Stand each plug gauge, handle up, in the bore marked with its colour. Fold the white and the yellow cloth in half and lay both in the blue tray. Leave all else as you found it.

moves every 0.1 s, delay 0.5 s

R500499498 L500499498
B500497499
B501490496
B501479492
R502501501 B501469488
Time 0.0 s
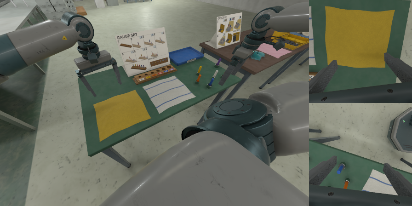C551 R603595369500600500424500435128e640508294 L439595348500600500424500435128e388538280

B502460485
B503453482
B502447479
L499499499 B502444478
B502442477
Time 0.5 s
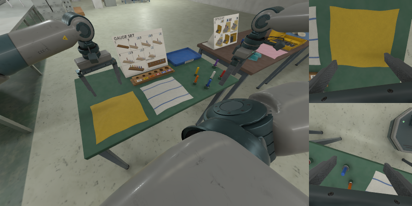C551 R604594370501600500424500436128e640509295 L440595348501600500424500435128e388538280

B502441477
B502443478
B503447479
B503453481
B502460484
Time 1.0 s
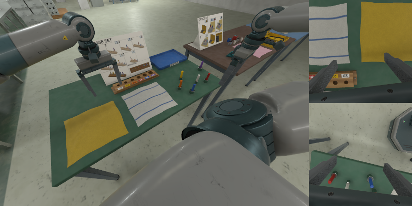C551 R603595369500600500424500435128e637509293 L440595348500600500424500435128e386538277

B501468488
B501478492
B501489495
hold
hold
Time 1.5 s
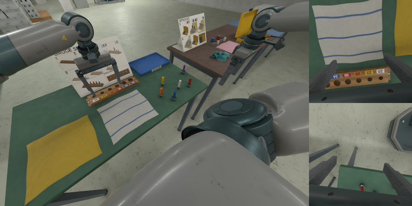C551 R603595369500600500424500435128e637508293 L439595348500600500424500435128e386538277

hold
hold
hold
hold
hold
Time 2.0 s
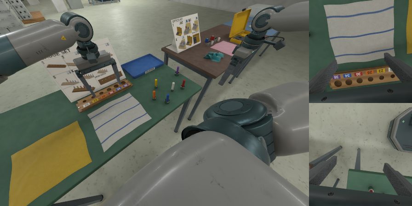C551 R603595369500600500424500435128e640508294 L439595347500600500424500435128e388538280

hold
hold
hold
hold
R493500507500500500495 L493500492500497500495
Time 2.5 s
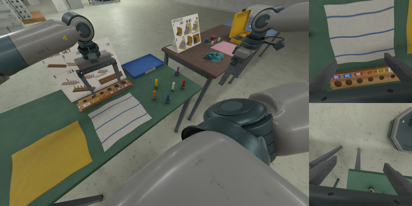C551 R603595369500600500424500435128e640508294 L439595348500600500424500435128e388538280

R485501516500500500485 L483501484500494500484
R474503529 L470502474500489500500
R466504540500500500489 L460503466500485500488
R460505548 L453504460500482500500
R458506551501500500490 L450505457500481500488
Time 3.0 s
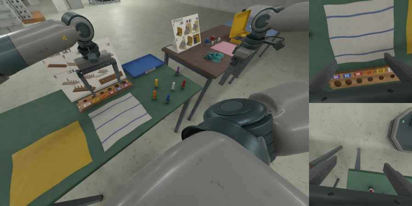C551 R603595369500600500424500435127e640508294 L439595348500600500424500435126e388538280

R457506552 L450505456500481500500
R457506551501500500489 L450504455499481500489
R459506549 L452504457499482500500
R461506546501500500489 L455504460499482500488
R464506544 L458504463499484500500
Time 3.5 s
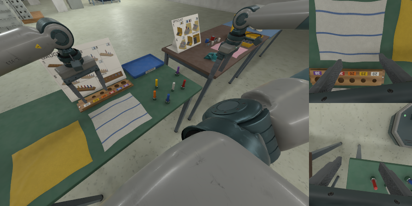C551 R590597385500600499424499435092e637513312 L425597336500600500438500422088e376539269

R467506541e460591554 L460503465500485500500
R468506539501500500489 L461503465500485500490
R464504543 L459503464500484500500e482501456
R458505547501500499491 L458504463499484500495
R457510547e434526542 L462503467499486500500
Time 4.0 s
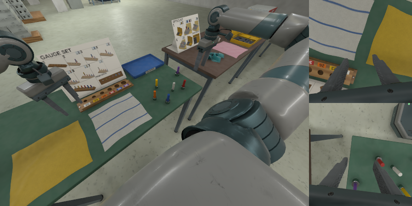C551 R572599406500600499424500435070e628533338 L404599318500600500462500408065e360541248

R461517543e447506532 L471502474500489500500
R474521531e468497519 L483501484500493500500
R487522518e486494509
R496516508 L499499496
hold
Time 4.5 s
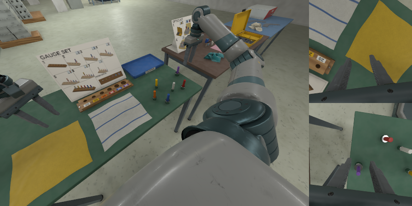C551 R557603425499600499424498436050e606566359 L387601303500600500484500401050e351542228

hold
R500499499
hold
hold
L500499499
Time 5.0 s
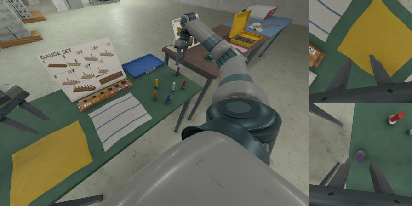C551 R548612436500600499424500436050e593567367 L381602297500600500492500400050e349543219

hold
R500497497 L500498498
hold
hold
R501498498
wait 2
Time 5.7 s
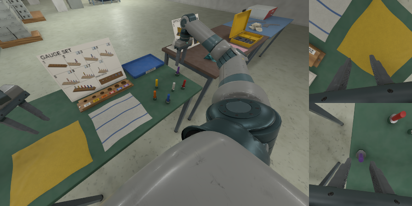C551 R548612436500600500424500435050e593567367 L381602297500600500492500400050e349543219

hold
R500508498
R500518498500499500500
R499529498
R499533499500500500496
R500532499
R500527499
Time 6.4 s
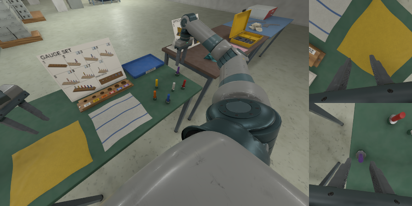C551 R548612436500600500424500435050e594567367 L381602297500600500492500400050e349543219

R500516498
R500507498
R500501498
hold
hold
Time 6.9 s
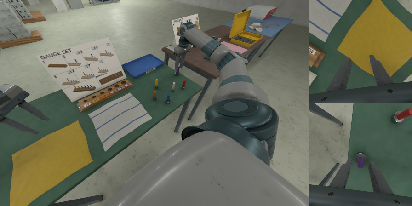C551 R548624436500600500424500435046e595570366 L381601297500600500492500400050e349543219

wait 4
R499498499
hold
hold
hold
R500498498500500500460
R500498498500500500460
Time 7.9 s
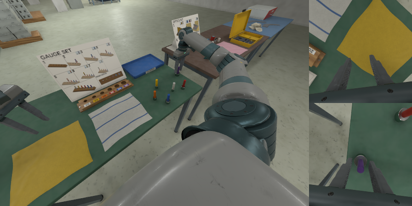C551 R548628436500600500424500435046e595572365 L381602297500600500492500400050e349543219

R500499498500500500469
hold
R500497498
R500489498
R500477499
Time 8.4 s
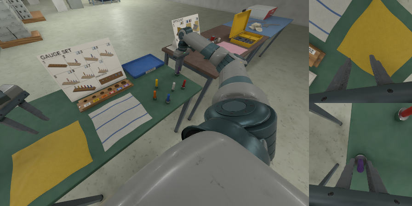C551 R548628436500600500424500435017e595572365 L381602297500600500492500400050e349543219

R500460499
R497447498
R489441495e487481510
R477442492e484477511
R462455487e481477512
R449470484e478479512
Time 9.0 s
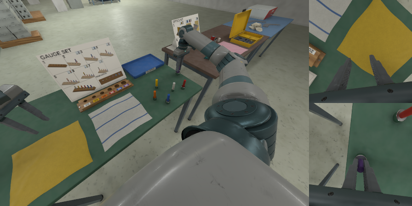C551 R548624435500600499424500435015e595571365 L381602297500600500492500400050e349543219

R440485481e474483513
R437492480e470490513
R436496480e467492513
R436497480e464493513
R436498480e463491512
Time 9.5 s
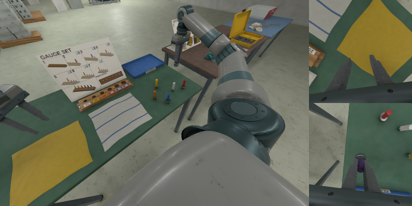C551 R539602433500600500424500435015e590563369 L381601297500600500492500400050e349543219

R435498479e459492512
R435498479e456494511
R436497480e452498510
R436497480e453494508
R436498480e450489507
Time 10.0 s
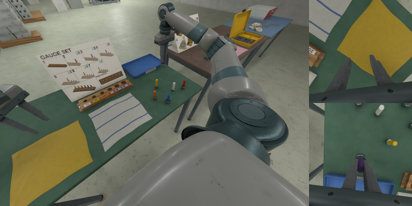C551 R512600425501600500424500435015e578557374 L381601297500600500492500400050e349543219

R436498480e449489505
R436497480501499501500
R436497480
R436499479
R438505480
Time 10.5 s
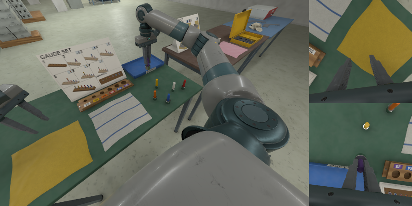C551 R485600416500600499424500435015e560554379 L382601297500600500492500400050e349543219

R442514481
R455529485
R469540489
R484540494
R494532497e491516498
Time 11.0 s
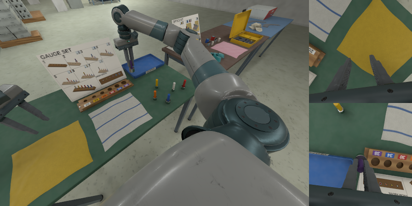C551 R457600408500600500424500435015e538551380 L382601297500600500492500400050e349543219

R499518499e495507499
hold
hold
hold
hold
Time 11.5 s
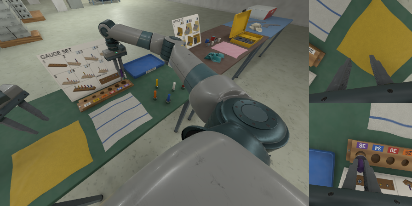C551 R441614403500600500424500435015e522558377 L382601297500600500492500400050e350543219

hold
R502498500
hold
hold
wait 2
R500504500
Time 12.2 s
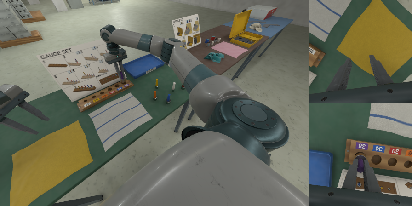C551 R441618403500600500424500435015e522560377 L382602297500600500492500400050e350543219

R500508500
R500511500
R500510499
R500510499
R501509499
R501509499
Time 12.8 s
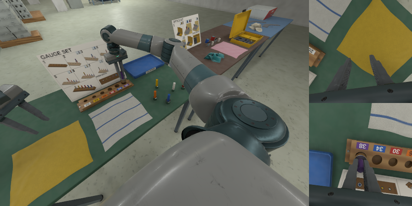C551 R441619403500600500424500435015e522560377 L382602297500600500492500400050e349543219

R501508499
hold
hold
hold
R501500499500500500521
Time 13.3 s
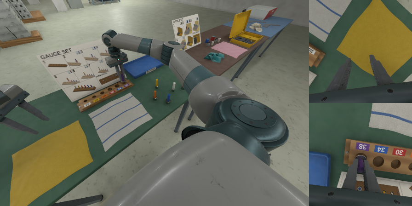C551 R441624403500600500424500435015e522563377 L382602297500600500492500400050e350543219

hold
hold
hold
R501494499
R501484499
R501468499500501500503
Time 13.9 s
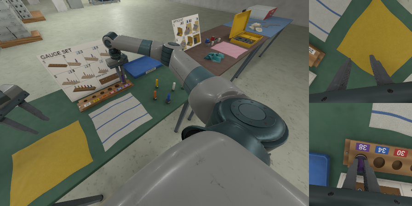C551 R441626404500600500424500435027e522564377 L382602297500600500492500400050e349543219

R501452499
R510446493500500500503
R526453484e522478506
R543467477
R555482471
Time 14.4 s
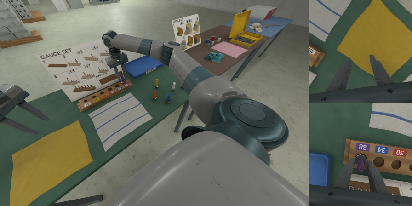C551 R441624403500600500424500435036e522563377 L382602297500600500492500400050e349543219

R561492468499500500503
R563498466
R563500465499500499500
R563501465e561503494
R562500465e560500491
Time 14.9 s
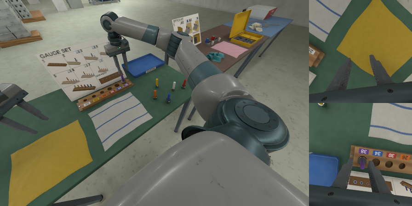C551 R450604399499600501424500435041e530553379 L382600297500600500492500400050e350542219

R563500465e561499488
R563500465498500499504e560499485
R563500465
R562500466
R562500465
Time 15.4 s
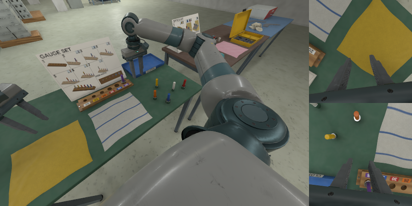C551 R477604385499600501424500435044e557556379 L382601297500600500492500400050e349543219

R560504466
R557510468
R545517474499500500503
R529522483
R513520491
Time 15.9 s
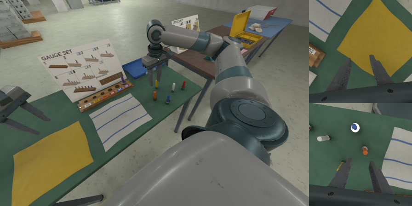C551 R503606371500600501424500435048e584557373 L381603297500600500492500400050e349544219

R504512496
R501504498500500499500
hold
hold
hold
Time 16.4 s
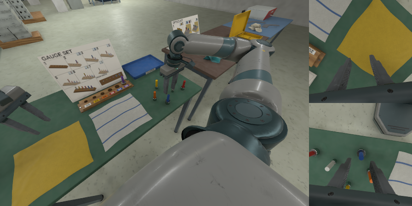C551 R523612361499600500424500435051e606555361 L381603297500600500492500400050e349544219

hold
hold
hold
hold
R499500498
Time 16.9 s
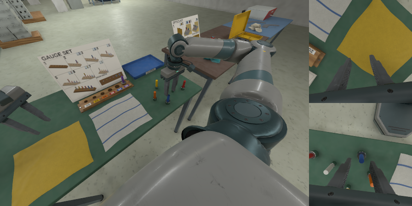C551 R523614361500600500424500435051e608556360 L381603297500600500492500400050e349544219

hold
hold
R500499499
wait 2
R500507498e499508501
R499517498500500500497
R499527498
R499532498
R500531498
R500526498
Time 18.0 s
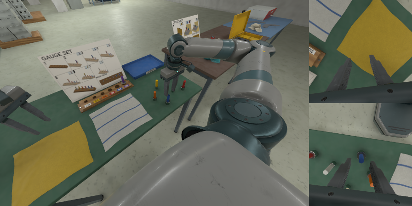C551 R523614361500600500424500435051e608556360 L381603297500600500492500400050e349544219

R500516499
R500507499501500501497
R499501499501500501497
hold
R500498499500500500500
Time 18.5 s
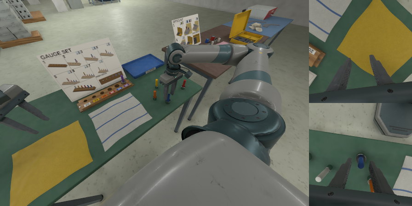C551 R523624360500600500424500435048e608558360 L381601297500600500492500400050e349543219

hold
hold
hold
R500499498500500500460
R500499498500500500460
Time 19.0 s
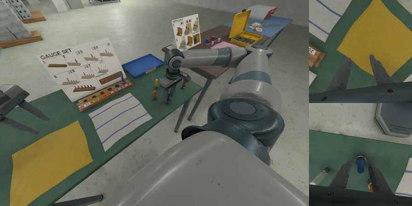C551 R523628360500600500424500435045e608559359 L381601297500600500492500400050e349543219

R500499498500500500470
hold
R500494499
R500485499
R500470499
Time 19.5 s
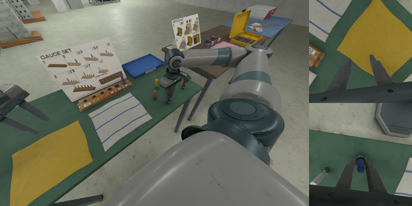C551 R523628360500600500424500435017e608559359 L381601297500600500492500400050e349543219

R500455499
R495445501
R485441504
R471449510500499500500e460494526
R456463515500496499500e446497533
R446478519500495499500
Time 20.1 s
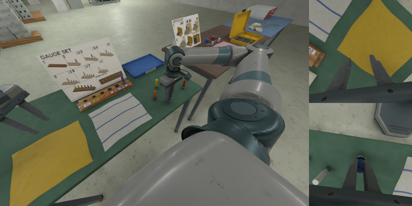C551 R523624360500600500424500435015e608558359 L381601297500600500492500400050e349543219

R440489521501494500500
R438495521501495501500e438499525
R439498521501495501500e440493521
R439499522501495501500
R438499523501495501500e440491514
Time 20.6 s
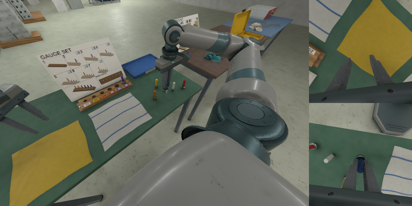C551 R514602363500600500425499434015e597554367 L381601297500600500492500400050e349543219

R437498523501495501500e440488511 Le500497501
R438498523501495501500e438489508
R439500522501495500500e438495505
R438499522501495501500e437497502
R438499523502495501500e437497499
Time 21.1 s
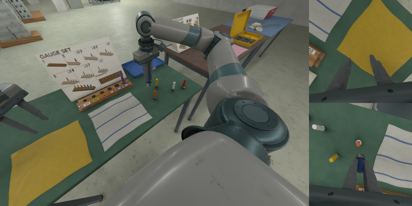C551 R489599373500600499431500428015e570552377 L382600297500600500492500400050e349542219

R438499523502495501500e437496495 Le500500501
R439503523501495501500e437498492
R441511522501494501500e439502489
R450523519501495501500e447510489
R464537514e462518490
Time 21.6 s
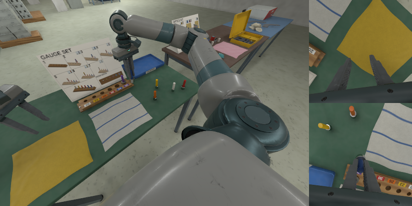C551 R462600382501600499436500423015e544551380 L382602297500600500492500400050e349543219

R479543508e478523493
R491539504e490521496
R498527502e495515498
R501513500
hold
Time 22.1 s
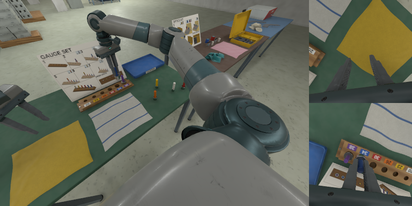C551 R436603392501600499442499418015e518550376 L382601297500600500492500400050e350542219

R501500499
hold
hold
hold
hold
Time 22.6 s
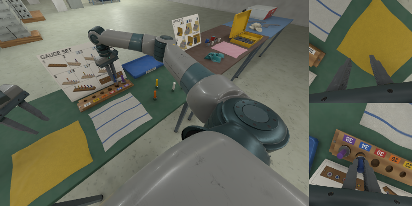C551 R430618394500600500443500418015e513557375 L382601297500600500492500400050e350542219

R502498499
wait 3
R501504499
R501508500
R501511500
R501510500
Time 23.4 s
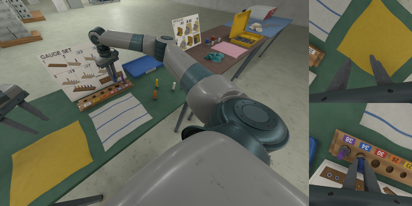C551 R430618394500600500443500418015e514557375 L382601297500600500492500400050e350542219

R501509499
R501509499
R501508499
R500508499
R500505499
hold
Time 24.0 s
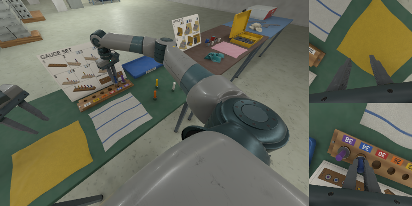C551 R430622394500600500443500418015e514559375 L382601297500600500492500400050e350542219

hold
R501500499500500500521
hold
R501500499
hold
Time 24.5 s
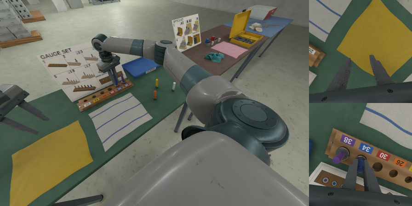C551 R430626394500600500443500418015e513561375 L382601297500600500492500400050e350542219

R501494499
R501484499
R501469499500500500503
R502454499
R511448499e505472503
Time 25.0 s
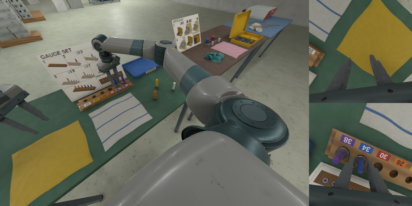C551 R430626394500600500443500418036e513561375 L382601297500600500492500400050e350542219

R526452499
R544465499500500500503
R558480499
R566492499
R569498499
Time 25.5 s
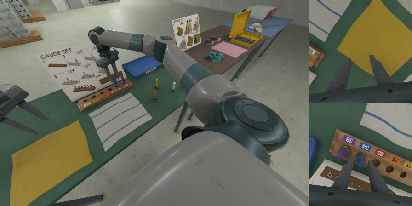C551 R430615394500600500443500418039e513557375 L382601297500600500492500400050e350542219

R569500498
R569500498
R569500498499500499503e563501496
R569500498
R568500498
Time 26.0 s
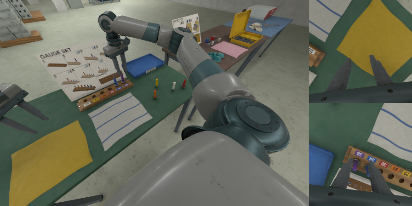C551 R451603394499600501443500418042e531550379 L382601297500600500492500400050e349542219

R568500498
R568499498
R568499498500500500500
R568499498500500500503
R568500498
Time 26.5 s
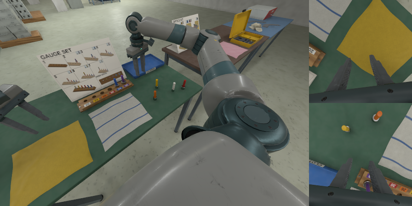C551 R480604394500600500443500418045e560552379 L382601297500600500492500400050e349543219

R568499498
R567499497
R567499497
R567499498
R565502498500500499503
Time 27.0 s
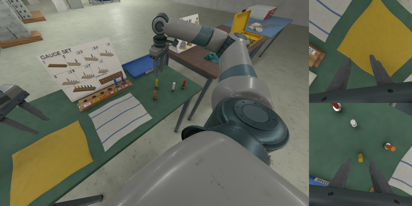C551 R509605395499600500443500418048e587553371 L382602297500600500492500400050e349543219

R560509498
R547517498
R529521498
R514519499
hold
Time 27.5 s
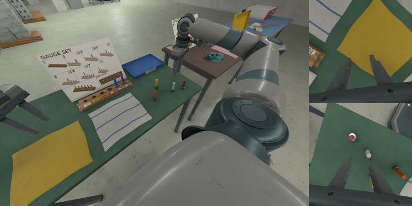C551 R538605395499600500443500418050e611552357 L381602297500600500492500400050e349543219

R501504499
hold
hold
hold
hold
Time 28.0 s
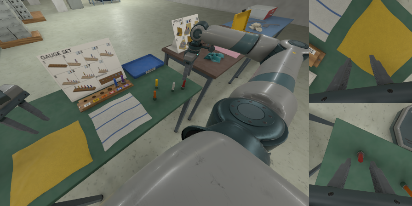C551 R554612395500600500444500417051e623550346 L381602297500600500492500400050e349543219

hold
R499498498
R498498498
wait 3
R500507499
R500517499500500500497
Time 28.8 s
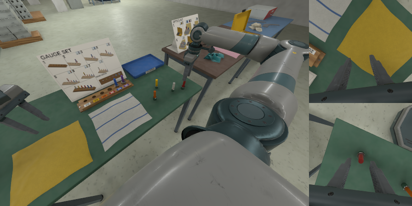C551 R554613395500600500443500418051e624550346 L381602297500600500492500400050e349543219

R500528499
R500532499
R500531498
R500525498
R500516498
R500507499500500500497
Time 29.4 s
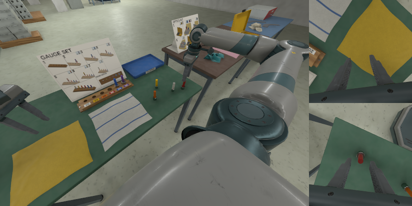C551 R553615395500600500443500418048e623551346 L381602297500600500492500400050e349543219

R500501499
hold
hold
hold
hold
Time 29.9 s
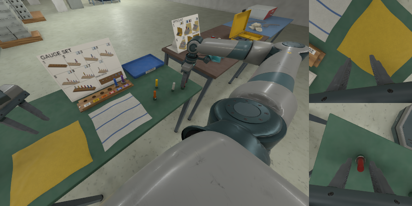C551 R553628395500600500443500418048e623552346 L381602297500600500492500400050e349543219

R500498499501500500460
R500498499501500500460
R500499499500500500470
hold
R500494498
R500484498
R499469499
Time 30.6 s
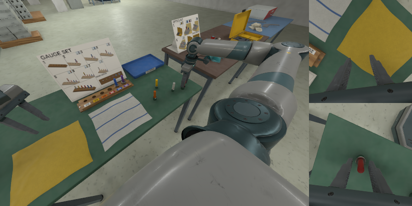C551 R554628395500600500443500418030e623552346 L381602297500600500492500400050e349543219

R499453499
R494444498
R484440497
R469449497500500500500
R453464496e466500532 Le501501502
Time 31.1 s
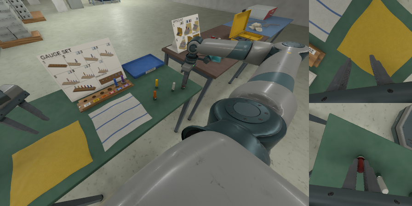C551 R554627394500600500443500418015e623551346 L381602297500600500492500400050e349543219

R441479496
R435489495
R434495494
R434498494e448501534 Le500501500
R433498494
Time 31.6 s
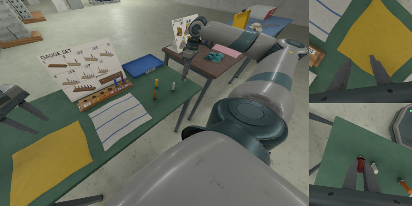C551 R549605394500600500443500418015e620551349 L381601297500600500492500400050e349543219

R433498495
R433498495
R433498494
R433498494
R433498494
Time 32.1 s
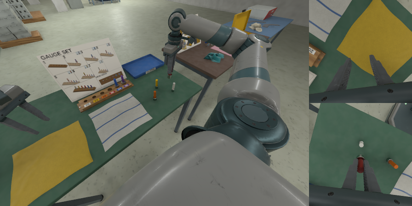C551 R522601392500600500443500418015e600551364 L381602297500600500492500400050e349543219

R433498495e436497514 Le500502501
R434498495
R434498494
R434498494501500501500
R433498494
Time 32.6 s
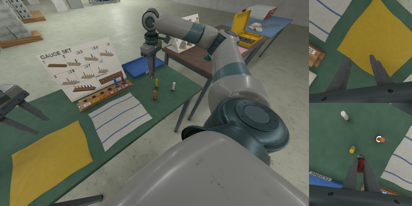C551 R493600390500600499443500418015e575551376 L382601297500600500492500400050e349542219

R433498495
R433498495
R434498495e433494489
R435502495e434495486
R437510495
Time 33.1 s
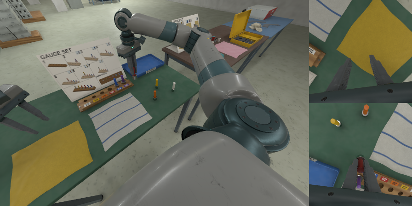C551 R465600388501600499443500418015e547550380 L382601297500600500492500400050e349543219

R446521496
R461538497
R477543499
R490539500
R498526500
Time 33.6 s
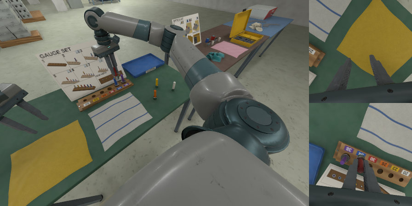C551 R436599386500600499443500418015e519547377 L382600297500600500492500400050e350542219

R502513499
R502504499
hold
hold
hold
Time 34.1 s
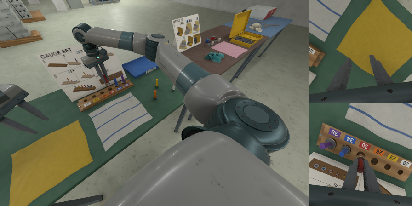C551 R419614385500600500443500418015e503555371 L382601297500600500492500400050e350542219

hold
R502498500
R503498500
hold
hold
hold
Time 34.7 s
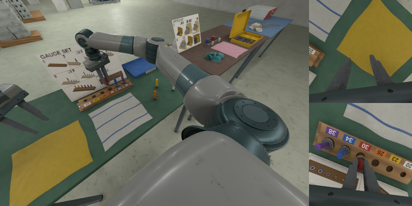C551 R419618385500600500443500418015e504557371 L382601297500600500492500400050e350542219

R501504499
R500509499
R500512499
R500511499
R501510499
R502509498
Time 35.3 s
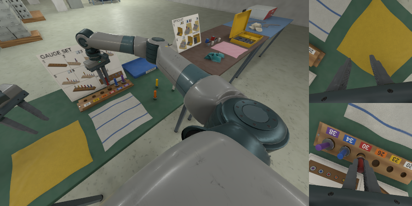C551 R419618385500600500443500418015e504557371 L382601297500600500492500400050e350542219

R501510499e497505498
R501509500e497504498
R501505500e496500499
Re497501499
hold
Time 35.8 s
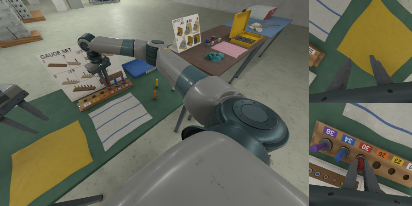C551 R419622385500600500443500418015e504560371 L382601297500600500492500400050e350542219

hold
hold
R501500499
R501501499500500500521
hold
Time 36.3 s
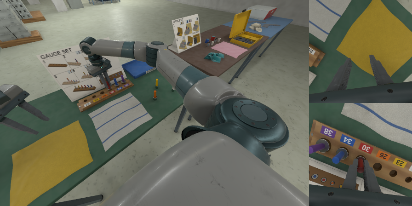C551 R419626385500600500443500418015e504561371 L382601297500600500492500400050e350543219

hold
hold
R501493499
R501484499
R501470500500500500503
R502457499
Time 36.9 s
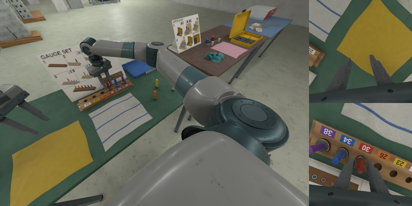C551 R419627385500600500443500418036e504562371 L382602297500600500492500400050e350543219

R509450497500500500503
R523451494
R539463491e534483513
R553479489
R561491487500500500503
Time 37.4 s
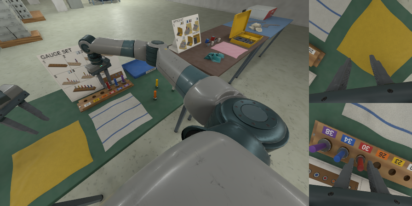C551 R419622385500600500443500418038e504559371 L382602297500600500492500400050e350543219

R564498485
R565500485
R565500485
R566500484
R565500484e559501500 Le500501501
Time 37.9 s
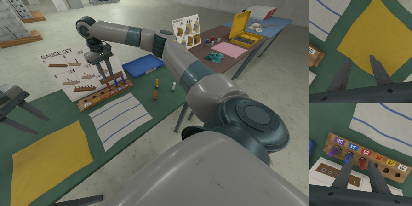C551 R430605383499600501443500418041e514551376 L382602297500600500492500400050e350543219

R565500484499500499504e559499498
R565501484
R565500485
R565499485
R562504485
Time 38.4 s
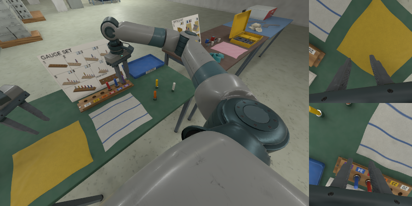C551 R457605377499600501443500418044e541554380 L382602297500600500492500400050e349543219

R557512485
R544519488499500499503
R527522493
R512519496
R504511498
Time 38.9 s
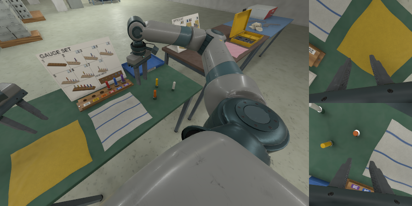C551 R484603371499600501443501418048e568552377 L382600297500600500492500400050e349542219

hold
hold
hold
hold
hold
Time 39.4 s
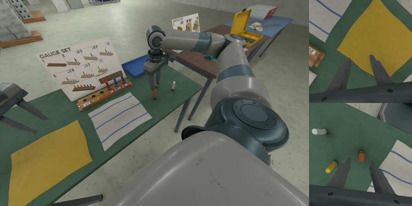C551 R501610368499600501443500418051e585555372 L381600297500600500492500400050e349542219

hold
hold
hold
R499499499
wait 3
R500508498
R500518497500500500497
R500528497
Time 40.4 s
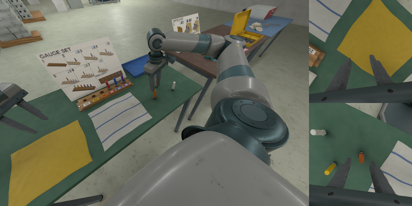C551 R501611368500600500443500418051e586555372 L381600297500600500492500400050e349542219

R500532498
R500531498
R500526498
R500516498
R500507499
hold
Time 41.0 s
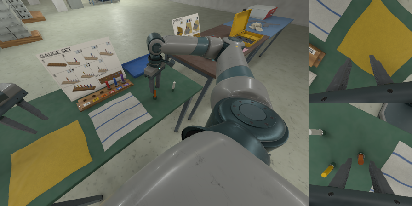C551 R501617367500600500443500418048e585557372 L381600297500600500492500400050e349542219

hold
hold
R500499499500500500460
R500499499500500500460
R500499498500500500461
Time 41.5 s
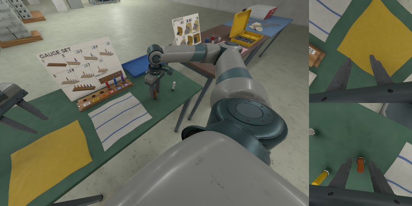C551 R501627367500600500443500418048e586561371 L381600297500600500492500400050e349542219

hold
hold
hold
R500493499
R500483499
R500468500
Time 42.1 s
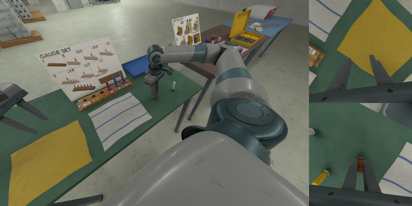C551 R501627367500600500443500418015e586561372 L381600297500600500492500400050e349542219

R500452499
R493442499
R482440500e474476512
R465450502
R450465505
R439481506
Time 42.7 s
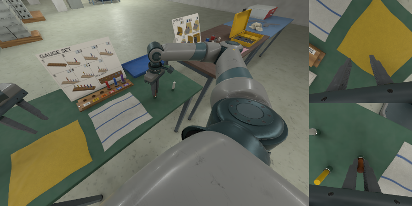C551 R501622367500600500443500418015e586560372 L381600297500600500492500400050e349542219

R434491506
R432496506
R431498506
R431499506
R431500506
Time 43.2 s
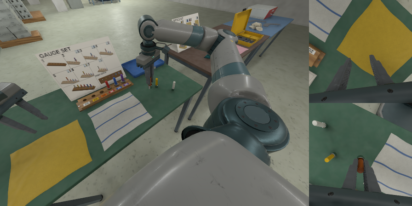C551 R491600368500600500443500418015e573550376 L381599297500600500492500400050e349542219

R432500506
R432499506e433495491
R432499507e433494487
R432499507e434494484
R433503507e434497479
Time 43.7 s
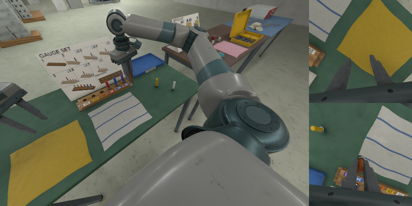C551 R462598371501600499443500418015e544549380 L382599297500600500492500400050e349542219

R434508507e435499476
R443522506
R457537505
R474545503
R489541503
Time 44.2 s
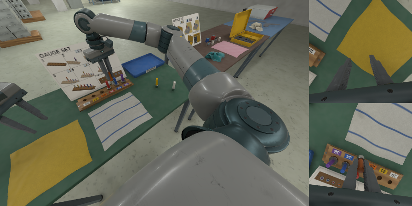C551 R432598373501600499443500418015e515547376 L382600297500600500492500400050e350542219

R497528502
R501515501
hold
hold
hold
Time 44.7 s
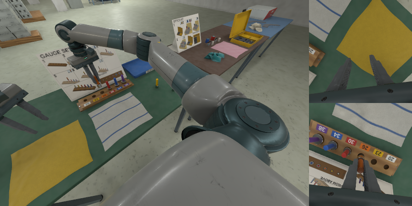C551 R410610375501600499443500418015e494552367 L382600297500600500492500400050e350542219

hold
hold
hold
R503499499
hold
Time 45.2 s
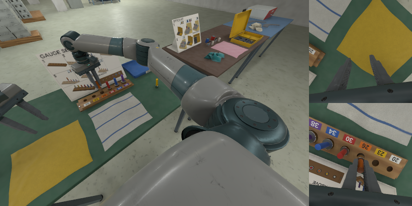C551 R408617376500600500443500418015e493556366 L382600297500600500492500400050e350542219

R503499500
R502498500
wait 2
R501503499
R500508499
R500512498
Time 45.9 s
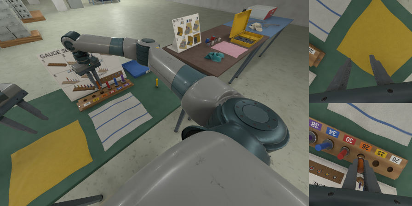C551 R409617376500600500443500418015e494557366 L382600297500600500492500400050e350542219

R501511499
R501510499
R502509499
R502509499
R501508500
R501505500
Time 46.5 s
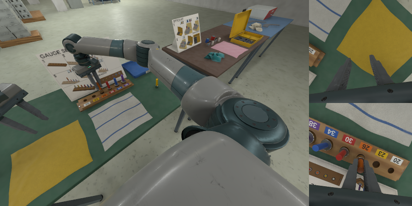C551 R408620376500600500443500418015e493558366 L382600297500600500492500400050e350542219

hold
hold
hold
R502499499500500500521
hold
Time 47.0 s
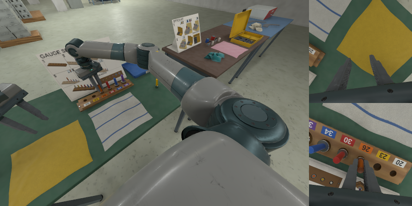C551 R409625376500600500443500418015e494561366 L382600297500600500492500400050e350542219

hold
R501500500
R501494500e498494499
R501485500
R501470500500500500503
R502456499
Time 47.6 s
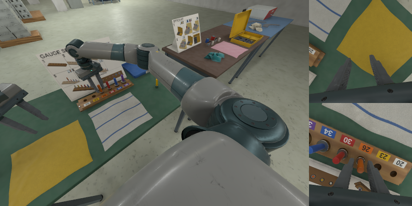C551 R409625376500600500443500418036e494561366 L382600297500600500492500400050e350542219

R510449501500500501503
R525451503
R542464507
R555479510e548493521
R563492512e555500521
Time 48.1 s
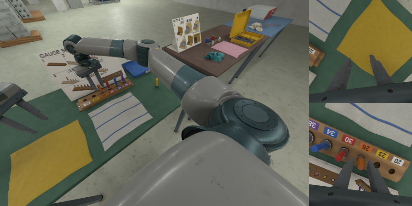C551 R409619376500600500443500418039e494557366 L382600297500600500492500400050e350542219

R566498512499500499500e560502518
R567500512499500499503
R567499512
R567499512499500499503
R567500511
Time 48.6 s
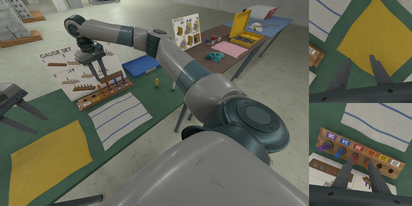C551 R422604379499600501443500418041e505551372 L382601297500600500492500400050e350543219

R566500512
R566500511
R566500511e559499497
R566499511
R565499512500500500503
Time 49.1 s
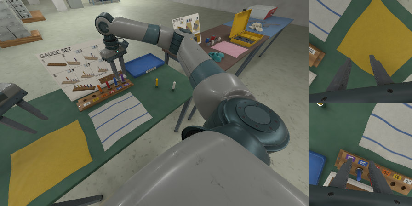C551 R450603385499600500443500418045e532551379 L382600297500600500492500400050e350542219

R565499512
R562503511
R558510510
R545517507
R528522504
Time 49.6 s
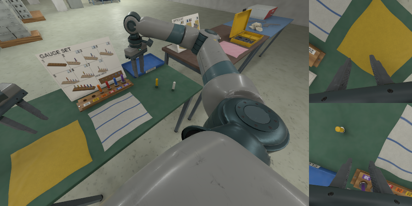C551 R478603390499600500443500418048e559552379 L382600297500600500492500400050e349542219

R513519501500500499500
hold
hold
hold
hold
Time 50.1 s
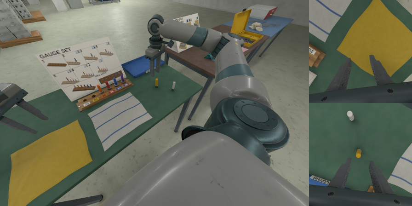C551 R502607395499600500443499418048e583553373 L381600297500600500492500400050e349542219

hold
hold
R498499498
hold
hold
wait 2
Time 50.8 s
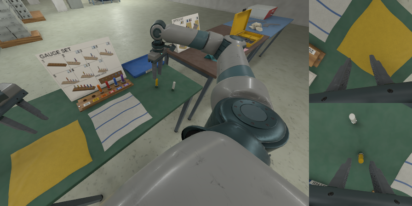C551 R504611396500600500443500418048e586555372 L381600297500600500492500400050e349542219

R500507499
R500517499
R500527499
R501532499500500500497
R501531499e498509500
R501526499e499506500
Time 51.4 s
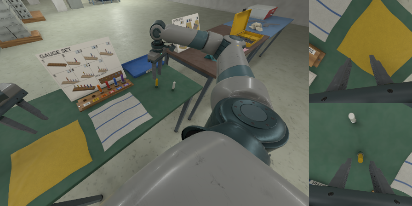C551 R504611396500600500443500418048e585555372 L381600297500600500492500400050e349542219

R500516499
hold
hold
hold
R500499498500500500460
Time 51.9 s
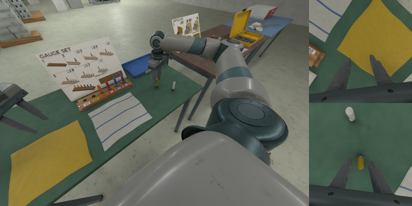C551 R504624396500600500443500418045e586559372 L381600297500600500492500400050e349542219

R500499498500500500460
R500499499500500500460
R500499499
R500497499
R500489499
R500478499
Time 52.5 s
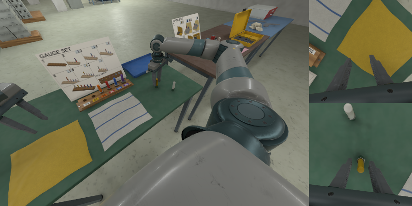C551 R504626396500600500443500418040e586559372 L381600297500600500492500400050e349542219

R500462499
R498449498
R489442496
R478443493
R462456489
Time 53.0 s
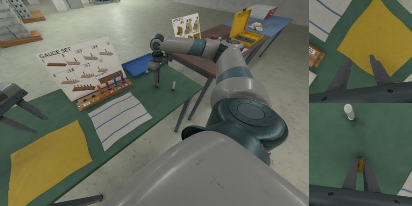C551 R504625396500600500443500418015e586559371 L381600297500600500492500400050e349542219

R449471485e450488516 Le500501501
R440486483e444491515
R437493482
R437497482
R436498482
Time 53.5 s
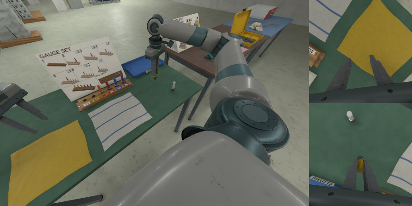C551 R499604395500600500443500418015e582553373 L381600297500600500492500400050e349542219

R436499482
R436499482
R436499482
R437498482
R437498482
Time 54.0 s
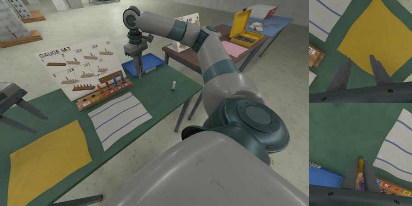C551 R474598387500600499443500418015e559549379 L382599297500600500492500400050e349542219

R437498482e437496488
R437499482e435494484
R437499482e436494481 Le500500501
R437499482e436495477
R437499482
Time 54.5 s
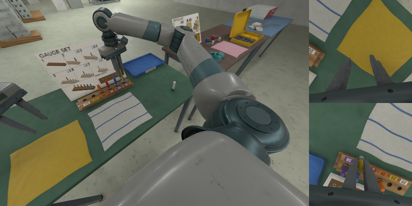C551 R446598380501600499443500418015e532549379 L382599297500600500492500400050e350542219

R439507483
R443516485
R456531488
R471542492
R486541496501500501500
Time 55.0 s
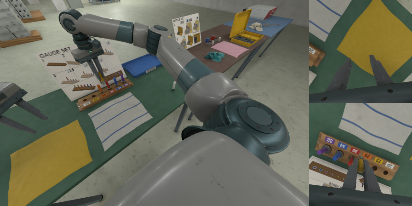C551 R419599372501600499443500418015e505547372 L382600297500600500492500400050e350542219

R496533499
R500519500
hold
hold
hold
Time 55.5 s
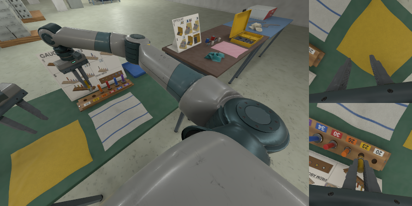C551 R399610367501600499443500418015e484551360 L382600297500600500492500400050e350542219

hold
hold
hold
R503499500
R504499500
hold
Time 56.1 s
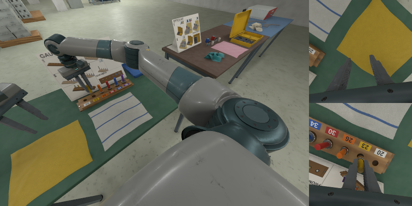C551 R397617366500600500443500418015e483556359 L382600297500600500492500400050e350542219

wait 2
R501503499e498499498
R500507499
R500509499
R501509499
R501509499
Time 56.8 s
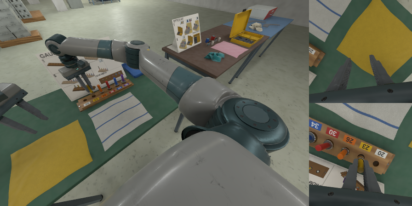C551 R398617367500600500443500418015e483556360 L382600297500600500492500400050e350542219

R502509500
R502509500
R502508500
hold
hold
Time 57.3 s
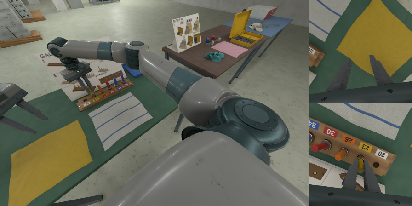C551 R398621366500600500443500418015e483557360 L382600297500600500492500400050e350542219

hold
R501499499
hold
hold
hold
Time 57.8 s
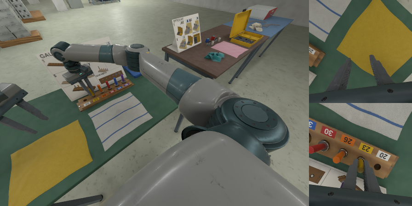C551 R398625366500600500443500418015e483559360 L382600297500600500492500400050e350542219

R502499500500500500521
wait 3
R502498499
R501489499
R501477499500500500503
R502460500
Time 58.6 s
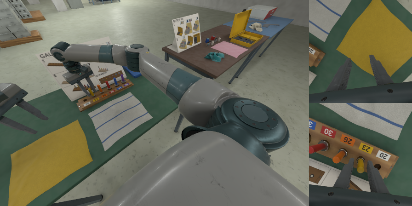C551 R398625367500600500443500418036e483559359 L382600297500600500492500400050e350542219

R505449500
R520449502
R537458504500500500503e533479520
R554474507
R564487509
R569497509
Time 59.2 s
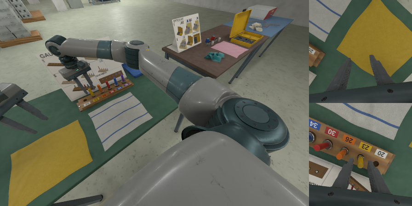C551 R398616366500600500443500418039e483556360 L382600297500600500492500400050e350542219

R570500509
R570500509
R570500508499500500503e564505518
R570500508e565503513
R570501508e565503510
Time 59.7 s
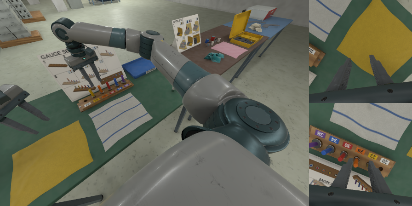C551 R416604369500600501443500418042e497550369 L382602297500600500492500400050e350543219

R570500509
R570500509
R570500508
R569500508500500499503
R569500508
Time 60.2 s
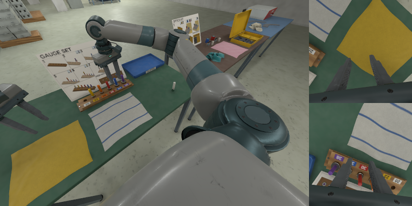C551 R445603374499600501443500418045e526551378 L382600297500600500492500400050e350542219

R568500508
R568499508
R568499508e562496482
R569499508
R568499508
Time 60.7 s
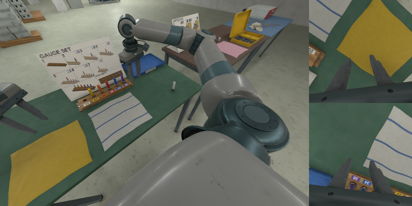C551 R474603378499600501443500418048e556552379 L382600297500600500492500400050e349542219

R568499508
R567500508499500499503
R563506508
R556513506
R539520504
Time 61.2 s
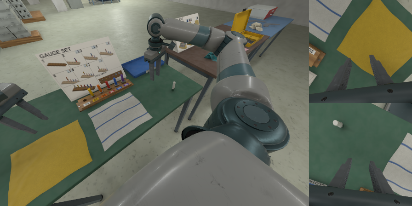C551 R504603383499600501443500418048e584552373 L382600297500600500492500400050e349542219

R522522502
R509516500
hold
hold
hold
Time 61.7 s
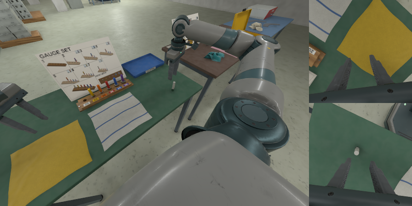C551 R530606387499600499443499418051e608552359 L381600297500600500492500400050e349542219

hold
hold
R499499498
R497498498
hold
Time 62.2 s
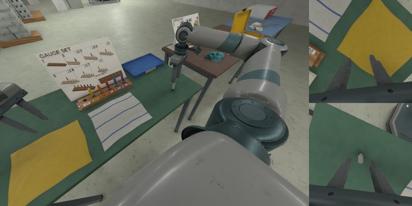C551 R534611387500600500444500417051e613552356 L381600297500600500492500400050e349542219

hold
R500499498
hold
hold
R500508499e499497500
R500517500501500500497
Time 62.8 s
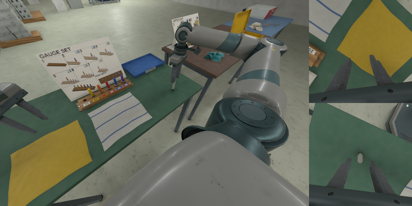C551 R534611387500600500444500417051e612552356 L381600297500600500492500400050e349542219

R500528500
R501533500
R501531499
R501525499
R500516499
hold
R499501499500500500497
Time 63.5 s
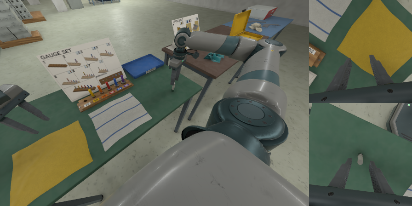C551 R534618388500600500443500418048e613554356 L381602297500600500492500400050e349543219

R500499498500500500497
hold
hold
hold
hold
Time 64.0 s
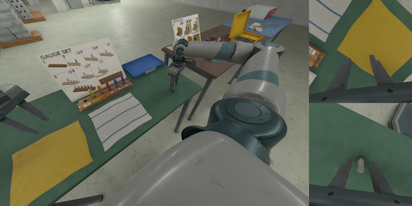C551 R534628388500600500443500418048e613555356 L381602297500600500492500400050e349543219

R499498499500500500460
R500498499500500500460
R500498499500500500485
hold
R500493499
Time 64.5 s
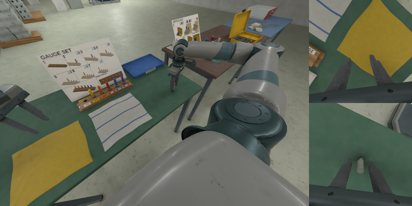C551 R534628388500600500443500418045e613555356 L381601297500600500492500400050e349543219

R500484499
R499469499
R499453498
R493443497
R483440495
R467449492e468493524 Le500501500
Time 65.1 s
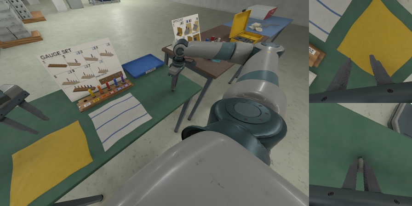C551 R534628388500600500443500418015e613555356 L381601297500600500492500400050e349543219

R451465489
R440480488
R435491486
R433496486
R433499485
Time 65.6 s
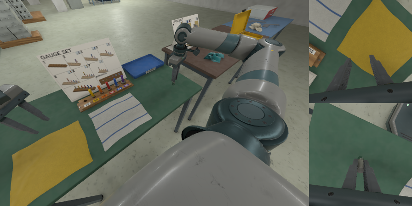C551 R532609387500600500443500418015e611553357 L381601297500600500492500400050e349543219

R433499485
R433499485e436499521
R433498486
R433498486
R433499486
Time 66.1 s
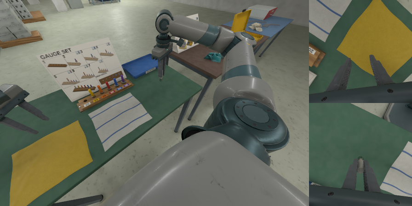C551 R508600382501600500443500418015e589552370 L381601297500600500492500400050e349543219

R433499486e434492506 Le500502501
R433499486e436487502
R434498486e434486498
R434498486e435492495
R434499486e434496491
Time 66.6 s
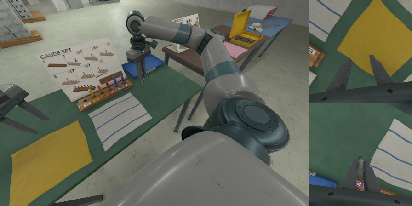C551 R479600376501600500443500418015e561551379 L382601297500600500492500400050e349543219

R433498487e433497487
R433499486e433498483
R433498487e435497480
R434498487e435496476
R435499487 L501499499
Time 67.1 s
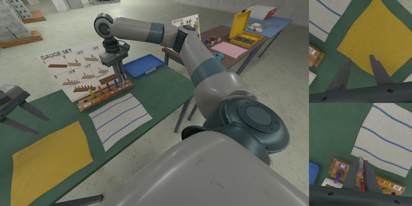C551 R450601370501600499443500418015e533548379 L382602297500600500492500400050e349543219

R435500487
R435503487
R436509487
R445522489
R459537493
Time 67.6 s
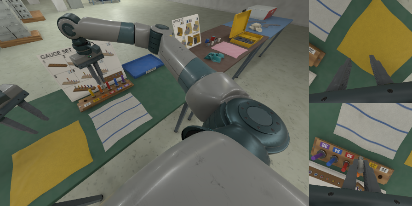C551 R421600364501600499443500418015e504546372 L382602297500600500492500400050e350543219

R476543496
R490540499e489520490
R499527501e495514496
R502513501
R502504500
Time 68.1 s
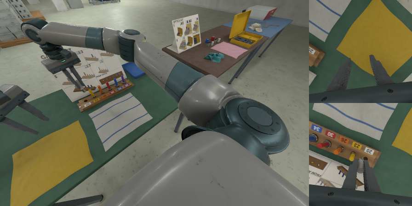C551 R393604359501600499443500418015e477546355 L382602297500600500492500400050e350543219

hold
hold
hold
hold
hold
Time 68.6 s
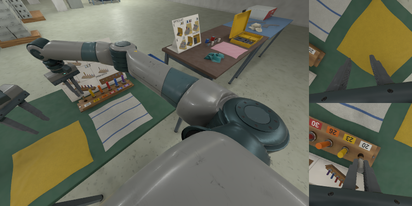C551 R386618357500600500443500418015e472554350 L382602297500600500492500400050e350543219

R503498500
R504498501
hold
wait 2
R502504497
R502508496
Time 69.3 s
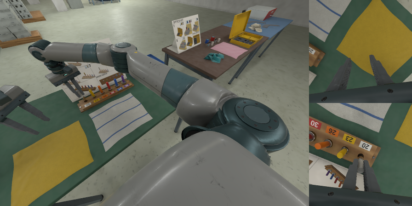C551 R386619358500600500443500418015e472554351 L382602297500600500492500400050e350543219

R502511497
R502510499
R502510499
R502510499
R502510499
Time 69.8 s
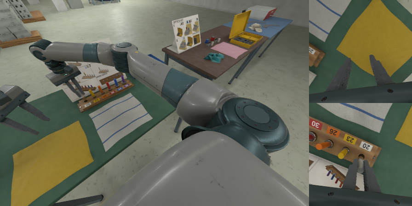C551 R387620358500600500443500418015e472555351 L382602297500600500492500400050e350543219

R502509500
hold
hold
hold
R502500500500500500521 L497500493500497500500
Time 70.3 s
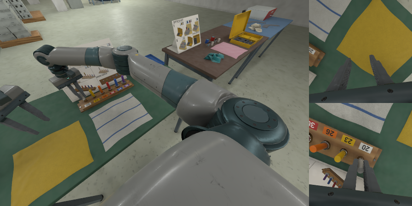C551 R387625357500600500443500418015e472558351 L382602297500600500492500400050e350543219

R501499500 L493501486500493500500
R501490499 L486502475500488500500
R501477498 L481503466500483500500
R502461499 L477503460500480500500
R502449498500500501504 L475504457500478500497
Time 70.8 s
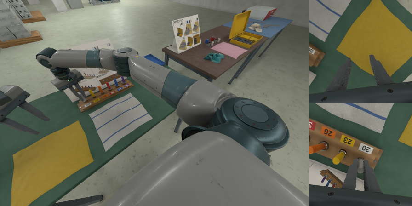C551 R387627357500600500443500418015e472559351 L382602297500600500492500400050e350543219

R504445492500499500500e498468498 L475504456500478500500
R506448485500496500500 L474505455499477500500e499506451
R508464480500490500500 L474505455499478500500e501504450
R509479477500484500500 L474504455499478500500e503502450
R510494472500479500500 L475504457500478500500
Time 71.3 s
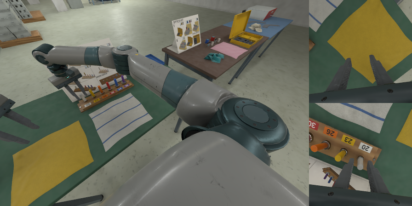C551 R387621357500600500443500418036e472556351 L375604286500600500511500401050e348545206

R511500467500477500503 L477504460500480500500
R512502463500477500500 L482503467499484500500
R512503462499477499500 L487502476499488501500
R512503462499477499500 L493501486499493501500
R512503462499477500500 L497500494
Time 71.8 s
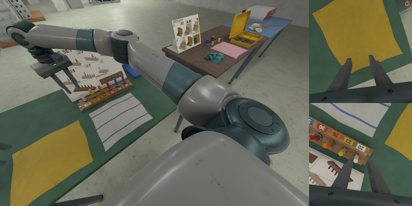C551 R389602351500600500452500412040e474545353 L364605267500600500543500410047e348546184

R512503462500477500500
R512503462500477500500
R512503462499477499500 L502499500500500500500
R512503461499477499500e494502495
R512503461499477500500
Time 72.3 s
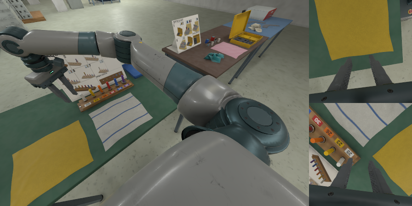C551 R393603336500600501485501401043e476546355 L356607254500600500563500422047e350548170

R512503461500477500503
R512503462500477500500
R512502462500478500500 L501498500
R512502464499478500500
R511502466499479500500
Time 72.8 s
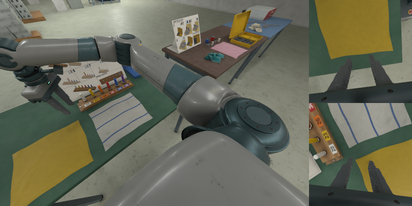C551 R398605320500600501519500402043e475548354 L356607254500600500563500422047e350548169

R509502472499483499500
R507501479500488499500
R505501488500493500500
R503500494
hold
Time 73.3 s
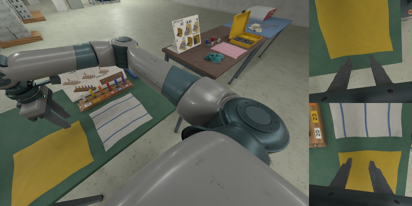C551 R403607304499600501551501414046e472550352 L356608254500600500563500422047e350548170

hold
hold
hold
hold
R501499500 L502499500
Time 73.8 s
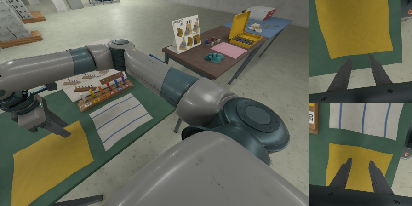C551 R405608295500600501565501424046e470551349 L356608254500600500563500422047e350548170

L503499500
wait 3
R501510499 L501509500
R501523499 L501522500
R500541498500501500500 L500540500500501500500
R500553498e500532498 L500553501
R500557498500501500500e500533497 L499556500
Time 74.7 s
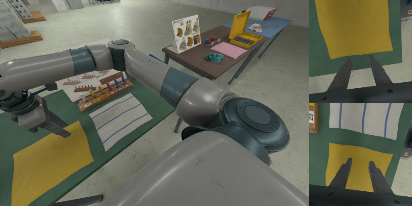C551 R405608295500600500565500424046e470551349 L356608254500600500563500422047e350548170

R500552498500501500500e501531497 L500552500
R500539498e501525497 L500539500501501501500
R501527499e500517497 L501527500
R502518499 L501518500
R501514500 L502513500
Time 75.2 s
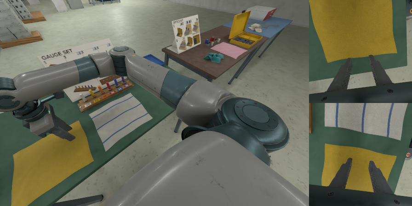C551 R404620295500600500565500424046e470558349 L355620254500600500563500422047e350552170

R501509500 L502508500500500500500
hold
L501502500500500500497
L501502500500500500496
hold
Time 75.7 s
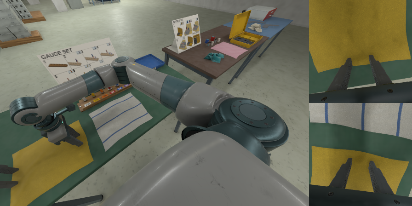C551 R404636294500600500564500423046e470567348 L355636254500600500562500421047e350558170

hold
hold
hold
R501502500500501500490 L501502500500500500493
R501502500500501500490 L501502500500499500490
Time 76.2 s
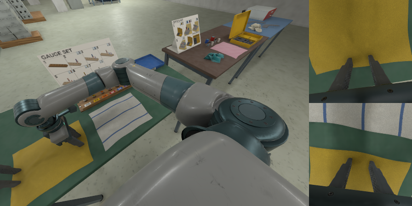C551 R404638294500600500564500423046e470568348 L355638255500600500562500421044e350559171

R501502500500501500491 L501502500500499500490
R501502500500501500490 L501502500500499500490
R501502500500501500490 L501502499500499500490
R502502500500501501490 L501502499500499500490
R502502500500501501490 L501502499500499500492
R502502500500501500491 L501502499500499500492
L501502500500499499495
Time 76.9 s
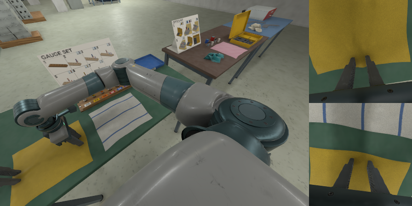C551 R404638294500600500564500423029e469568348 L355638255500600500562500422028e350559171

R501502501500501500495
L501502499500499500500
hold
R501502500500501500500
hold
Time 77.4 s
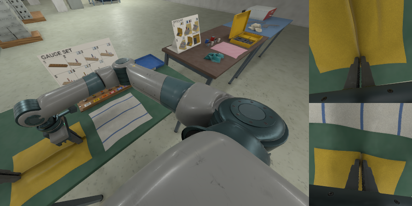C551 R404638294500600500563500422008e470568348 L355638255500600500563500422005e350559171

hold
hold
R501496501500499500500 L501495500
R501488501 L501488500500501500500
R501478500 L501477500
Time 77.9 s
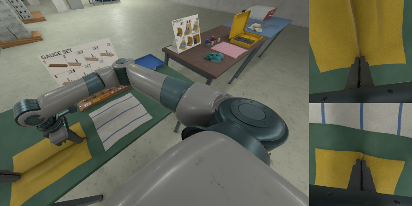C551 R404638294500600500562500422002e470568348 L355638255500600500564500423003e350559171

R502468499500499500500 L502468499500501500500e499485499
R503459499 L502458499e499482500
R502451500 L502451499
R501447500e496466499 L501447500
R502446500 L501446500
R503446501 L502445501
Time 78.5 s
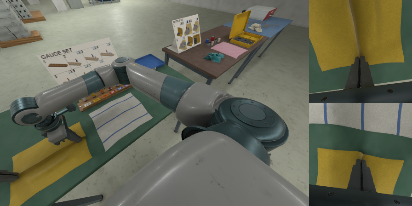C551 R404635294500600500562500422002e470567348 L355635254500600500563500423003e351558170

R505447504 L505447504
R511452513 L512452512
R519460522e520468516 L519460522
R527473532e532470525 L526473532
R532484538e537478528 L531484538
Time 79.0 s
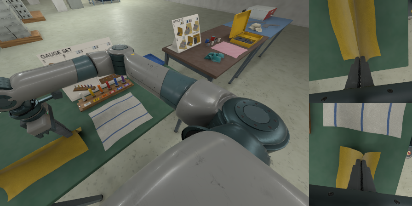C551 R404614294500600500563500422002e469554348 L355614254500600501563501422003e350549169

R535494541 L534493541
R535498542 L535497542
R535499542 L535499542
R535499542 L535500542
R535499542 L535499542
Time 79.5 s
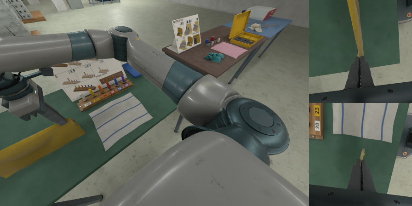C551 R409596301500600500563500422002e475541354 L360596261500600500563500422003e349542178

R535499542 L535499542e506494551
R535499542 L534499542
R534499540 L533499540
R529499534 L529499534
R522499526 L522499526
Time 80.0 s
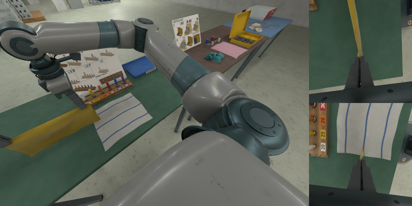C551 R423594319500600500563500422002e493539366 L374594279500600500563500423003e348540200

R513499515 L513499515
hold
hold
R501499499
L501499499
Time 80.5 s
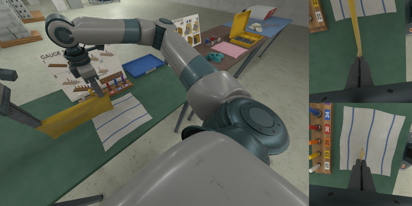C551 R437594336500600500563500422002e511542374 L387594296500600499563500422003e351537221

hold
hold
B500499500
B501493500
B503484500
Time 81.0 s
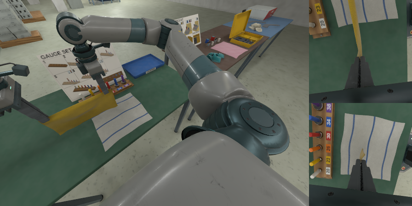C551 R440594340500600500563500422002e515542375 L390594301500600500563500422003e352537226

B505474501
B507466500
B508458500
B509450500
B511444500
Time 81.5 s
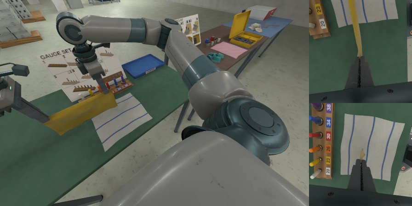C551 R440594341501600500563500422002e516542376 L391594301500600500563500422003e352537227

B512440500
B512436500
B512434500
B513433500
B513433500
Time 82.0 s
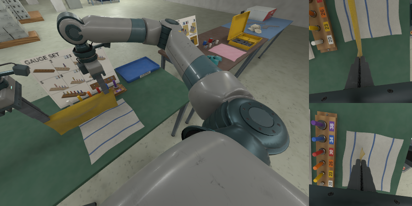C551 R440594341501600500563500422002e516542376 L391594301500600500563500422003e352537226

B512434501
B512438500
B511442500
B510448500
B508454500
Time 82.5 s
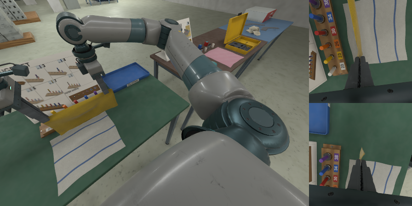C551 R440594340500600500563500422002e515542375 L391594301500600500563500422003e352537226

B507462500
B506470500
B504479500
B502489500
hold
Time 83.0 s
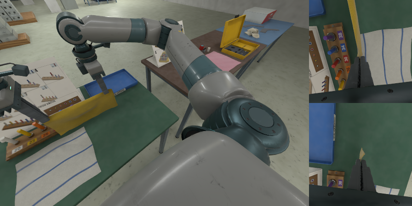C551 R440594340500600500563500422002e515542375 L390594300500600500563500422003e351537225

hold
hold
hold
hold
hold
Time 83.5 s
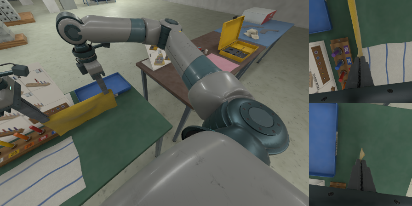C551 R439594340500600500563500422002e514542374 L390594300500600500563500422003e351537225

hold
hold
hold
hold
hold
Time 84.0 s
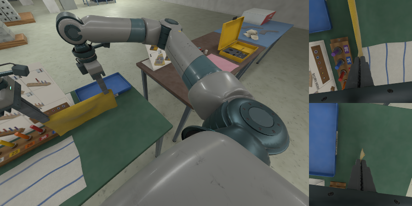C551 R440594340500600500563500422002e515542375 L391594301500600500563500422003e352537226

R501499511502500502500 L501499510502500502500
R501500524504500503500 L501500523504500503500
R500501542507500506500 L501501541507500506500
R500501556509499508500 L501501555509499508500
R500501567511499509500 L501501565511499509500
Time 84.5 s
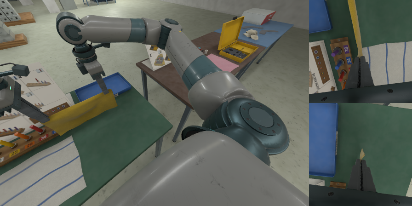C551 R440594340500600500563500422002e515542375 L391594301500600500563500422003e352537226

R500500571512499510500 L501501570512499510500
R500500573513499510500 L501501571513499510500
R499500573514499511500e530505504 L500500571513499511500
R497500573514499511500 L498500571514499511500
R493499572514499511500 L494499571514500511500e525503538
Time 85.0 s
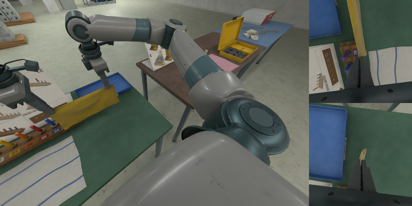C551 R439595353495600506563508423002e521543377 L390595313495600506563508423003e355537234

R486499569511499508500 L485499568511500508500e525502535
R477499566507500505500 L476500564507500505500
R467499561 L466500560
R460499556 L460500556
R458499551502500501500 L458499550502500501500
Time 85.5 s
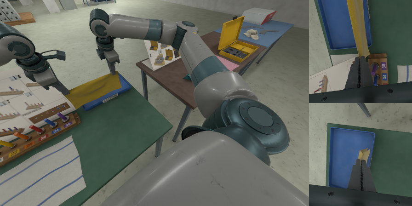C551 R438595384480595523561531427002e535545379 L390595343480595523561530427003e364537252

R461499546 L461499545
R470504535 L469504535
R479513523 L479513523
R491522509e485511496 L490522509
R499527498 L499527498
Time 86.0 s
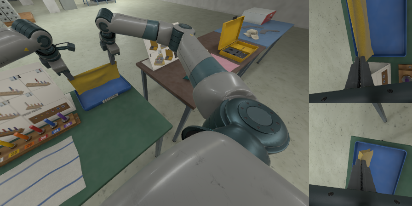C551 R427596412473591531559541430002e529547378 L379596371474591531559540430003e375539267

R507526488 L507527488
R513524481 L513525481
R518522477 L517522477
R519521475 L519520475
R520522475 L519522475
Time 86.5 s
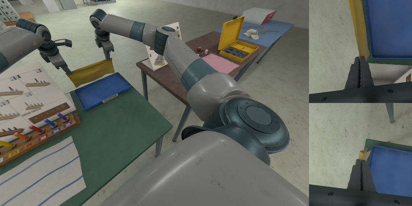C551 R415600426473591532559542431002e513549374 L367600385474591531559541431003e386543278

R519522476 L519524475
R519524476 L519525476
R518526476e518511502 L518526476
R518527477e517512501 L518527476
R518527477 L518528476
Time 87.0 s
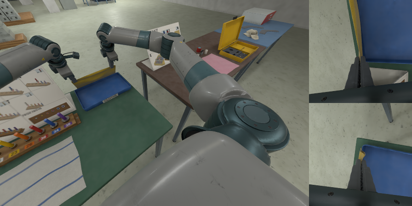C551 R421611420472590533559543431002e522555377 L372611379472590533559543431003e379548272

R518527477 L518527477
R518527477 L517528477
R517526479 L516526479
R515522482 L514521482
R510515487 L510514487
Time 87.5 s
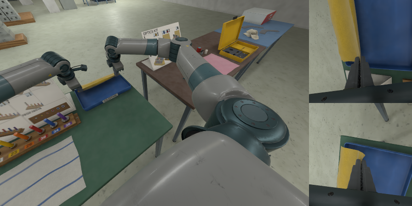C551 R429622410472590533559543431002e532560379 L381622369472590532559543431003e373553266

L505507492
hold
hold
hold
hold
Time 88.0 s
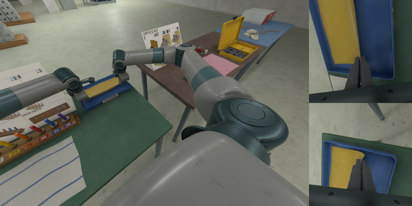C551 R436634401472591532559543431002e540567379 L388634360473591532559542431003e370559262

hold
hold
R500498498 L499499498
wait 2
L499499498
R500499499
hold
R500499499500500500520 L500499498500500500519
R500498497 L500498497
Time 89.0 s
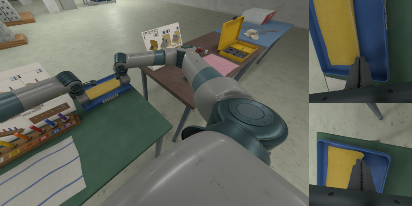C551 R437636400472591532559542431002e541568378 L389636359473591532559542431003e370561262

R503501493 L503499493
R504494491498500498500 L505493491498500499500
R507484489496500496505 L508484489496500497505
R507470489493500494500 L508470489493499494500
R508460489490500492510 L508460489490500491510
R506455491487500489500 L506456491486500489500
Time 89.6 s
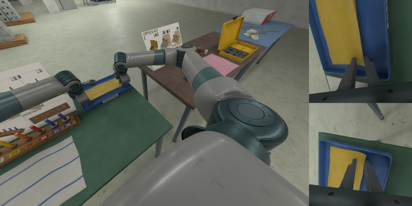C551 R437635400472590532559543431021e541567378 L389635359473590533559543431021e370560261

R504455493484500486509 L504455493484500487510
R499456488482500485500e458469498 L501456489482500485500
R495458480482500485500 L497458481482500485500
R490466463486500489500 L492467464487500489500
R486478447492500495500 L486479448493500494500
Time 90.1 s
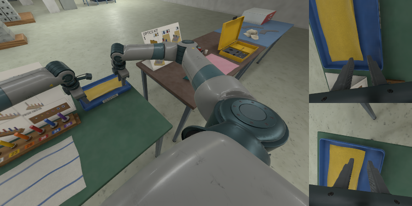C551 R440625396479595524561532428036e540562379 L391625355479595524562532428036e369555261

R483489436496500499500 L482490437
R481495433498499501500 L481496433499500499500
R481498433e479501495 L481499432
R481500433498500502500 L481500433
R481500433 L481500433
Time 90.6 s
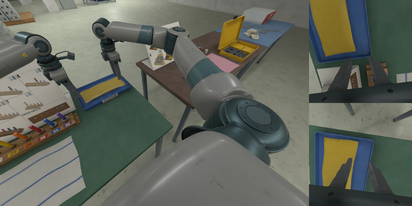C551 R439608388498600501565502424045e525549377 L391608346499600501565502424046e372545264

R481500433498500502500 L481500433499501500500
R481499433 L481500432
R481499433498499502500 L481501432
R482499433498500502500 L482501432e486501434
R482499433497500502500 L482500433
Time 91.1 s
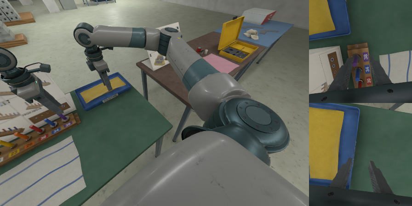C551 R431607360497600498565501424045e517550376 L383606319500600501565501424046e357545240

R482499433e461500482 L482499433
R482499433498499502500e459499479 L482500433
R482499433498499502500e459499477 L482500434
R482499434498500502500 L482500434
R482499434498500502500 L482499434
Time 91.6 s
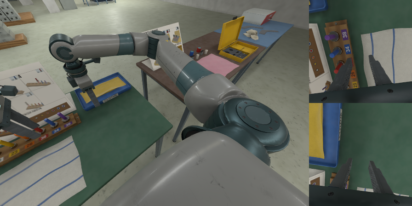C551 R423607331494600496565501424045e504551372 L375607290500600501564501423046e348546213

R482499434498500502500 L482499434499501500500
R483499436 L483499436
R484499439498500502500 L484498439
R487499449 L487498449
R490499461 L491499461
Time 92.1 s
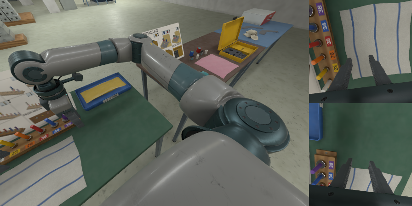C551 R415607303492600494566501424045e486551362 L367607262500600501564501423046e348547182

R495499476 L495499477
L498499489
hold
hold
hold
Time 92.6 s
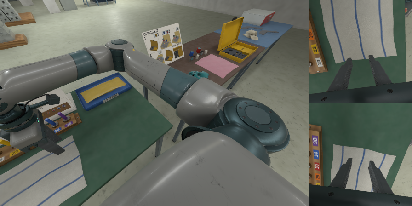C551 R408607277490599492566500425045e469551349 L360607236500600500563500423046e356549154

hold
hold
R502499500 L503499501
hold
R502499501
hold
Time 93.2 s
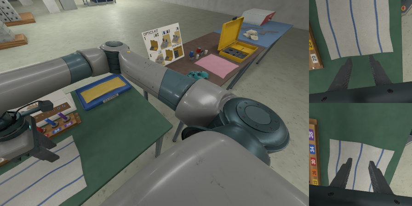C551 R406607273490599491566500425045e465551345 L358607232500600500563500423046e358550148

hold
hold
R501510499 L501509499
R501523498 L500522499
R500541496500501501500 L498540498500501500500
R499553495 L497552498
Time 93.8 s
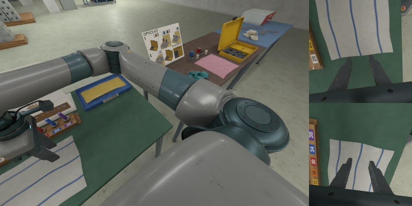C551 R407607273490599491566500425045e466551345 L359607232500600500563500423046e358550148

R499556494 L497556497501502500500
R499552495500501500500e499531494 L498552498
R500540496e500523496 L499539498
R501528498 L500527499e499504501
R501518499 L501518499e499501503
R502513500 L501513500
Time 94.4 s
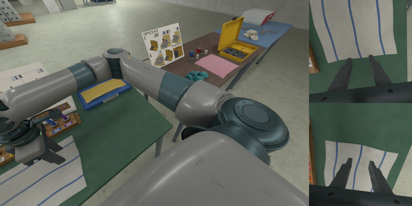C551 R406619272489599492565501424045e465559344 L358619232500600499563499422046e359552147

R501509500 L502508500
L501504500
R501503500
hold
hold
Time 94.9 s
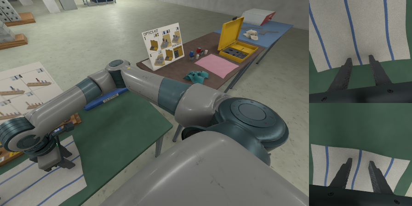C551 R406636270489599492564500423045e465568343 L357636231500600500562500421046e359555147

R501503500500501500492 L501502500500500500490
R501502500500501500490 L501501500500500500490
R501502500500501501490 L501501500500499500492
R501502500500501501490 L501502500500499500490
R501502501500501501490 L501501500500499500490
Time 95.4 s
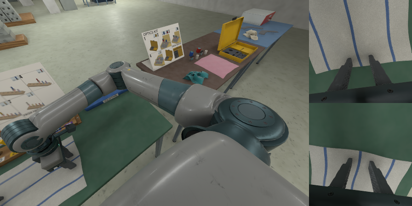C551 R405638271489599491564500424045e465570343 L356638231500600500562500421046e358556147

R501502501500501500490 L501501500500499500490
R501502501500501500490 L501502499500499500491
R501502501500501500491 L501502499500499500491
R501502501500501500494 L501501499500499500495
hold
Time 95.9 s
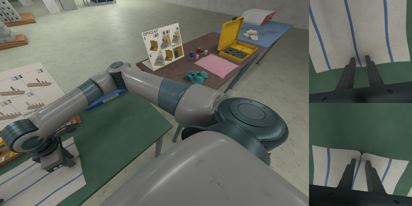C551 R405638270489599491563500423022e465570343 L356638231500600500563500422019e358556148

R501502500500501500495
hold
hold
hold
R502495500 L501495499
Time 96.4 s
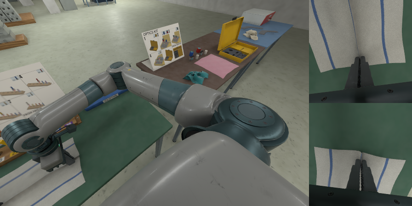C551 R405638270489599491562500422005e465570343 L356638231500600500564500423003e358556147

R502487500500499500500 L501487499500501500500
R501476500 L501475500
R502466500 L502465500
R502457500 L502456500
R502450500 L502450499
R501445500 L501445500
R501443500 L501443500
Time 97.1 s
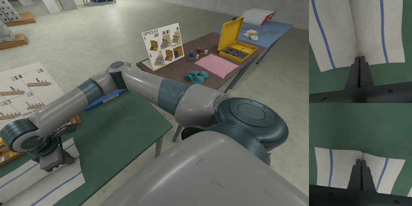C551 R405636270489599491562500422002e466569343 L357637231500600500564500423003e359555147

R502443500 L501443500
R502445500 L502445500
R502453500 L502453499
R502464499 L502464499
R502478499 L501478500
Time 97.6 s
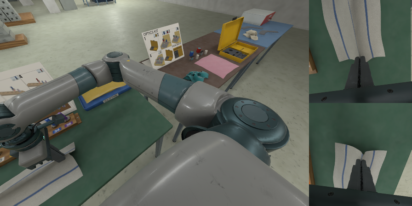C551 R405618270489599491563500422002e465558344 L357618231500600501563501422003e359552146

hold
L501496500
hold
hold
hold
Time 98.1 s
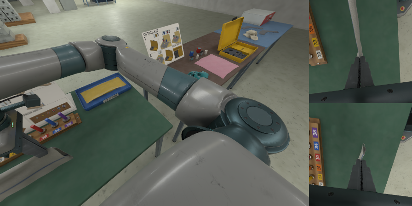C551 R405597271489599491563500422002e464545343 L357597231500600501563501422003e358548148

hold
hold
hold
hold
hold
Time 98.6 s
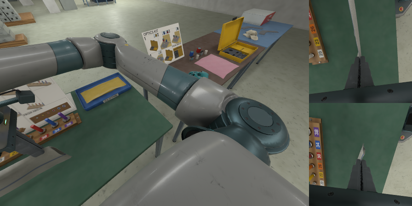C551 R406594270489599491563500422002e464544342 L357594231500600500563500422003e358547148

hold
hold
hold
hold
hold
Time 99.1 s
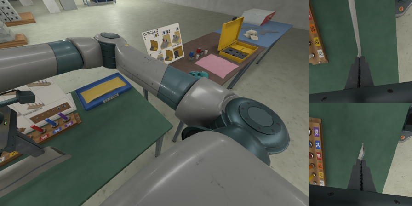C551 R406594270489599491563500422002e464544343 L357595231500600500563500422003e358547148

hold
hold
hold
R505499510501499501500 L505499510500500501500e496496509
R509499523502499502500 L509499522501500502500
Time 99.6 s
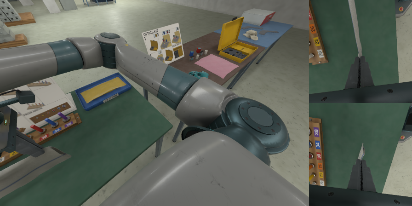C551 R406594270489599491563500422002e464544343 L357595231500600500563500422003e358547148

R515500540503499503500e526498527 L516499539503500503500
R520500554504500503500 L521499552504500504500
R523500562505500503500 L524500561505500504500
R525500565506500504500 L525500565506500504500
R525500566506500504500 L526500566506499505500e486492563
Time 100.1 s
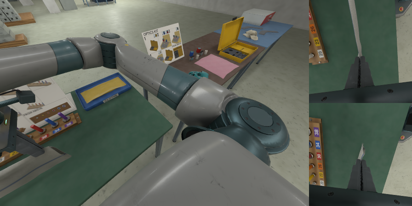C551 R406594271489599491563500422002e464544343 L357595232500600501563500422003e358547149

R525500567507499504500 L526500566506499505500
R525499567507499504500 L526499566506500505500
R525499568507500504500 L526499566506500504500
R525499567506500504500 L526499566507500504500
R525500567506500504500 L526500566507500505500
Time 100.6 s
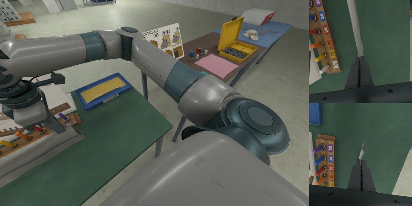C551 R413595293484599497563508423002e479543357 L364595253495600506563508423003e351545168

R525500567506500505500 L526500567507499505500e507495566
R525500567506500505500 L526499567506499505500e511494567
R526499567506500505500 L526498567506499505500
R525499567506500505500e557504511 L526499566506500505500
R525499567506500504500 L525500566507500505500
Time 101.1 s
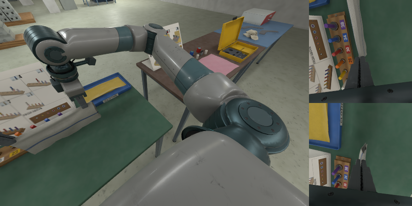C551 R422595322477597506563519425002e502545371 L375595282488598514563518424003e347542197

R525499567506499504500 L525500566507500505500
R524499567507499505500 L524499566507500505500
R522499568507500505500 L522499567506500505500
R513499568506500505500 L514499567506500504500
R502499567505500504500 L502499567505500504500
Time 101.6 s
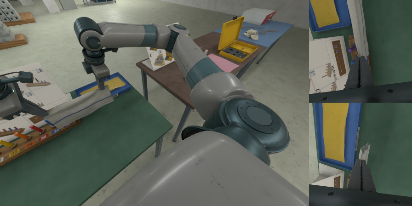C551 R432595351470595513561529427002e527547378 L385595311481596521562529427003e352539226

R485499564 L484499564
R471498560 L469499560503500501500
R460498556e458499500 L459499556
R455498553 L455498553
R456498551 L455498551
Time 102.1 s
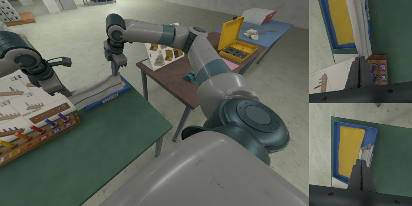C551 R441595381464591520560539430002e547550380 L394596340474592529560538429003e362540251

R459499547 L458499548
R468505536 L467506537
R478513522 L477513523
R491520505 L490521506
R502524493e502513501 L501524493
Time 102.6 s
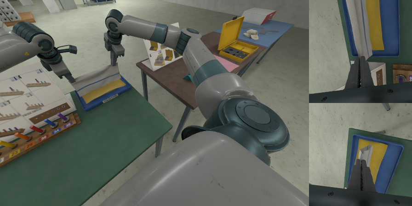C551 R429596407463590522560541431002e537551379 L383596366473591531559541431003e373541265

R511524483e514513503 L510524483
R516522478 L515522478
R518520475 L518520476
R519521475 L519522475
R519522475 L519522475500500500500
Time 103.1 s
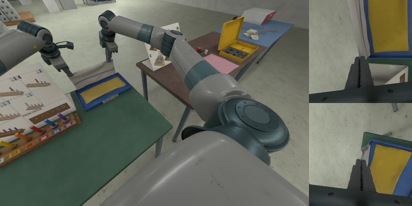C551 R417600422462590522559542431002e522553377 L370600381473591531559541431003e382544274

R519523475 L519523475
R519525475 L519525475
R519526475 L519526475
R519527476 L519526476
R519526476 L519527476
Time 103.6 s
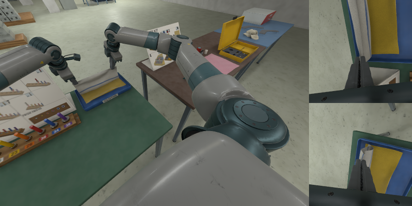C551 R423610414462589523559543431002e532558379 L376610373472590532559543431003e375549268

R519526476 L519527476
R518525476e517511498 L518526476
R517523478 L517524478
R514520482 L514520481
R510513488 L509513487
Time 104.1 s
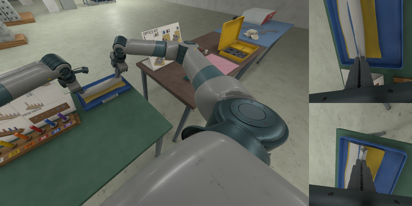C551 R432621404462590523559543431002e542564379 L385621363472590533559543431003e370555263

hold
hold
hold
R500499498
hold
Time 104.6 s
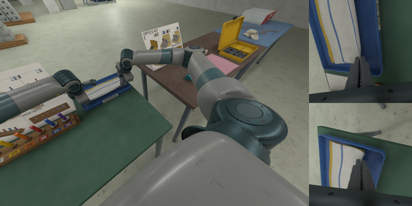C551 R440632395462590523559543431002e550569378 L392632354472590533559543431003e368562259

hold
hold
R499499498
L499499498
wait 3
R500497498500500500520 L500497499500500500519
R501495497 L500495498
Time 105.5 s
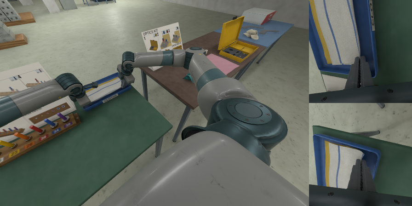C551 R441634394462590523559542431002e551570378 L393634353472591532559542431003e368563259

R503487494498500499500 L502488495498500499500
R505479492496500497503 L505480492496500497503
R507468490493500494500 L507469490493500494500
R508459489491500492509 L508460489490500492510
R506453492488500489500 L506453492487500489500
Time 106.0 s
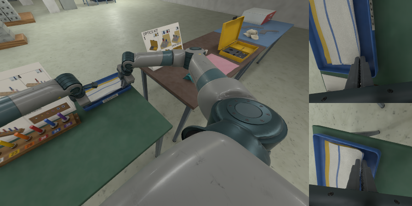C551 R441634394462590523559542431020e551570378 L393634353472591532559542431008e368563259

R503450494485500487508 L504451494485500487508
R501450497484500486500 L502451497484500487500
R500453497484500487504e461469501 L502453497485500487503
R500460497487500489500 L502461498488500489500
R501470497491500492500 L502470497491500492500
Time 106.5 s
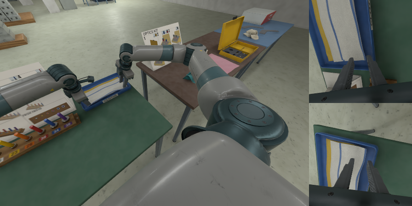C551 R443624391467593516561534429034e550564379 L395625350478594526561534428035e368557259

R501482497 L501482498
hold
hold
R500499498500500500500
R500499498
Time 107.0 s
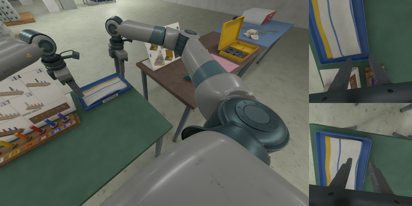C551 R444604390485599495565506424046e537551379 L396605349496600505565506424046e373546265

hold
hold
hold
L499500498
hold
hold
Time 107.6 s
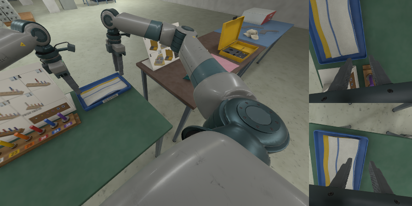C551 R444600389489599491565500424046e534549379 L397600349500600500565500424046e374543267

hold
L500499498
hold
hold
hold
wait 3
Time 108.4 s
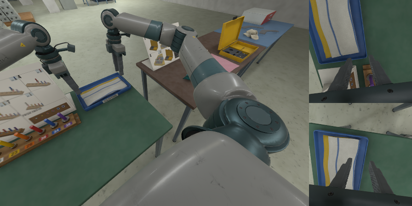C551 R444600389489599491565500424046e534549379 L396601349500600500565500424046e374543267

hold
hold
hold
hold
hold
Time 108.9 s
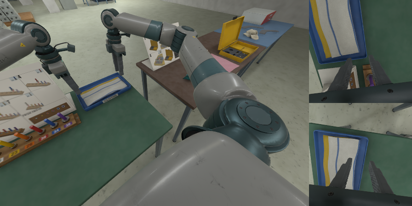C551 R444600389489599491565500424046e534549379 L396601349500600500565500424046e374543267

done
